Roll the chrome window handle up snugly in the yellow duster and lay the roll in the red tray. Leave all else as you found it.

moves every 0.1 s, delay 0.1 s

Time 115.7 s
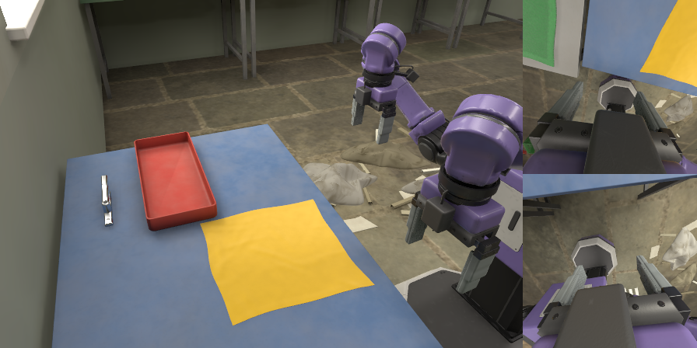C536 R569624472500600500458500591094e591606545 L568613355500600500458500591094e641594376

hold
R500498500 L500498500
R500494500e500495500 L500495500e500495500
R500489500e500489500 L500489500e500489500
R500482500e500481500 L500482500e501480500
R501475500e500475500 L500475500e500475500
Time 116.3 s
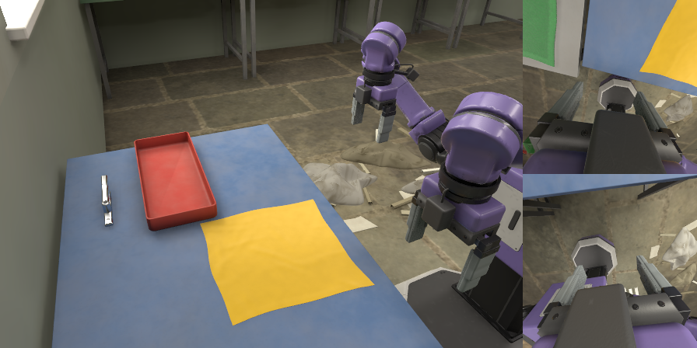C536 R569622472500600500458500591094e591603545 L568611355500600500458500591094e640592376

R501468500e501470499 L500468500e497474499
R500464500e502466498 L500464500e495475499
R500465500e502467498 L500465500e496474499
R500468500e501468499 L500467500e497472500
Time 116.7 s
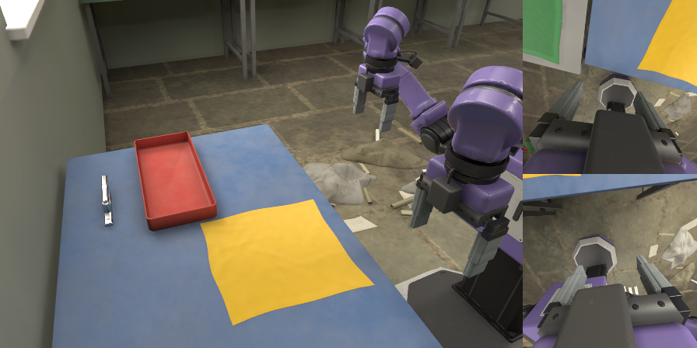C536 R569613472500600500458500591094e592594544 L568602355500600500458500591094e639584376

R500470500e500470500 L500469500e499470500
R500470500e500469500 L500469500e500470500
R500469500e500469500 L500469500e499470500
R500470500e500470500 L500470500e500469500
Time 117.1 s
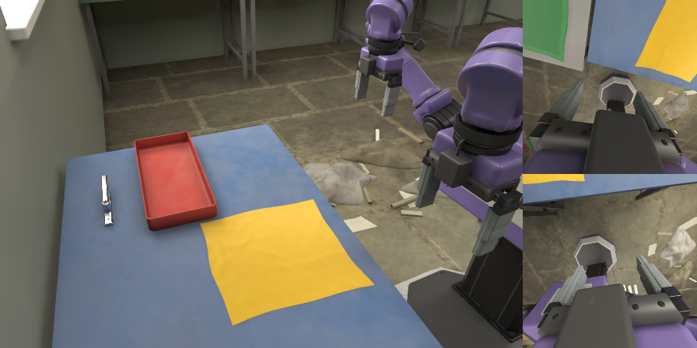C536 R569603472500600500458500591094e592585544 L568593355500600500458500591094e639575376

R500469500e500470500 L500470500e500470500
R500471500e500471500 L500471500e501469500
R500470500e500470500 L500470500e500470500
R500470500e500470500 L500470500e500470500
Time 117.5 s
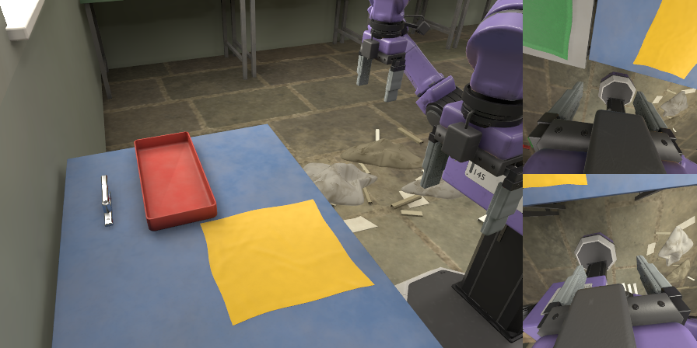C536 R569594472500600500458500591094e592576544 L568584355500600500458500591094e639566376

R501470500e500470500 L500469499e500470500
R501470500e500470500 L500470500e500469500
R500470500e500470500 L500469500e500469500
R500470500e500470500 L500470500e501469500
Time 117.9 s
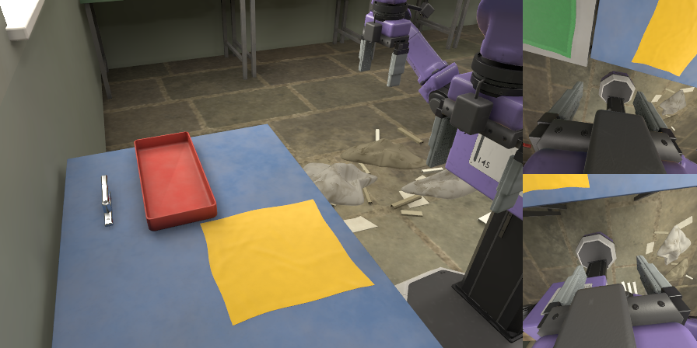C536 R569584472500600500458500591094e592566544 L568573355500600500458500591094e639557376

R500469500e500470500 L500469500e500469500
R500469500e500470500 L500469500e500469500
R500470500e499470500 L500470500e501468500
R500474500e498472502 L500474500e504466501
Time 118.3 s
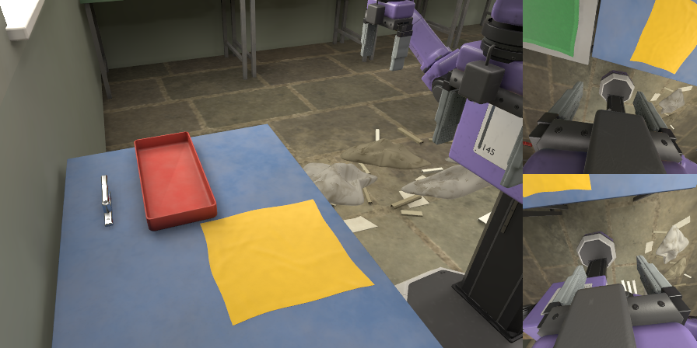C536 R569575472500600500458500591094e591557544 L568564355500600500458500591094e639548376

R500479500e498477502 L500479500e505468501
R500486500e498484502 L501486499e505477501
L501492500
hold
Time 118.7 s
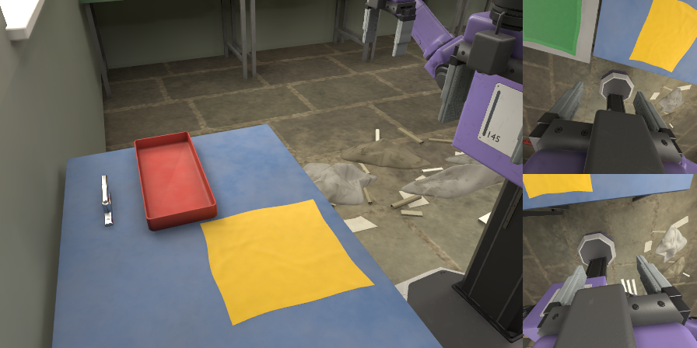C536 R569570473500600500458500591094e591551545 L568559355500600500458500591094e641540376

hold
L500499500
hold
hold
hold
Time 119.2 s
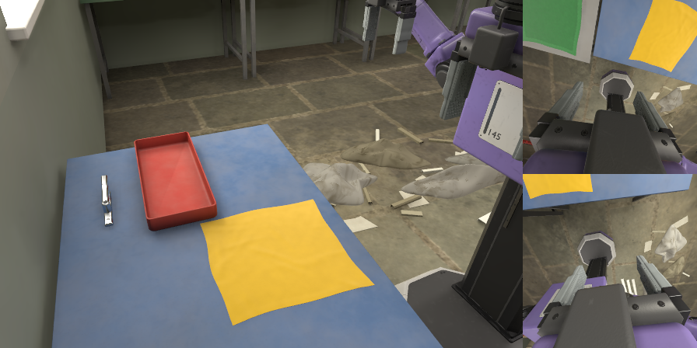C536 R569569472500600500458500591094e591551545 L568558355500600500458500591094e641539376

B500500498
B502500492
B505500482
B508500470
R499500501 L498500501 B510500459
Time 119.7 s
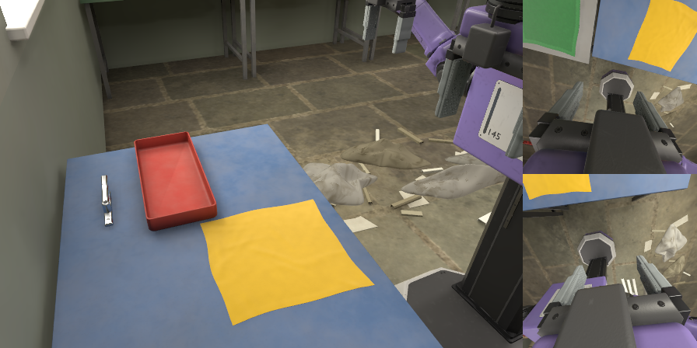C536 R569569475500600500461500592094e593551547 L564558357500600500461500592094e636539377

L498500502 B513499450
B515499441
R500500501 B517499434
L499500501 B519499428
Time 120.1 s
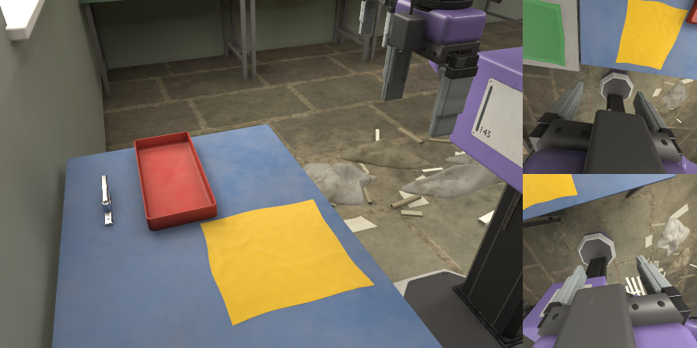C536 R568569490500600500477500597094e603551557 L543558375500600500477500597094e618540382

R500500501 B520499422
R500500501 L499500501 B521498417
B522498413
B523498412
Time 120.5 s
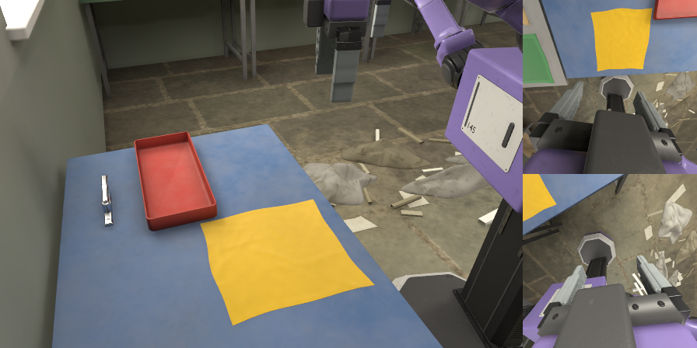C536 R570569511500600500500500600094e620551568 L520559404500600500500500600094e595540394

R501500501 B523498413
B522498414
B522498417
B520498421
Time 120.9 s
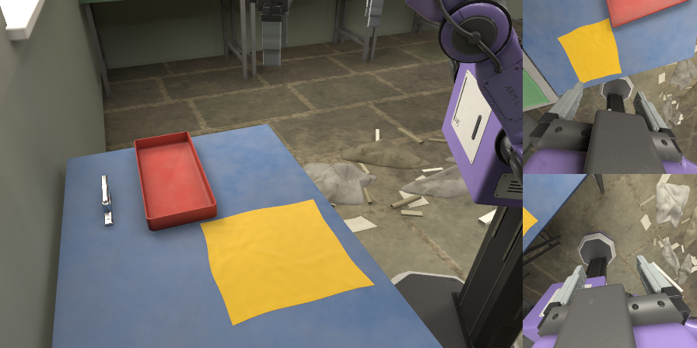C536 R577569529500600500521500598094e640551575 L505559436500600500521500598094e574540412

B519498426
B517499432
B516499440
B514499448
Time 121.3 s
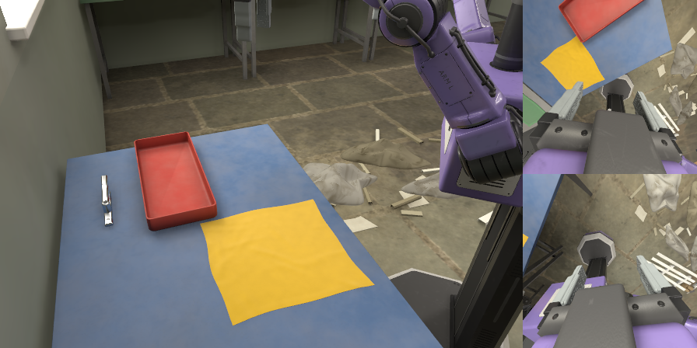C536 R586569545500600500540500592094e656551577 L497559468500600500540500592094e560540430

B511499457
R499500499 B508499467
L501499498 B505499478
L501499497 B503499488
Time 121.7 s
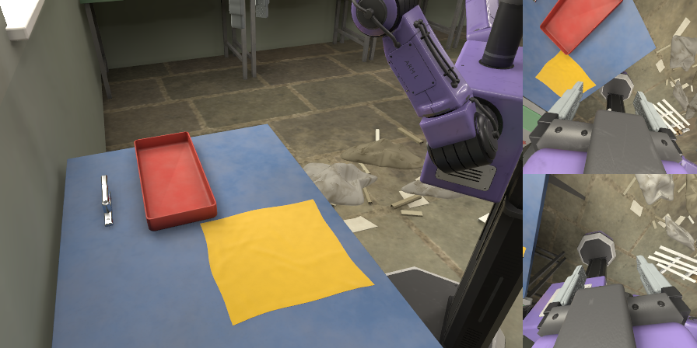C536 R593569553500600500550500587094e665551576 L496559486500600500550500586094e555540440

R499499498 L500500497 B502499500
L499500497 B503500510
B505500522
B508500532
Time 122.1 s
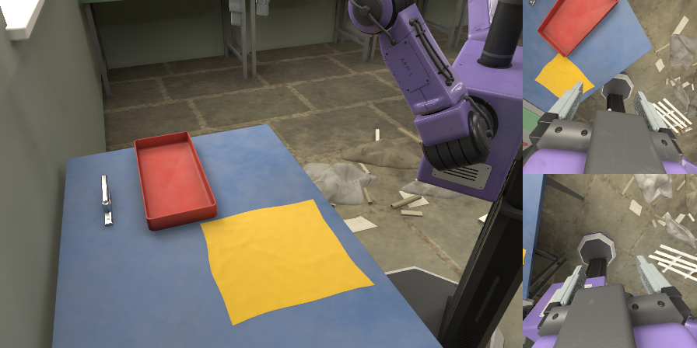C536 R591569553500600500549500587094e662551577 L495558484500600500549500587094e554539438

R498500500 B510500543
L499501499 B513500552
R498500499 L499500498 B515500561
B518501568
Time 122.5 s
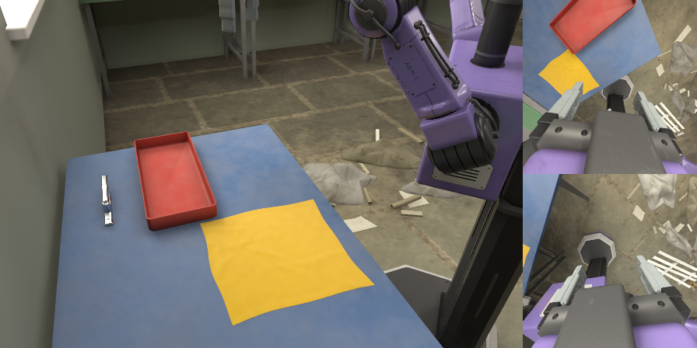C536 R577569549500600500539500592094e641551581 L489558470500600500539500592094e553539429

L499500498 B519501576
B520501582
B521501586
B522502590
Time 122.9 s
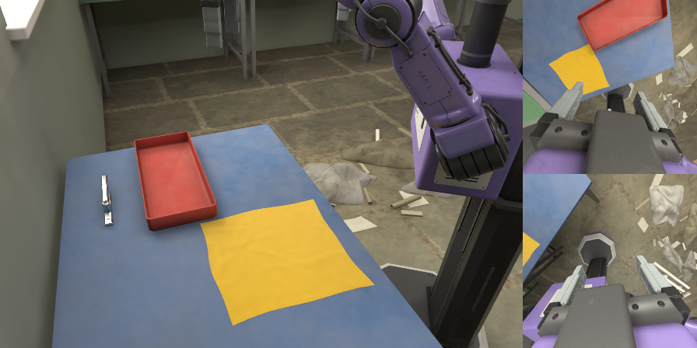C536 R552569537500600500520500598094e608551582 L482559442500600500520500598094e554539415

B523502592
L500500499 B523502593
B523502591
B522502590
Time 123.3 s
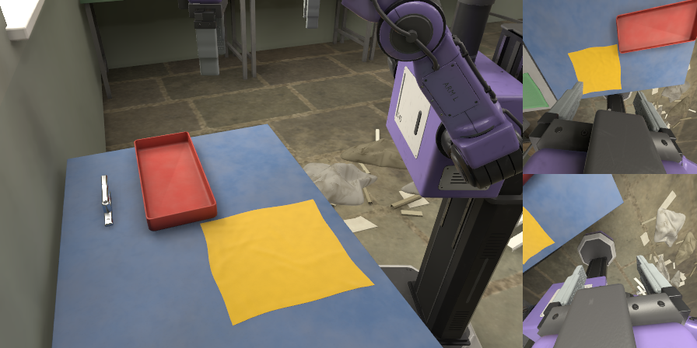C536 R528569517500600500495500600094e570551575 L483559408500600500496500600094e559539399

B521502585
B520502580
B519501574
B517501567
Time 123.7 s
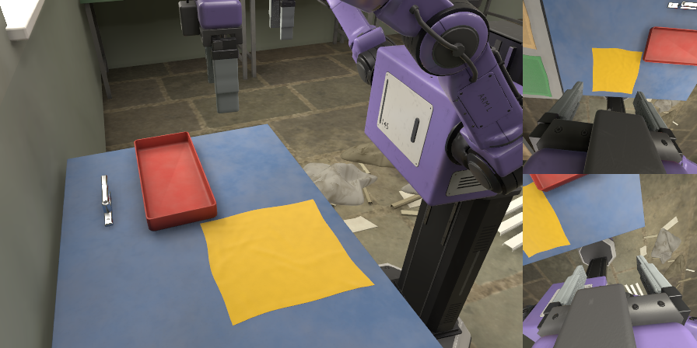C536 R508569491500600500470500596094e539551560 L492558374500600500471500596094e567539386

L500500501 B515501559
B513501551
B511501540
L500499502 B508501530
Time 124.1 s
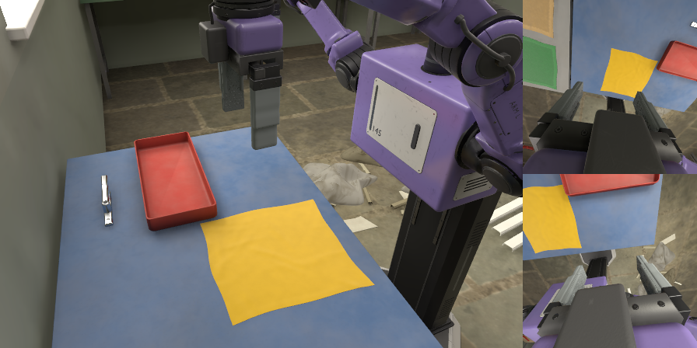C536 R500569475500600500458500591094e521551546 L500559357500600500458500591094e573539379

R500500502 B505500519
hold
L500499502
R501500502
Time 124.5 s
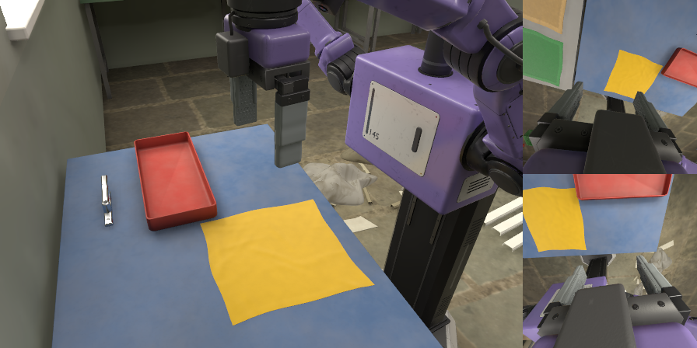C536 R498569469500600500454500589094e516551543 L503558352500600500454500589094e575539377

hold
R500500500
hold
hold
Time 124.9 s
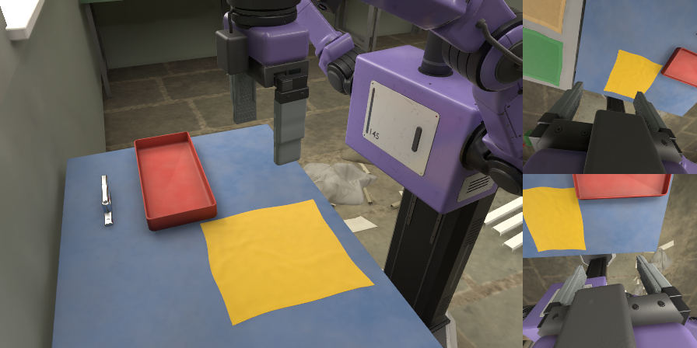C536 R498569470500600500454500589094e517551543 L503558352500600500454500589094e575540377

hold
R487510497500494501496 L498513502500508500494
R474519492501488502492 L496527503500516500488
R461529489501482503500 L494540505500523500500
R454534487501479504496 L493545505500526500495
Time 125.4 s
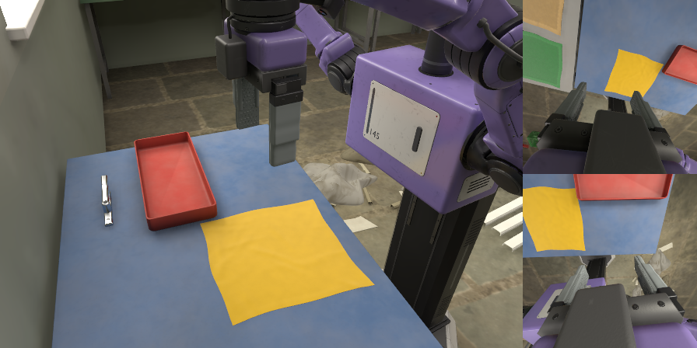C536 R495572469499600500448499585086e513554542 L503562353500600500462500592082e577538378

R452536486501478504500e469529487 L493546506500527500500
R451536486501477505496e469531486 L494546506500528500494
R451536486501477505500e471532485 L494546506500528501500
R451536486501477505495e473532484 L494546506500528501494
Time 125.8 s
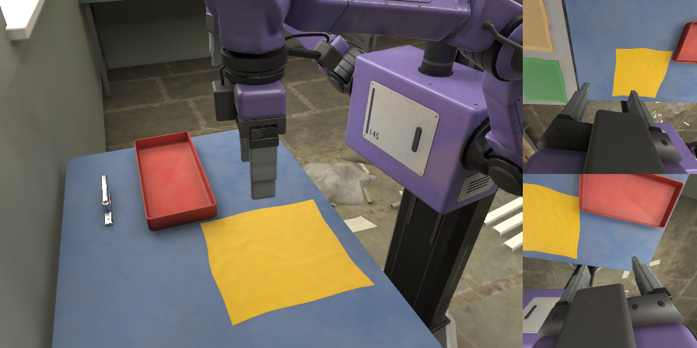C536 R480583465495600501430496571078e504562538 L500576355500600500489500599071e580536378

R451537485501477505500 L493546506500528501500
R451537485501477504496 L493546506500528500494
R451537485501477505500 L493546506500528500500
R451537485501477505496 L494546506500528500494
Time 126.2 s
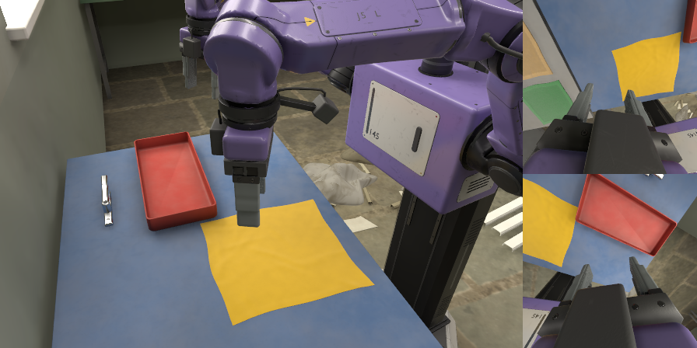C536 R466594460491600500415492553069e497571532 L498590356500600500518500598059e580537375

R451536485501477505500e482533480 L494546506500527500500
R451536485501477505496e483534479 L494546506500527500494
R451536485501477505500e485533478 L493546506500527500500
R451537485501477505496e487534478 L493547506500528500494
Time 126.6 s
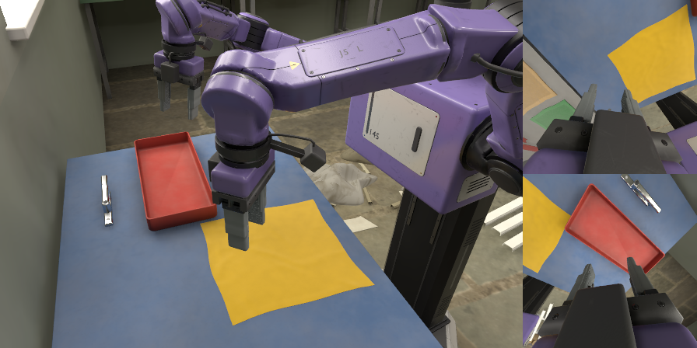C536 R449606455486599498405487528061e492581526 L496606358500600500548500588047e578539372

R451537485501477505500e488532475 L493547506500528500500
R451537485501477505495e490531474 L494546506500528501495
R451536485501477505500e491528471 L494546506500527501500
R451536485501477505496 L494546506500527501494
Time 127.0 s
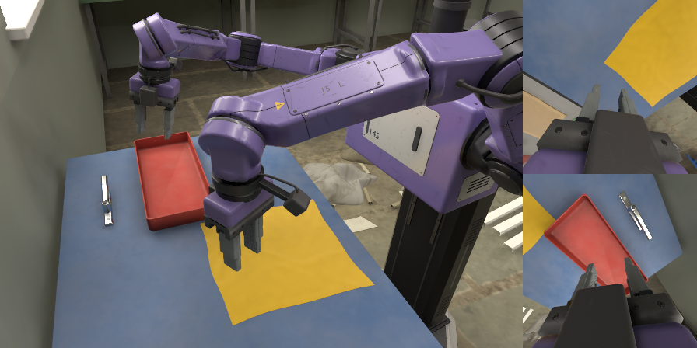C536 R436615451483598496402483508052e489590518 L494619360500600500569500572036e575543369

R451536484501477505500 L493546506500527500500
R451536484501477505496 L493546506500527500494
R451536484501477505500 L493546506500528500500
R454534485501478505500 L494544506500526500500
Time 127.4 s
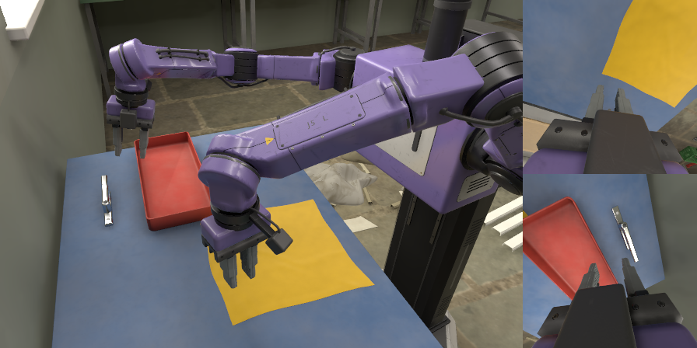C536 R422626446481598493403480484044e487596508 L492633362500600500586500550024e570549365

R466525489501484505500e500508468 L496533504500520500500
R480515493
hold
hold
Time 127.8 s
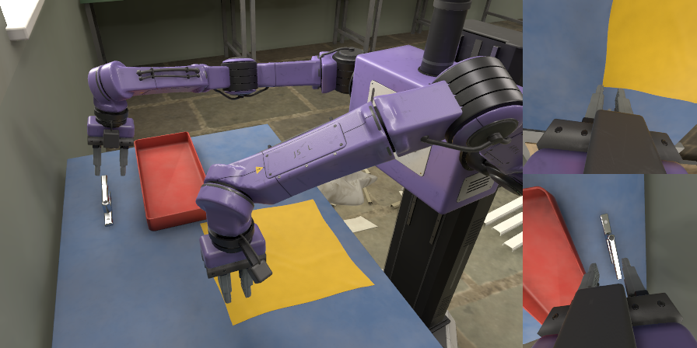C536 R411634443479597491408477468044e487598500 L491643363500600500595500532024e567554364

hold
hold
R495513499499499500500
R492527498497499499500 L500500500
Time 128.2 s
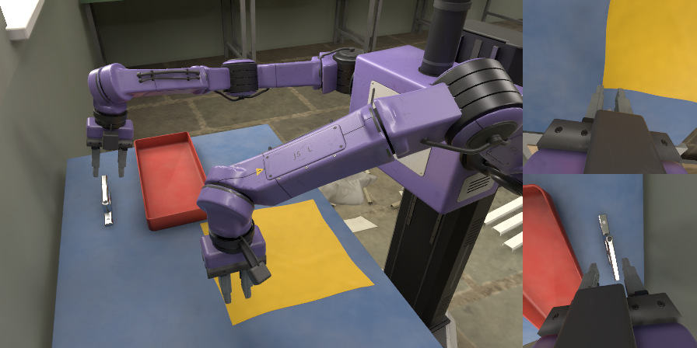C536 R411634443477597490408476468044e487598500 L491643363500600500595500531024e567554364

R489538497
R489541496498499499500
R490538496
R493531496
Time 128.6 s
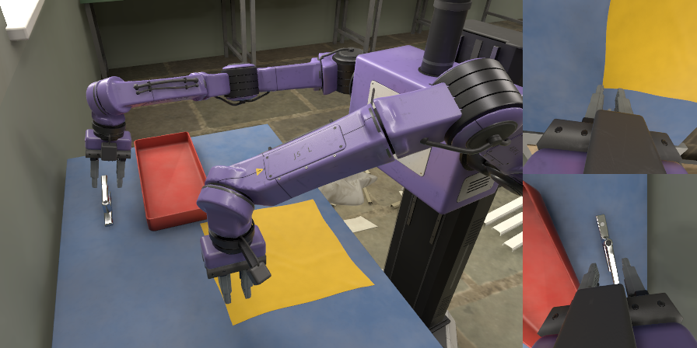C536 R408645442479597488409476467044e488601496 L491643363500600500595500531024e567554364

R495520498
hold
R499504500
hold
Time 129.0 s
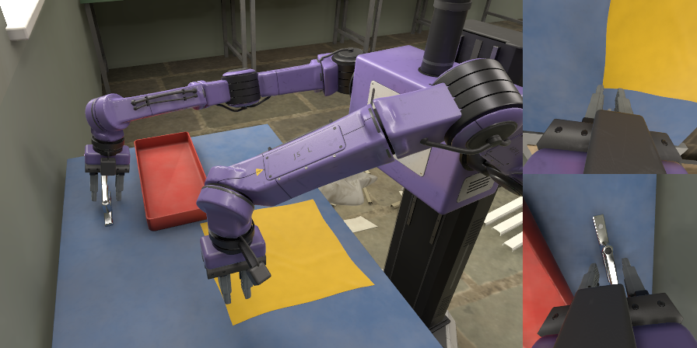C536 R406651441479597488409476467044e488602494 L491643363500600500595500531024e567554364

hold
hold
R500500500500500500460
R500500500500500500460
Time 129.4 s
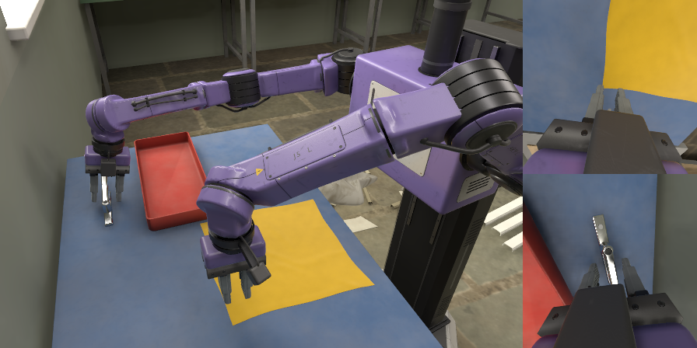C536 R407652441479597488409476467026e488602494 L491643363500600500595500531024e567554364

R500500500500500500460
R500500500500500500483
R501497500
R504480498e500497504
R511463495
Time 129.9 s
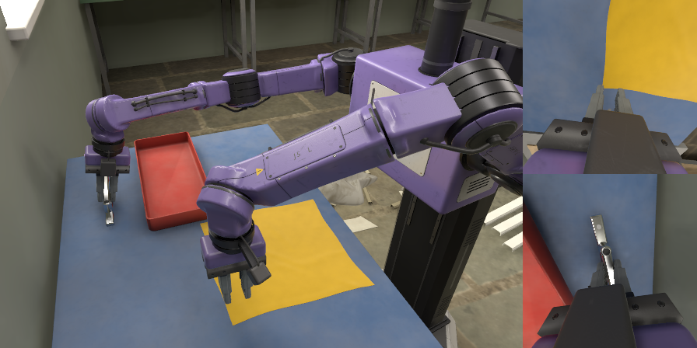C536 R407651441479597488409476467017e488602494 L491643363500600500595500531024e567554364

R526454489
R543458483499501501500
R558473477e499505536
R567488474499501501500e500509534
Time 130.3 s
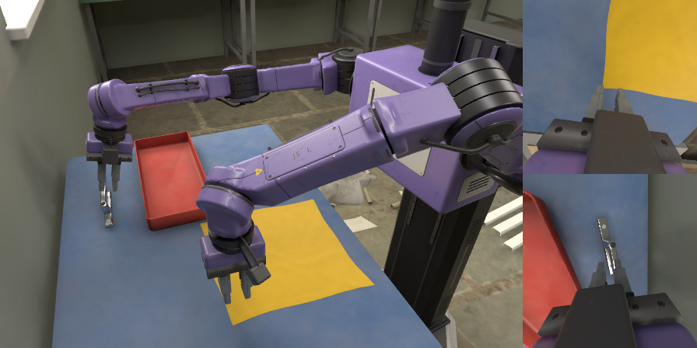C536 R414639438478597487409475468000e487601502 L491643363500600500595500531024e567553364

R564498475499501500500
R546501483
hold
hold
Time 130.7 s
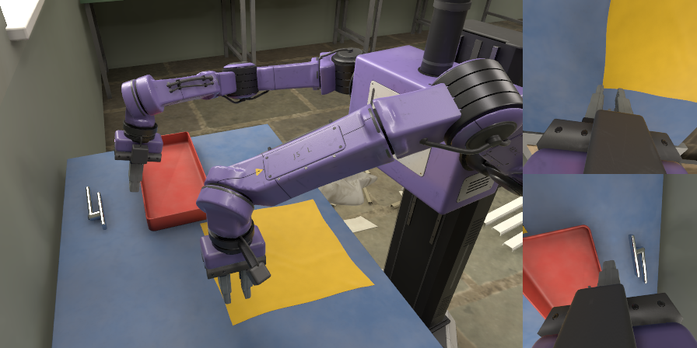C536 R432637431476596486409473469000e488603509 L491643363500600500595500531024e567554364

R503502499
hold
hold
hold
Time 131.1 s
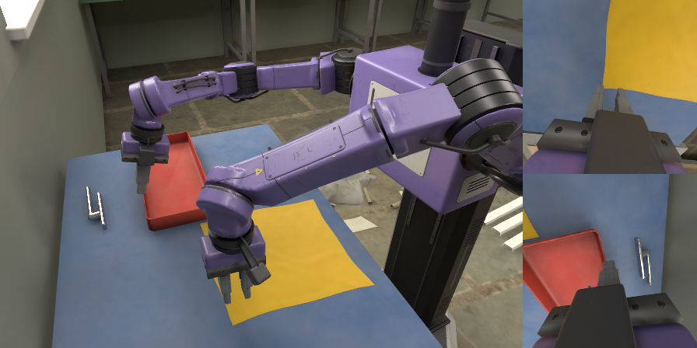C536 R433637431477596486409474469000e488603509 L491643363500600500595500531024e567554364

B505500500
B519500500
R499500500 B535500499
B547500500
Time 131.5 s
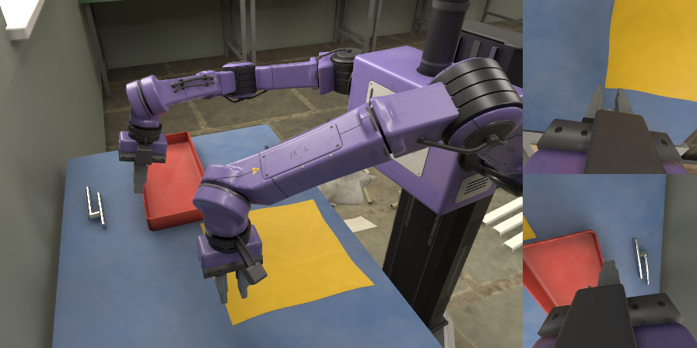C536 R428636429476596486409473469000e482603506 L486642361499600500595501531024e561553361

B548500500
B539500501
B522500500
hold
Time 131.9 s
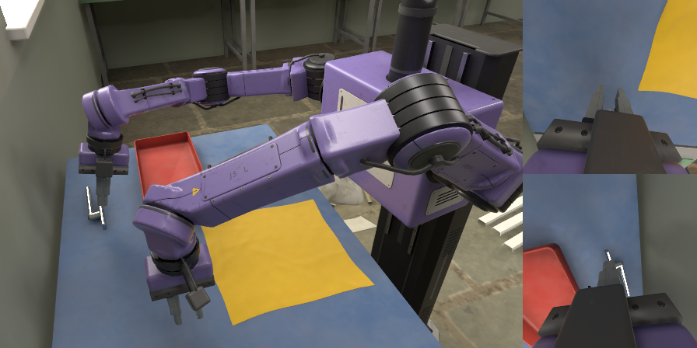C536 R412638420478597487408475469000e468603499 L469644352501600500595499531024e547554354

hold
hold
hold
hold
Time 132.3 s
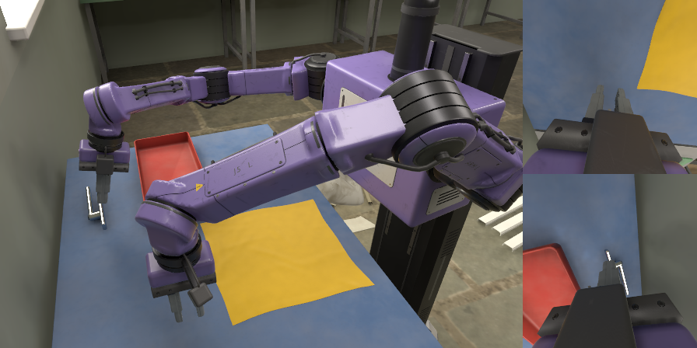C536 R414637421477596486409474469000e468603499 L471642353500600500595500531024e548554354

hold
hold
hold
hold
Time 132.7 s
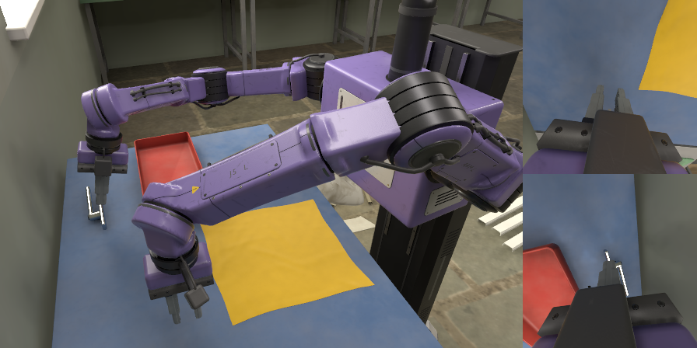C536 R413637422477596486408474469000e468603499 L471642354500600500595500531024e547554354

hold
R491504510503498495540
R482508521507496490540
R473512532510494484540
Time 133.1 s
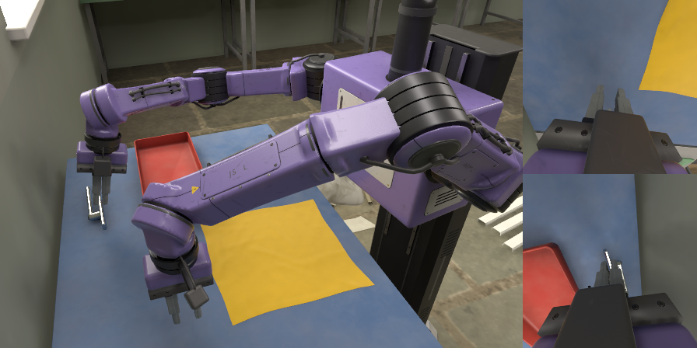C536 R410639425483598490408480467046e468602498 L471642353500600500595500531024e547554354

R470517535512493482521
R474526531510494484500
R482534523507496489500e503504468
R490539514e502513480
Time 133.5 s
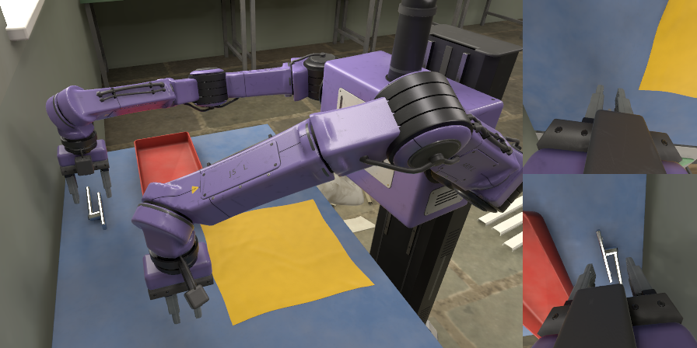C536 R403646433499600499408499460058e468600487 L471643353500600500595500531024e547554354

R495537507
R498527503
hold
R500506500
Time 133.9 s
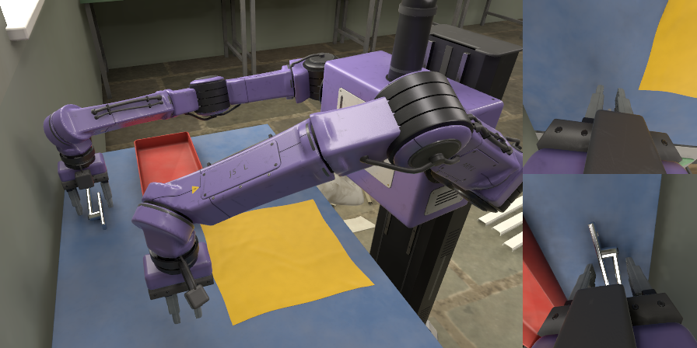C536 R402654435500600500408500460058e469604485 L471643353500600500595500531024e547554354

hold
hold
hold
R500500500500500500460
R500500500500500500460
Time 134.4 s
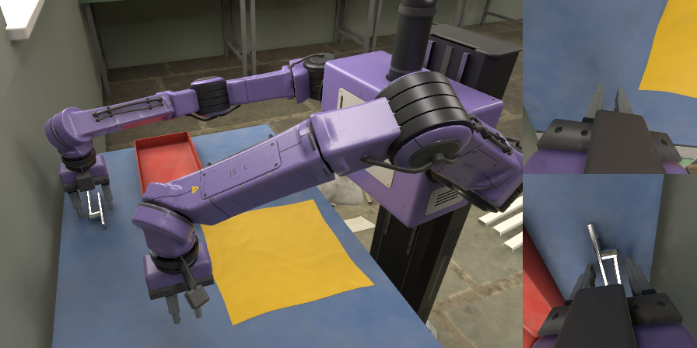C536 R402655435500600500408500460058e469604485 L471643353500600500595500531024e547554354

R501500500500500500460
R500500500500500500466
R501496500
R505480498
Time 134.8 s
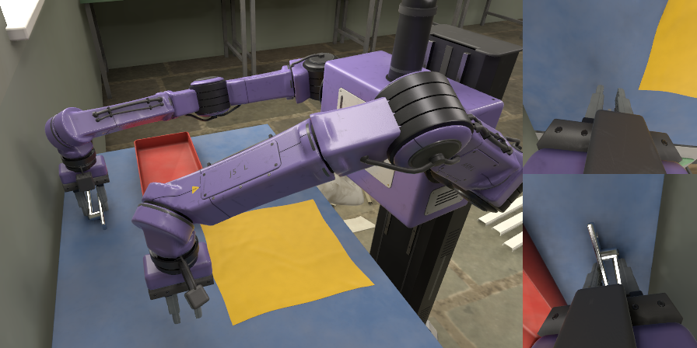C536 R402655435500600500408500460033e469604485 L471643353500600500595500531024e547554354

R511462496
R527454490
R544458485500501500500e497492527
R560472480e498500530
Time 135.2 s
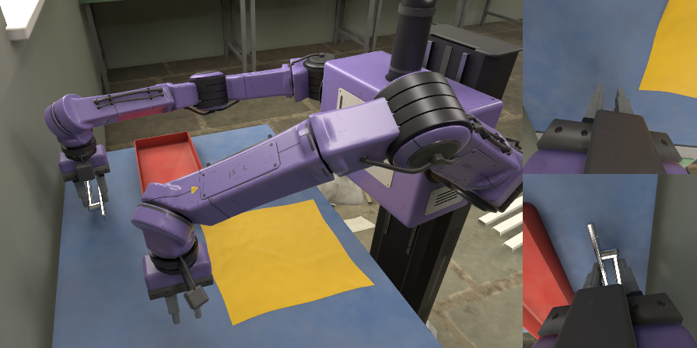C536 R408644432499600500408499460033e468600490 L471643353500600500595500531024e547554354

R569485477500502499500
R574494476
R577499475500502499500
R578500474500502499500e500498510
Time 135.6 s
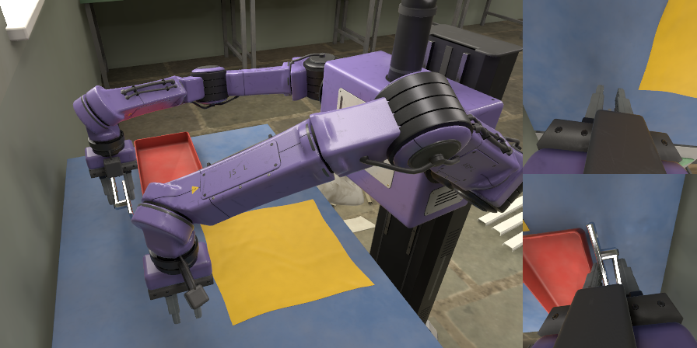C536 R428640426499600500408499462033e468601498 L471643353500600500595500531024e547554354

R578500474500502499500e500498504
R577500474501502499500
R577500474500502499500
R577500474500502499500e499492486
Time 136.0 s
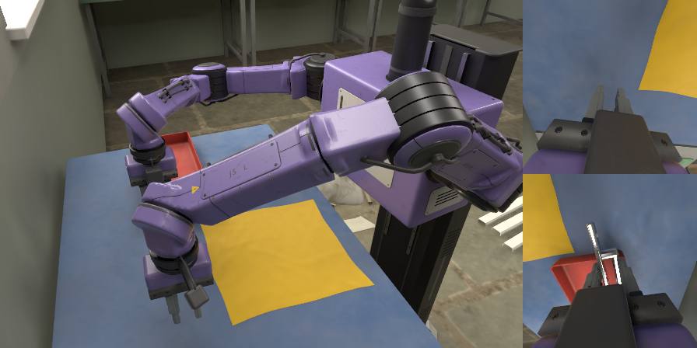C536 R454640417499600500407499464033e468600499 L471643353500600500595500531024e547554354

R577500474500502499500e499492484
R577500474500502499500e500494476
R577500474500502499500e500491472
R577500474500502499500e501491467
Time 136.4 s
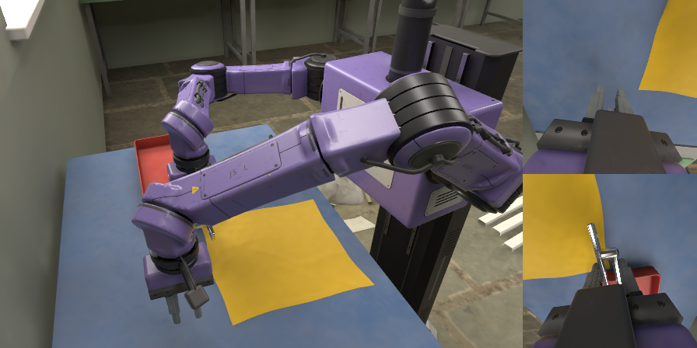C536 R477641409500600500406500466033e468597493 L471642353500600500595500531024e547553354

R577500474e503491464
R576501475500502499500e505492460
R573505476
R559518481500502500500
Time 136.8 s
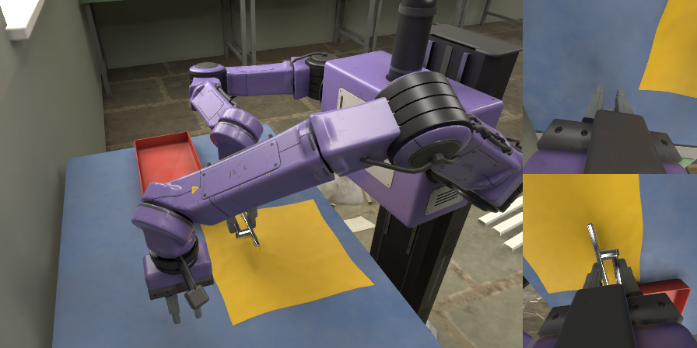C536 R497641403500600500405500468033e469595482 L471643353500600500595500531024e547553354

R542531486e506516475
R524538492
R511537496500501499510
R504526499
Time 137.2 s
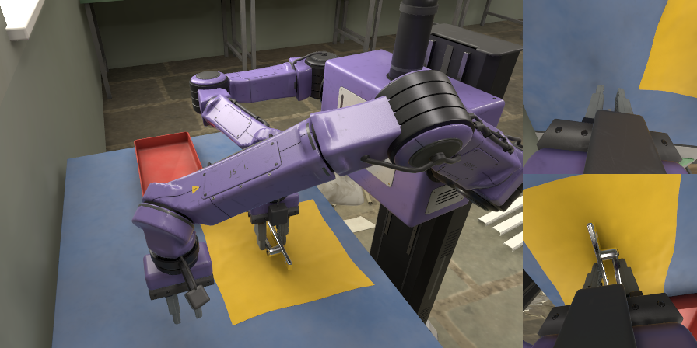C536 R507652399500600500405500469043e471599475 L471643353500600500595500531024e547553354

hold
R501506500499500500500
hold
hold
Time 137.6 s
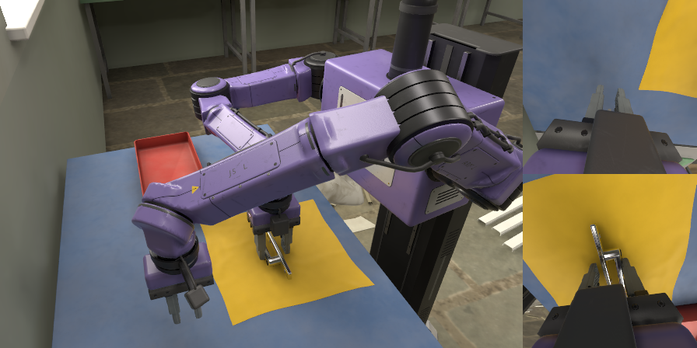C536 R508654399500600500405500469043e471602475 L471643353500600500595500531024e547553354

hold
hold
R500487500
R497475501500500500497e499485500
R484466503e497480506
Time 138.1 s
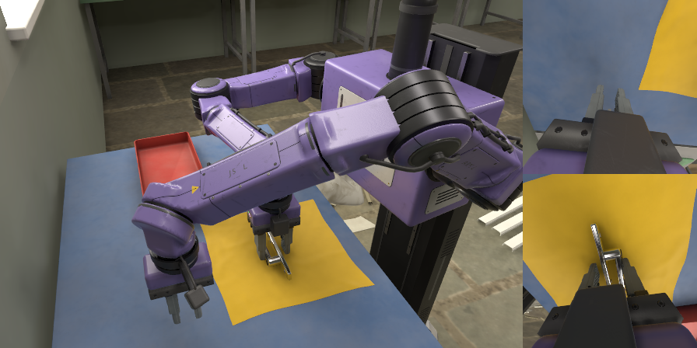C536 R507653399500600500405500469043e471600475 L471643353500600500595500531024e547553354

R467467506500500500496e495484515
R448476508e494491524
R434485511500500500496e494498529
R426494512e495506529
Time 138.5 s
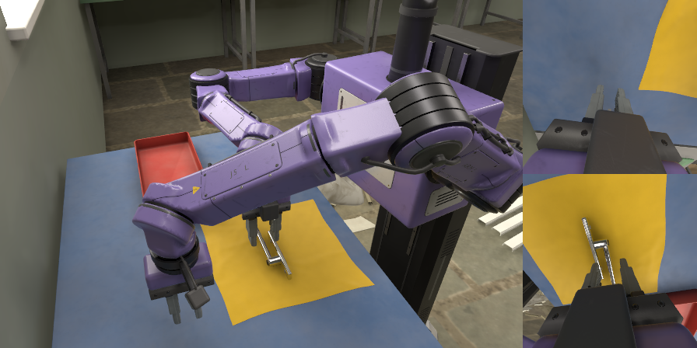C536 R498644401500600500405500469033e469596481 L471643353500600500595500531024e547554354

R422497513501500500496e496507526
R421499513e498508521
R421499514501500501495e498507516
R421499514500500501500e499506510
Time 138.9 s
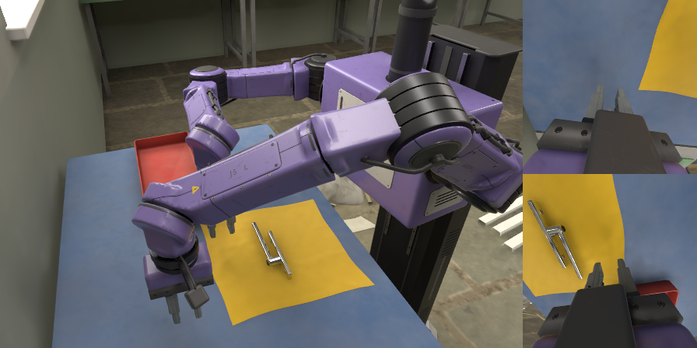C536 R475643404501600500405501469024e468598488 L471643353500600500595500531024e547553354

R425500514e500508508
R444499510e500505502
R466500506e500502500
hold
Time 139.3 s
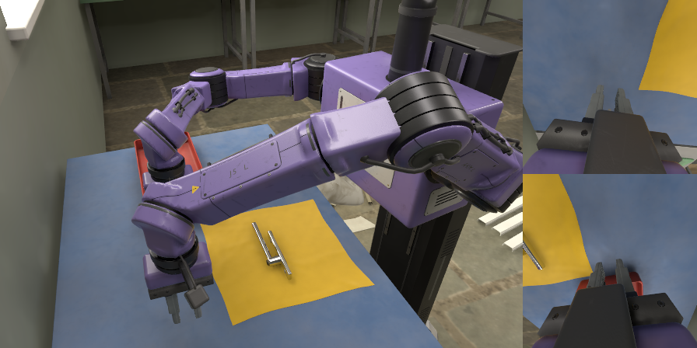C536 R453643408501600500405501469023e468600489 L471643353500600500595500531024e547553354

hold
hold
hold
B499500500
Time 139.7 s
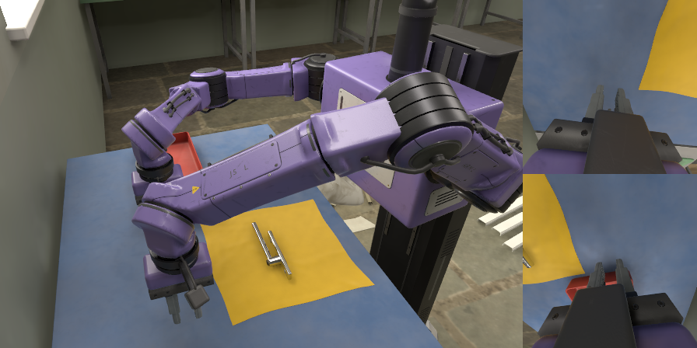C536 R451643408500600500405500469023e468600489 L471643353500600500595500531024e547554354

B490500500
B475500500
B459500500
B450500499
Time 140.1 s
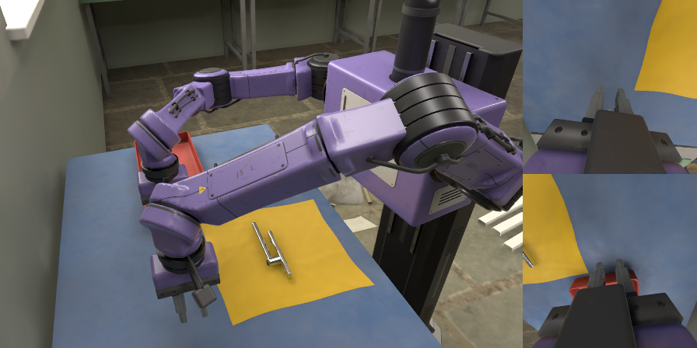C536 R461643413500600500405500469023e476600493 L480643358501600500595499531024e555554358

B451500499
B462500499
B480500500
hold
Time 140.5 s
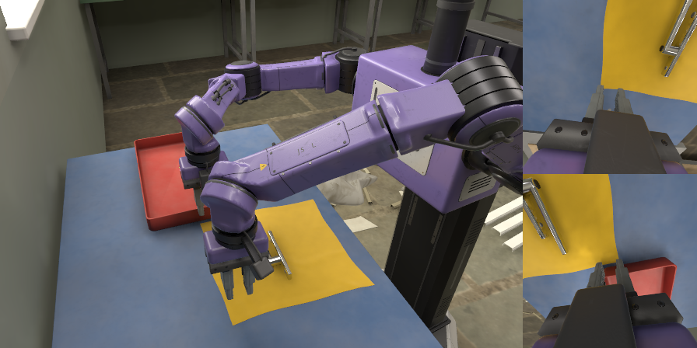C536 R474642419499600500405499469023e490600500 L493642365500600500595500531024e569554365

hold
hold
hold
hold
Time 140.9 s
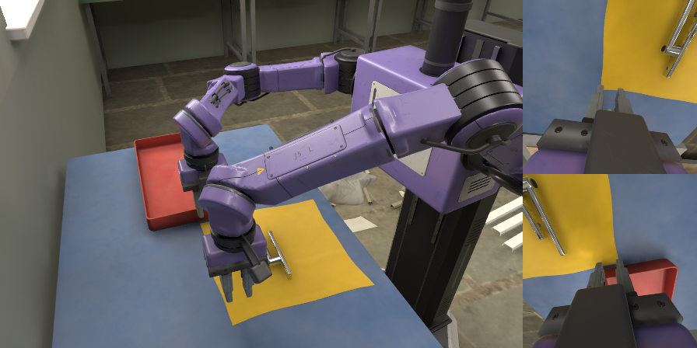C536 R472643419500600500405500469023e489600500 L492643364500600500595500531024e568554365

hold
hold
hold
hold
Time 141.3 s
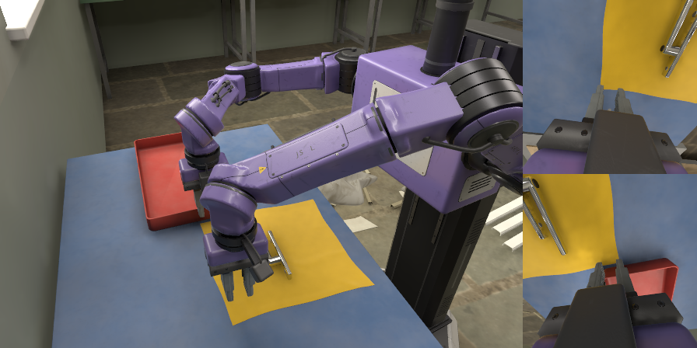C536 R472643419500600500405500469023e489600500 L492643364500600500595500531024e568554365

R498511499 L497511499
R494523497 L493523497
R493532497 L492532497
R493534497e502519496 L492534497
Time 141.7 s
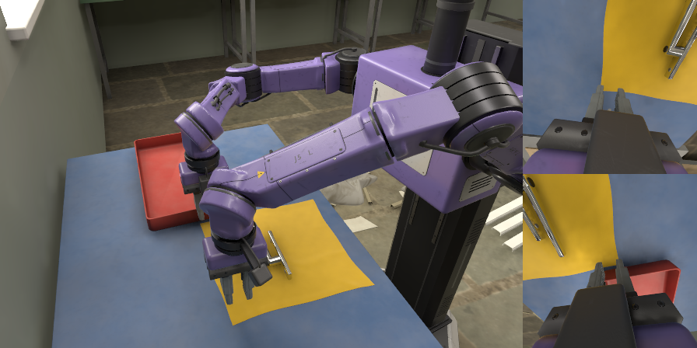C536 R471649418500600500405500469023e490602500 L490649364500600500595500531024e566557365

R496528498e502517498 L495529499
R499522499e502515499 L498522500
R500514500 L500514500
hold
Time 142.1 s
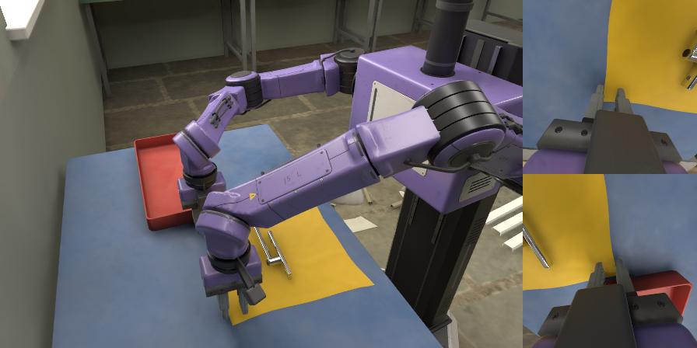C536 R471655418500600500405500469023e490607499 L489655363500600500595500531024e563561364

hold
hold
hold
R499502500500499500492 L500502500500499500490
R499501500500499500490 L500501500500499500490
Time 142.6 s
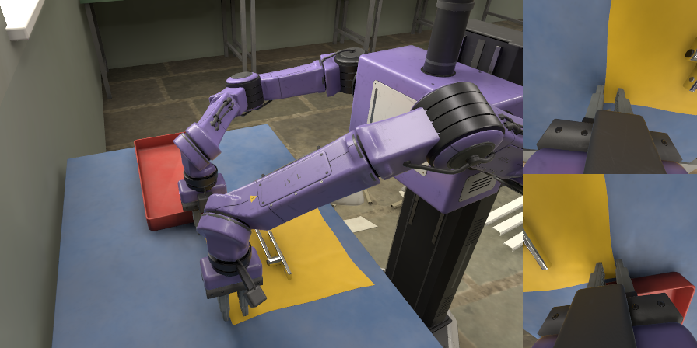C536 R471655418500600500405500469023e490607499 L489655363500600500595500531022e563561364

R499500500500500500490 L500500500500500500490
R499500500500500500493 L499500500500500500493
R499500500500500500493 L499500500500500500493
R500500500500500500493 L500500500500500500495
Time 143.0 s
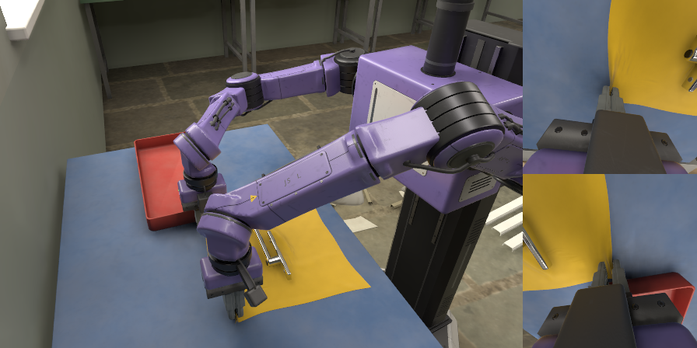C536 R470655418500600500405500469003e490607499 L489655363500600500595500531004e563561365

R500500500500500500495
hold
hold
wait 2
R502489501499500502500 L502489500499500502500
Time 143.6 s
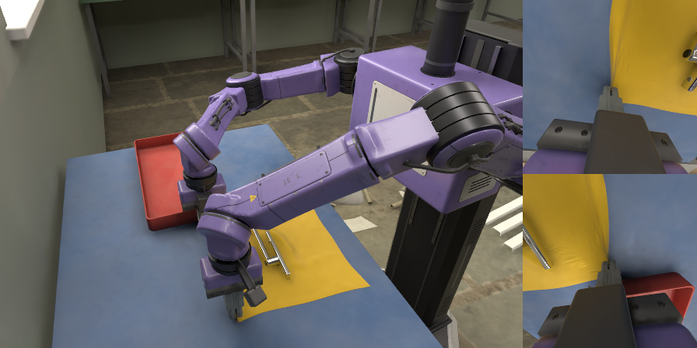C536 R470655418500600500405500469002e490607499 L489655363500600500595500531002e563561365

R506476502498500505500 L506477501499500505500
R514460505497500508500e497482515 L513462504498500508500
R524451508497500510500e497477517 L522453507497500510500
R536449512497500512500 L534451511496500512500
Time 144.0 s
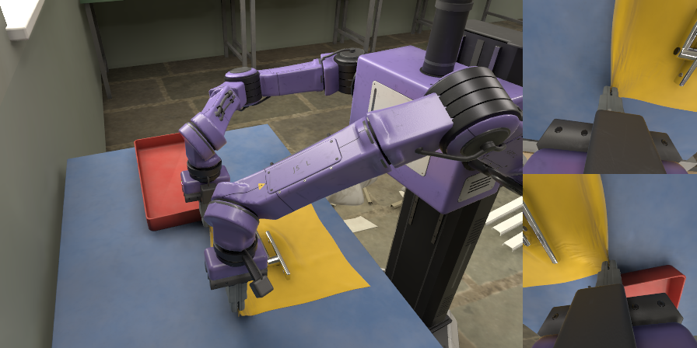C536 R473646419494600497405493469002e489603503 L492647364494600498595507531002e570552365

R547454515497500512500 L545456514496500513500
R557467518496500513500e500474522 L555468517496500513500
R564481521496500513500e501479521 L562481520496500513500
R565501522496500513500e501491517 L563500520496500513500
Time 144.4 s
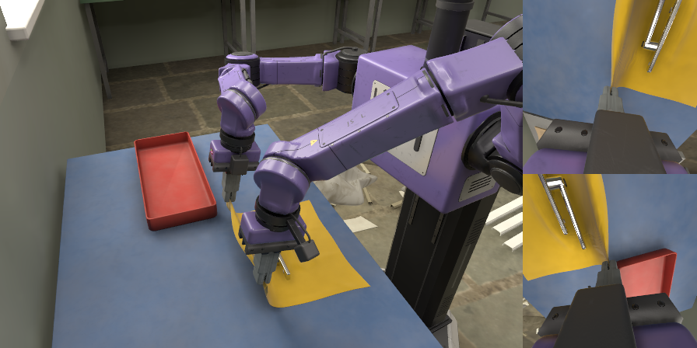C536 R491634424478597492408477470002e489595510 L509635370478597493592523530002e588537368

R562518521496500513500e501498509 L560518520496500513500
R552535517496500512500e500509502 L550534516496500512500
R540546513497500511500e500518498 L539544512496500511500e504489534
R524547508497500510500e500523496 L523544507497500510500e474497560
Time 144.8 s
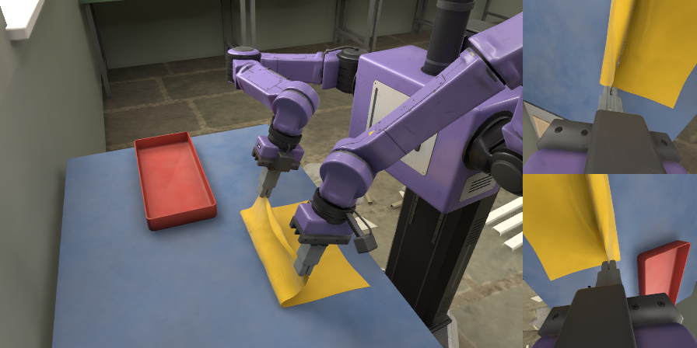C536 R505642429467594489411465471002e489596512 L522642374467594488589535529002e597529379

R511542504497500508517e501523497 L511540504498501508517
R503529501e502518497 L503527501
hold
L500505500500500502500
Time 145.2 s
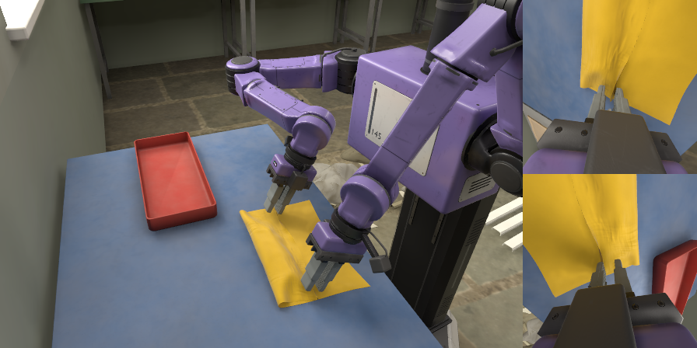C536 R507653430460591487414458472019e489602511 L525652375461591487587542528019e588530393

R501502499 L500502499
hold
hold
hold
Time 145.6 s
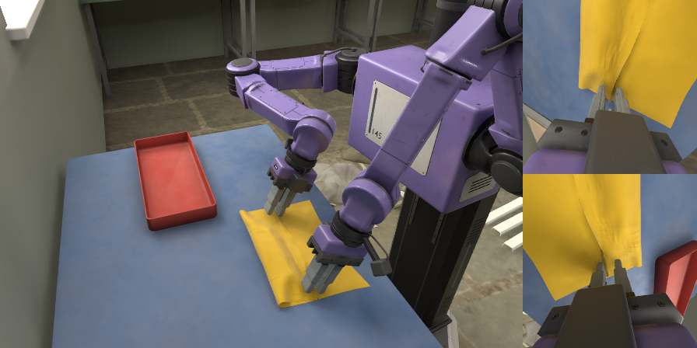C536 R508653430460591486414458472019e489602511 L525653375460591487586542528019e587530395

L500500500
hold
hold
R504491501 L504491502
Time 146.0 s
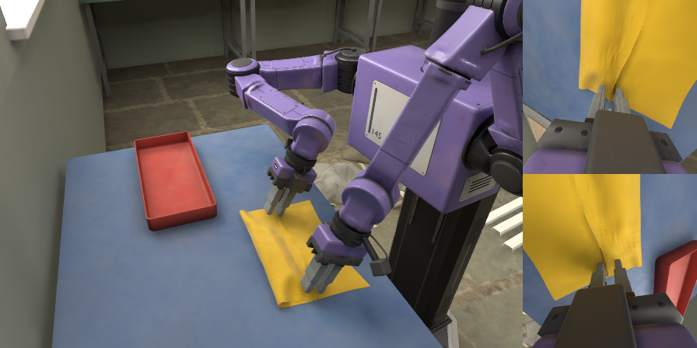C536 R508653430460591486414458472019e489602511 L525653375460591487586542528019e587530395

R509482503 L509483503500500499500
R517477505501500497500 L517477505501500496500
R524479507503500493503 L525479507502500492503
R530485509505500487500e500487497 L531486509504500487500e531495468
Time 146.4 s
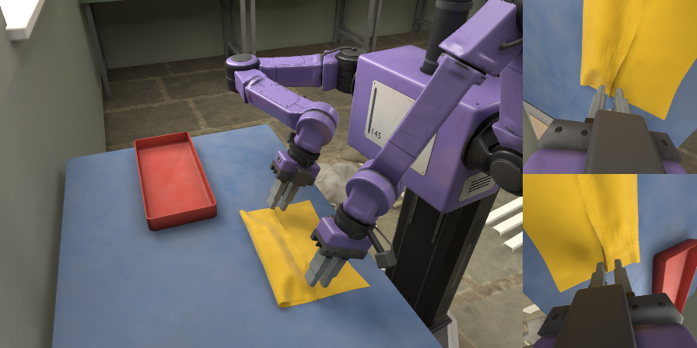C536 R511648431462592487413460472021e489597510 L529648376462592487587540528020e596527389

R533492510506500482500e500494498 L534492511506500482500e531502451
R536496512507500479500e500499500 L537497512507500479500e524507451
R537498512507500478500 L538498514507500478500e520510450
R539498512507500478500 L540498512507500478500e514510461
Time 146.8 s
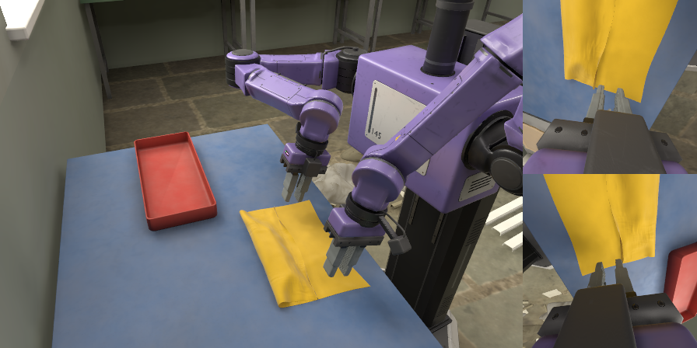C536 R522646435480598493407479470022e489596510 L539646380480598493593521530022e604528376

R537498511507500479503 L539498512507500478500e509509471
R527498509505500484500 L529498510506500483503
hold
hold
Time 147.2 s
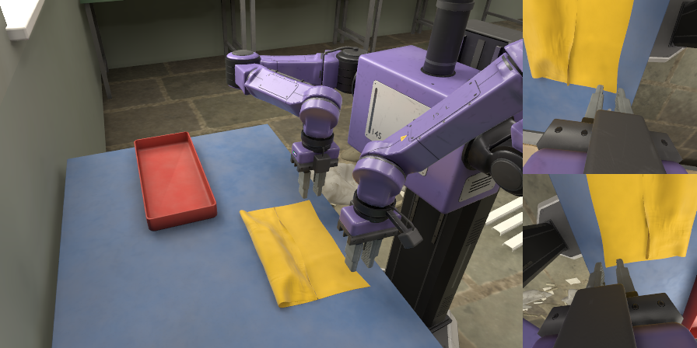C536 R531645438498600499405498469025e489596510 L549645383498600500595502531025e607530368

R502500501501500498500
R501500500 L501500500
hold
hold
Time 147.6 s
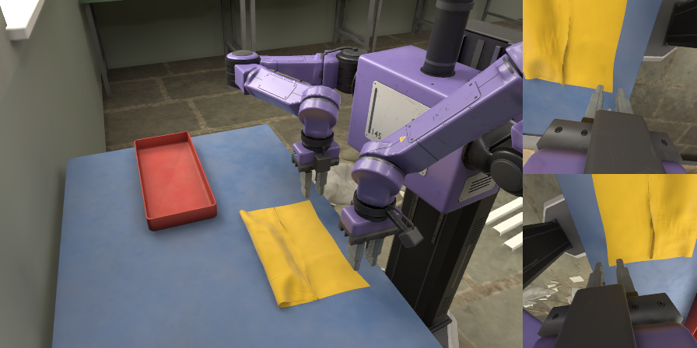C536 R531645438500600500405500469025e489596510 L549645383500600500595500531025e607531368

hold
R497513499 L499513499
R495526498 L497526498
R495533498 L497533498
R496531498e501524503 L497530499
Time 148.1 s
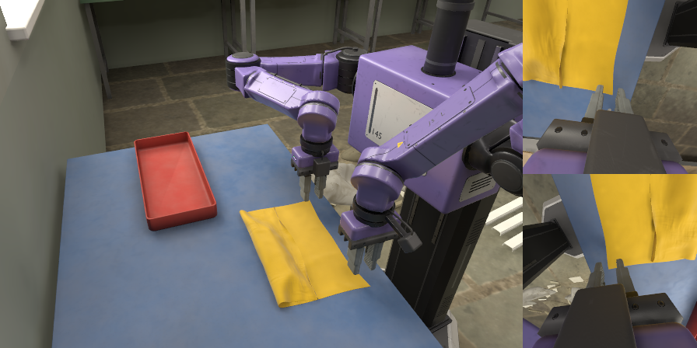C536 R530650437500600500405500469025e489600510 L549650383500600500595500531025e601532368

R498520499 L499520500
hold
R500504500
R500501500500500500475 L501501500499500500475
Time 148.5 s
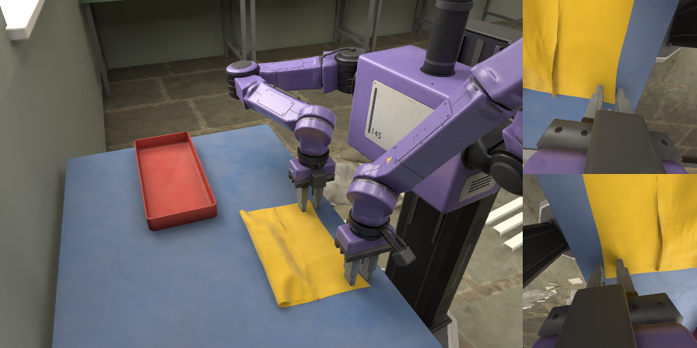C536 R530655437500600500405500469025e490604511 L549655383500600500595500531025e596533369

hold
hold
L500501500500500500500
hold
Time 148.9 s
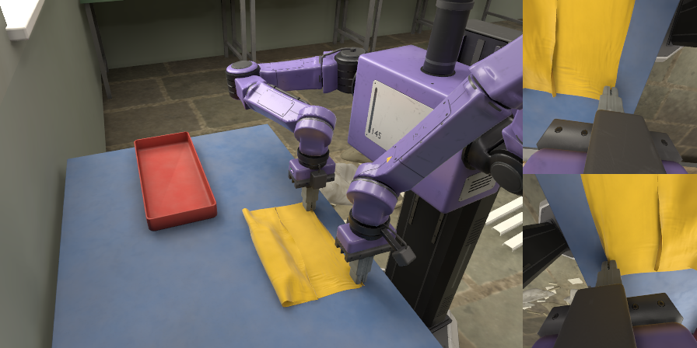C536 R530655437500600500405500469002e490604511 L549655383500600500595500531002e596532369

hold
hold
R498489499500500499500 L498489499
R495476498 L495475498501500499500
R489459496500500498500e498474502 L488458496501500498500
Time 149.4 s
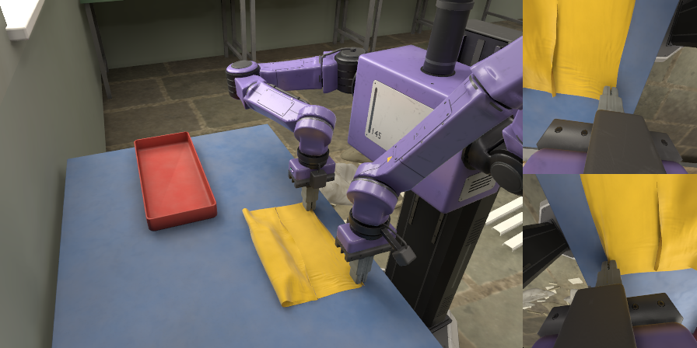C536 R529653437501600500405501469002e489602511 L548653383500600500595500531002e598532369

R483449495501500497500e499469502 L482447494501500497500e523500494
R473443492501500496500e500468502 L472442491501500496500e518500492
R462443489502500496500e501469500 L462442488501500496500
R451449485501500496500e501475499 L450448485502500496500
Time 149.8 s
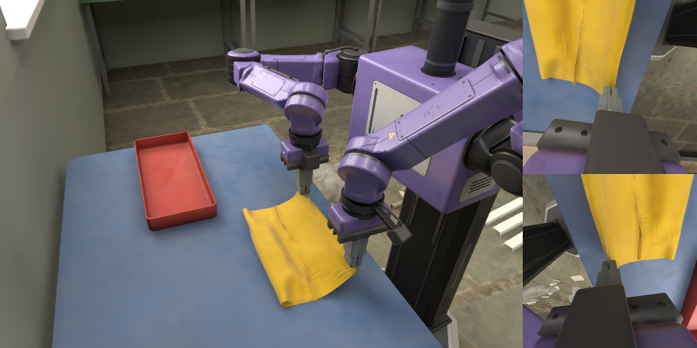C536 R523637435504600501405504469002e489593511 L541637380503600501595497531002e605532366

R443458482501500496500e501482494 L442457482502500495500
R437470480501500496500e500490491 L435469480
R433483479501500496500e500496485 L431482478501500496500
R431498479501500496500e499506480 L429498478501500496500
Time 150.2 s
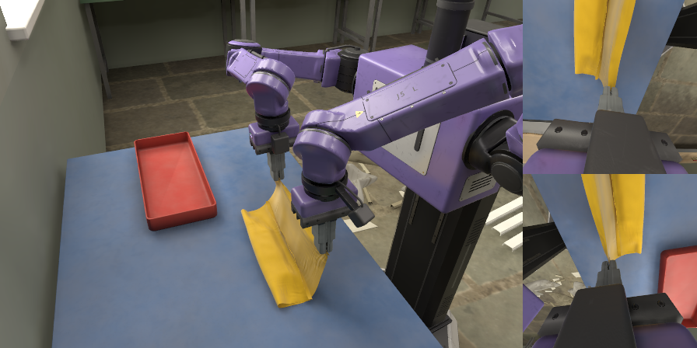C536 R503626428509600503405510469002e489588509 L521625373509600503595491531002e594535365

R432514479501500497500e499513479 L430513478501500496500
R437530481501500497500e498525476 L436530480501500496500
R445544483501500497500 L444545483501500497500
R459554488501500497500 L459556487501500497500
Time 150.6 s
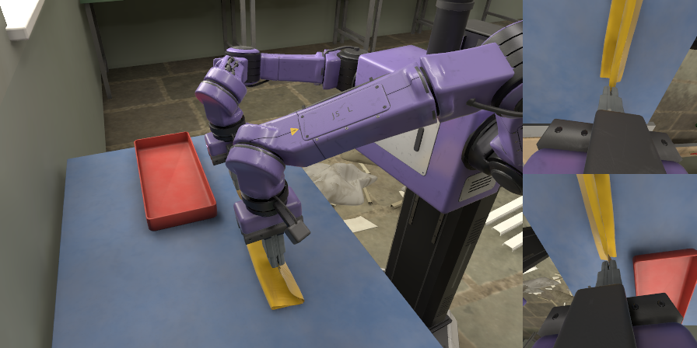C536 R484634422514599504406514469002e489593502 L502633367514599505594485531002e575546365

R472560492501500497500 L473561491
R485556495501500498500e503536491 L486558495500500498500
R494548498501500499517 L494550498500500499517
R499533499 L498534500
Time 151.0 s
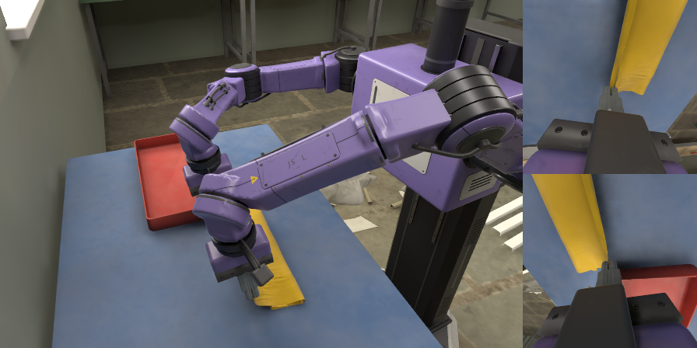C536 R479648420516599505406517469004e490604499 L497648366516599505594483531004e564559365

L499519500
R501508500500500500500
L501502500500500500500
hold
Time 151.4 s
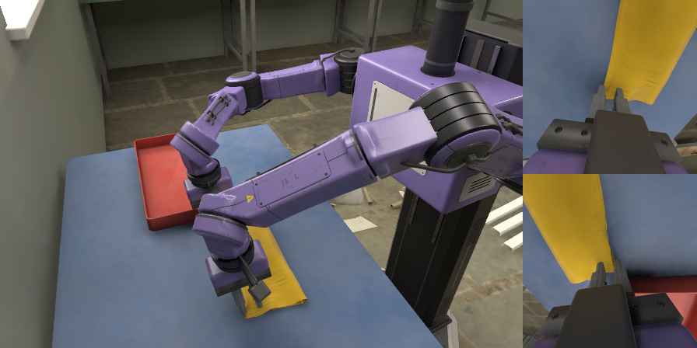C536 R479653420516599505406517469019e490606498 L497653366516599505594483531019e563561365

L500500500
hold
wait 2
R498490500500500500503 L498489499
R498481498500500500512 L499477498500500500506
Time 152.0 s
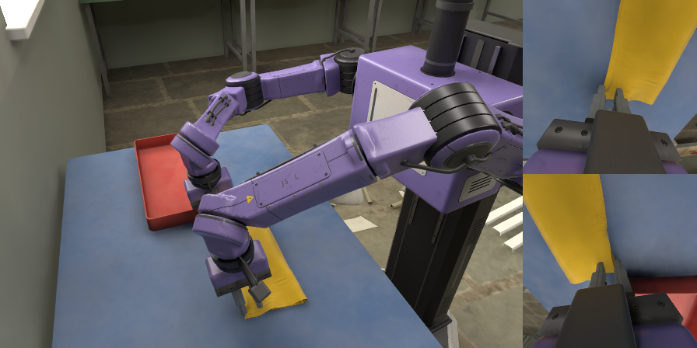C536 R479653420517598505406517469022e490606498 L497653366516599505594483531019e563561365

R504473492500500502500 L506465495499500502500
R515472485499500503510 L519460491499500503509
R529477476498500505500e501488486 L536462486498500505500
R540484470498500507511e503494482 L549465481498500507509
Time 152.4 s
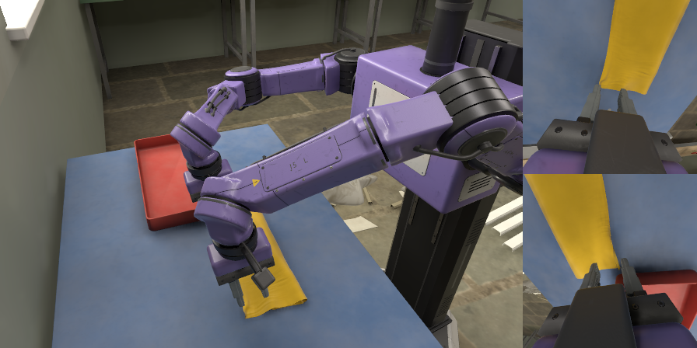C536 R481645417514599504406515469041e490601496 L500642364514599504594486531034e569553364

R547490466497500508500 L558469479498500508500e567457482
R550492464497500509510 L562471479498500508509e573462483
R551493463497500509500 L563473480497500508500
R549493465497500508500 L560474481497500508500
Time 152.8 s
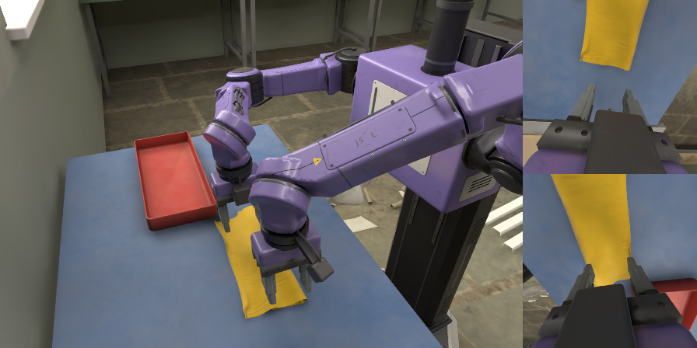C536 R498642405504600501405504469062e491600489 L520632356504600501595496532052e590541359

R536495474498500506500 L545481486
R522497485 L527489492
hold
hold
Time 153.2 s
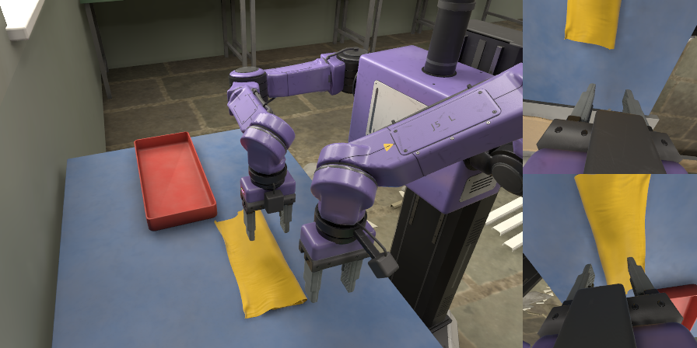C536 R505641400500600500405500469062e493597482 L529628354499600500595501532052e604537357

hold
L501499500
hold
hold
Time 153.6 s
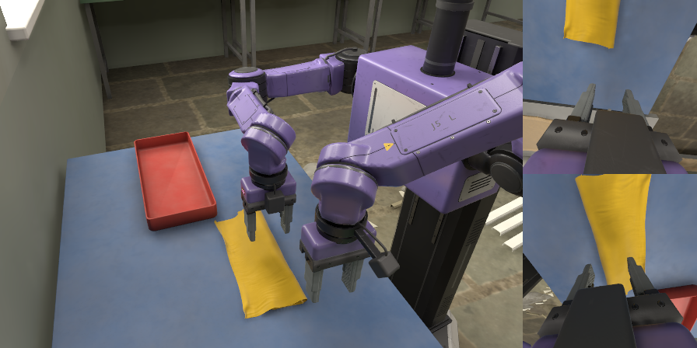C536 R505641400500600500405500469062e493597482 L529628354500600500595500532052e605537358

R500516500
R500532500e501521501
R501541501e501527503
R501539500e502526501
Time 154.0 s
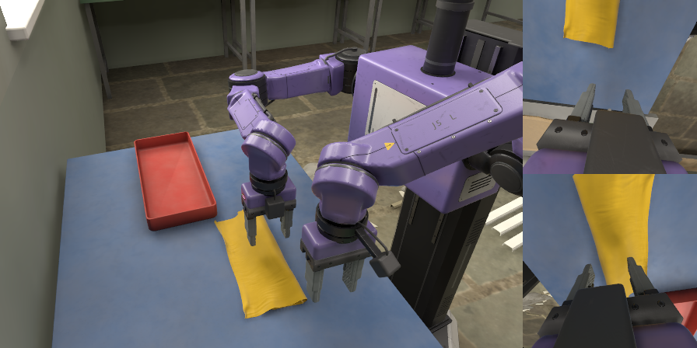C536 R505648400500600500405500469062e493602483 L529628354500600500595500532052e605536358

R501527501
R500515500
hold
R500502500500500500460
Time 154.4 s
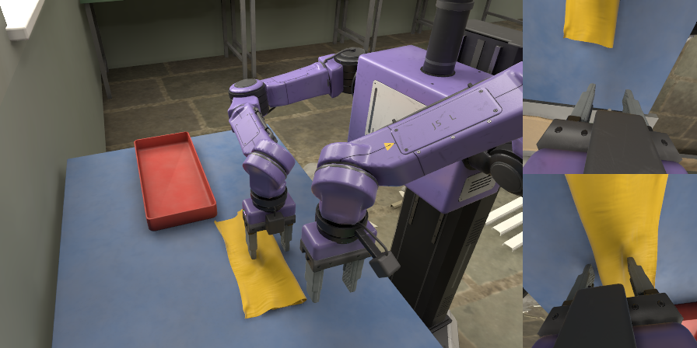C536 R505654400500600500405500469061e494606483 L529628354500600500595500532052e605536358

R500500500500500500460
R500500500500500500460
R500500500500500500490
R500500500500500500490
R500500500500500500490
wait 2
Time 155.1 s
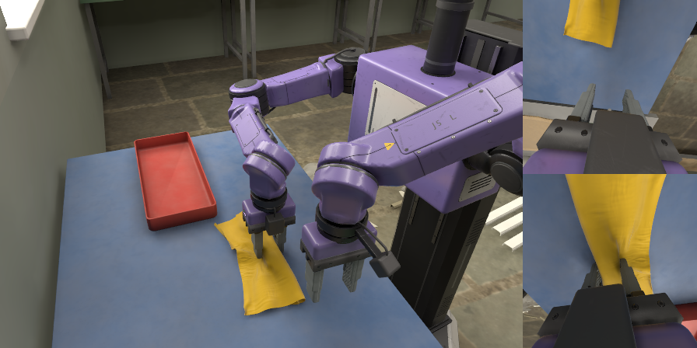C536 R505654400500600500405500469037e494606483 L529628354500600500595500531052e605536358

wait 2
R499487500
R497472500
R495453502e497471502
R493442507e496467505
R488446524e493470522
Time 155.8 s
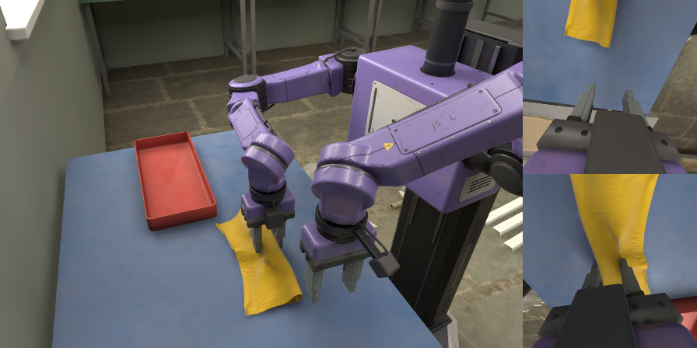C536 R504646400500600500405500469036e493599483 L529628354500600500595500532052e605536358

R483458543e490477540
R479475561e488490560
R476487571
R476494575500499500500
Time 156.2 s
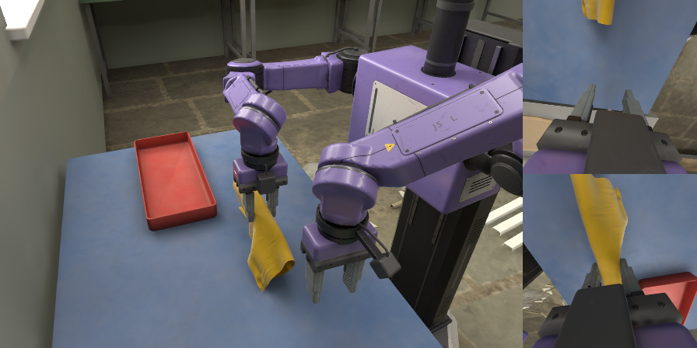C536 R499634412500600500405500469036e490594497 L529628354500600500595500532052e605537358

R476499576e500505576
R477500577e506507575
R477500577
R477500578
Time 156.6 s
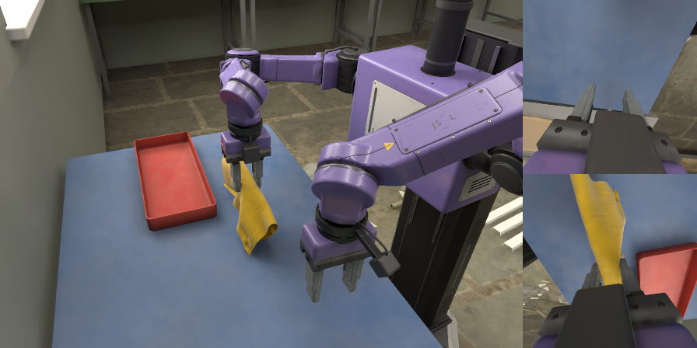C536 R491633437500600499405499468036e490596520 L529628354500600500595500531052e604536357

R476500577
R477500577e528503568
R476501576e532504563
R471503572501499500500e533505555 Le501502501
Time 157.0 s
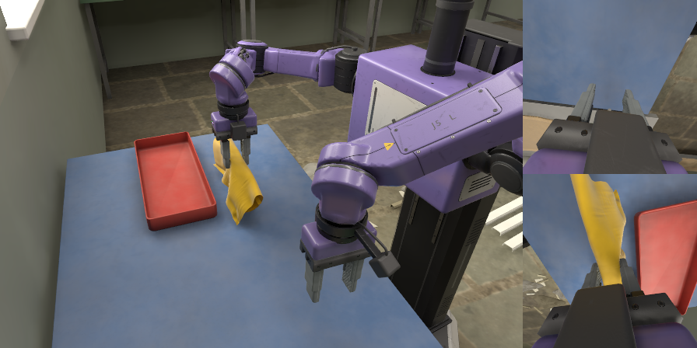C536 R483633460500600499405499468036e498596541 L529628354500600500595500532052e605537358

R464506564e530503543
R453511540501498500500e513505518
R443516516501497500500e496508494
R437519495501496500500e483513475
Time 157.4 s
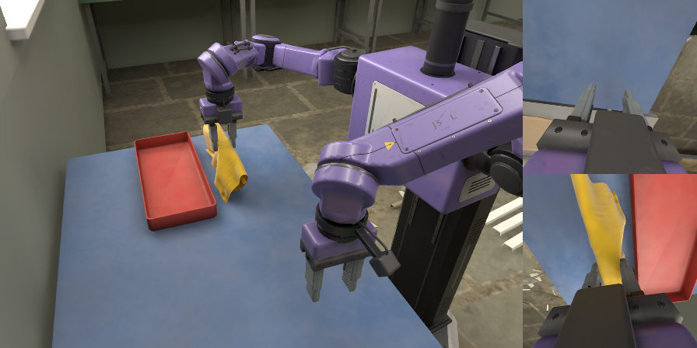C536 R473635475500600499406500467036e504598550 L529628354500600500595500532052e605537358

R435520483500496500500e477513464
R439521480500497501500e477515460
R444523480
R452526483500500501500
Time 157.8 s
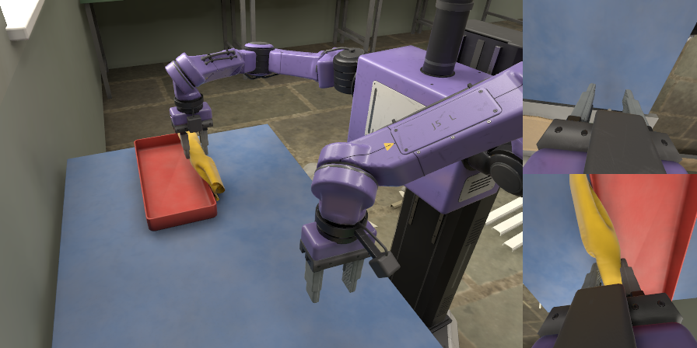C536 R452642470501600500407501463036e497602539 L529628354500600500595500532052e605537358

R460528485500502501500
R469528488500504501500
R478526491500505501516
R487519494
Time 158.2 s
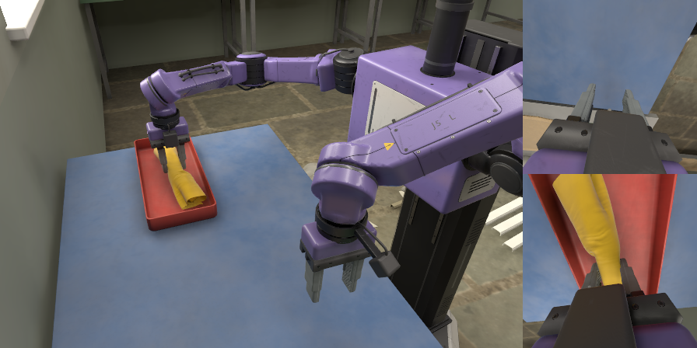C536 R442649467501600500406501465036e494605531 L529628354500600500595500531052e605537358

hold
hold
hold
hold
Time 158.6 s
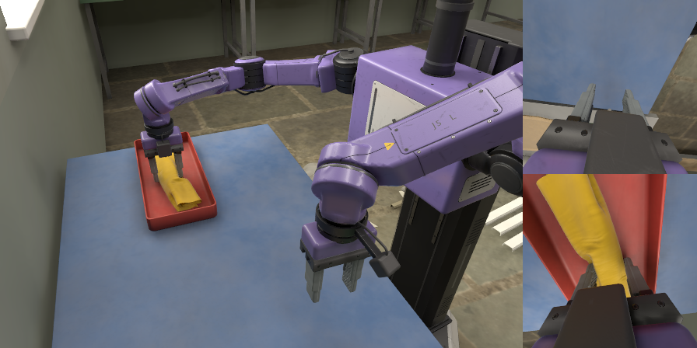C536 R440653466500600500405500467052e493606529 L529628354500600500595500531052e605537358

hold
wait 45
R500486500e500497500
R501472501e499491500
R509455503e500485505
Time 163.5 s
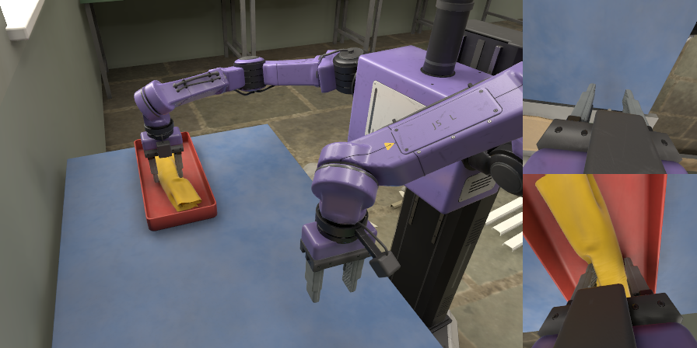C536 R440652466500600500405500467052e493606529 L529628354500600500595500532052e605537358

R520448507
R538453513
R554463519
R566473523
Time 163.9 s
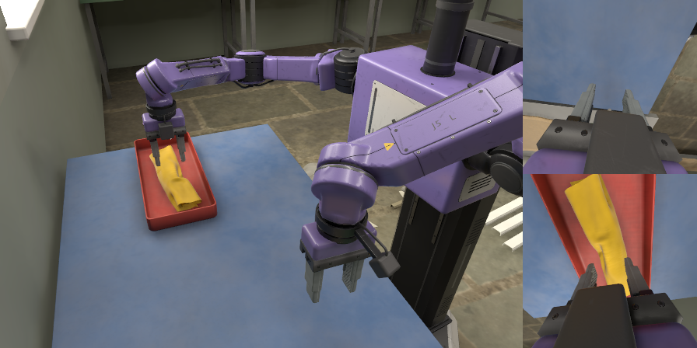C536 R448636469499600500405499467052e495600536 L529628354500600500595500531052e605536358

R572479525e527487549
R575481525e530490547
R572484524e530492541
R555488518 L500500500
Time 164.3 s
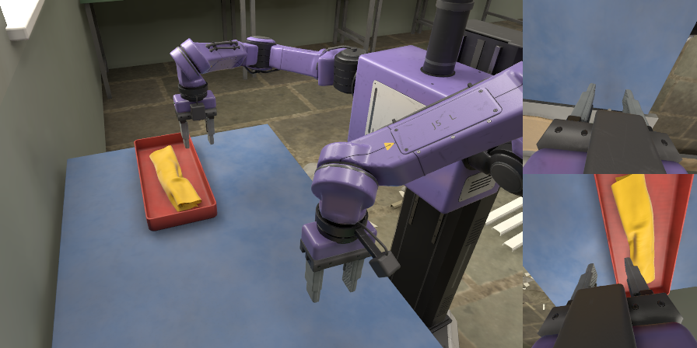C536 R469630476499600499406499467052e503596550 L529628354500600500595500531052e605537358

hold
hold
hold
hold
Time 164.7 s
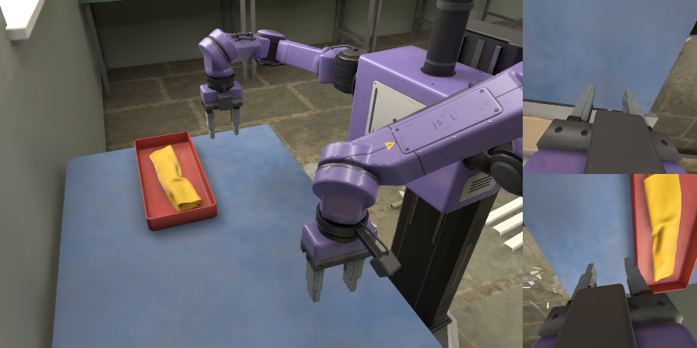C536 R477628479500600500405500467052e507595554 L529628354500600500595500532052e605537358

R501500500
hold
hold
hold
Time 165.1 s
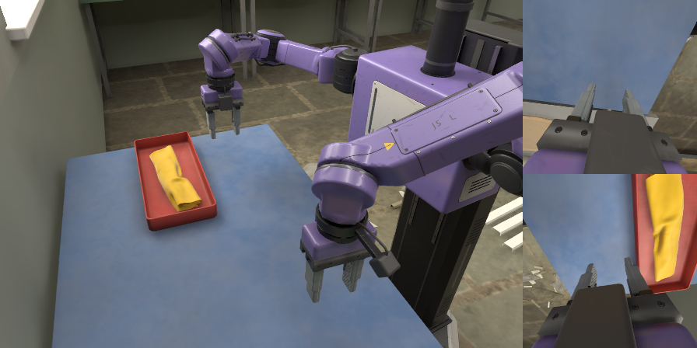C536 R477628479500600500405500467052e507595554 L529628354500600500595500532052e605537358

hold
hold
hold
hold
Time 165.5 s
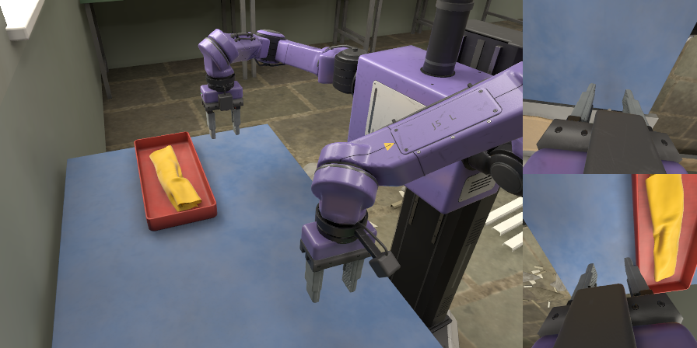C536 R477628479500600500405500467052e507595554 L529628354500600500595500531052e605537358

hold
hold
hold
hold
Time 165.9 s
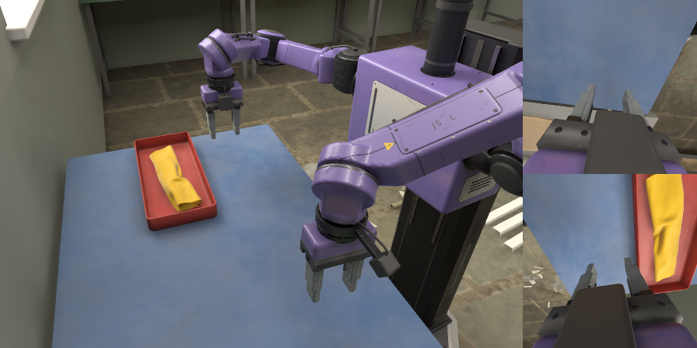C536 R477628479500600500405500467052e507595554 L529628354500600500595500532052e605537358

done
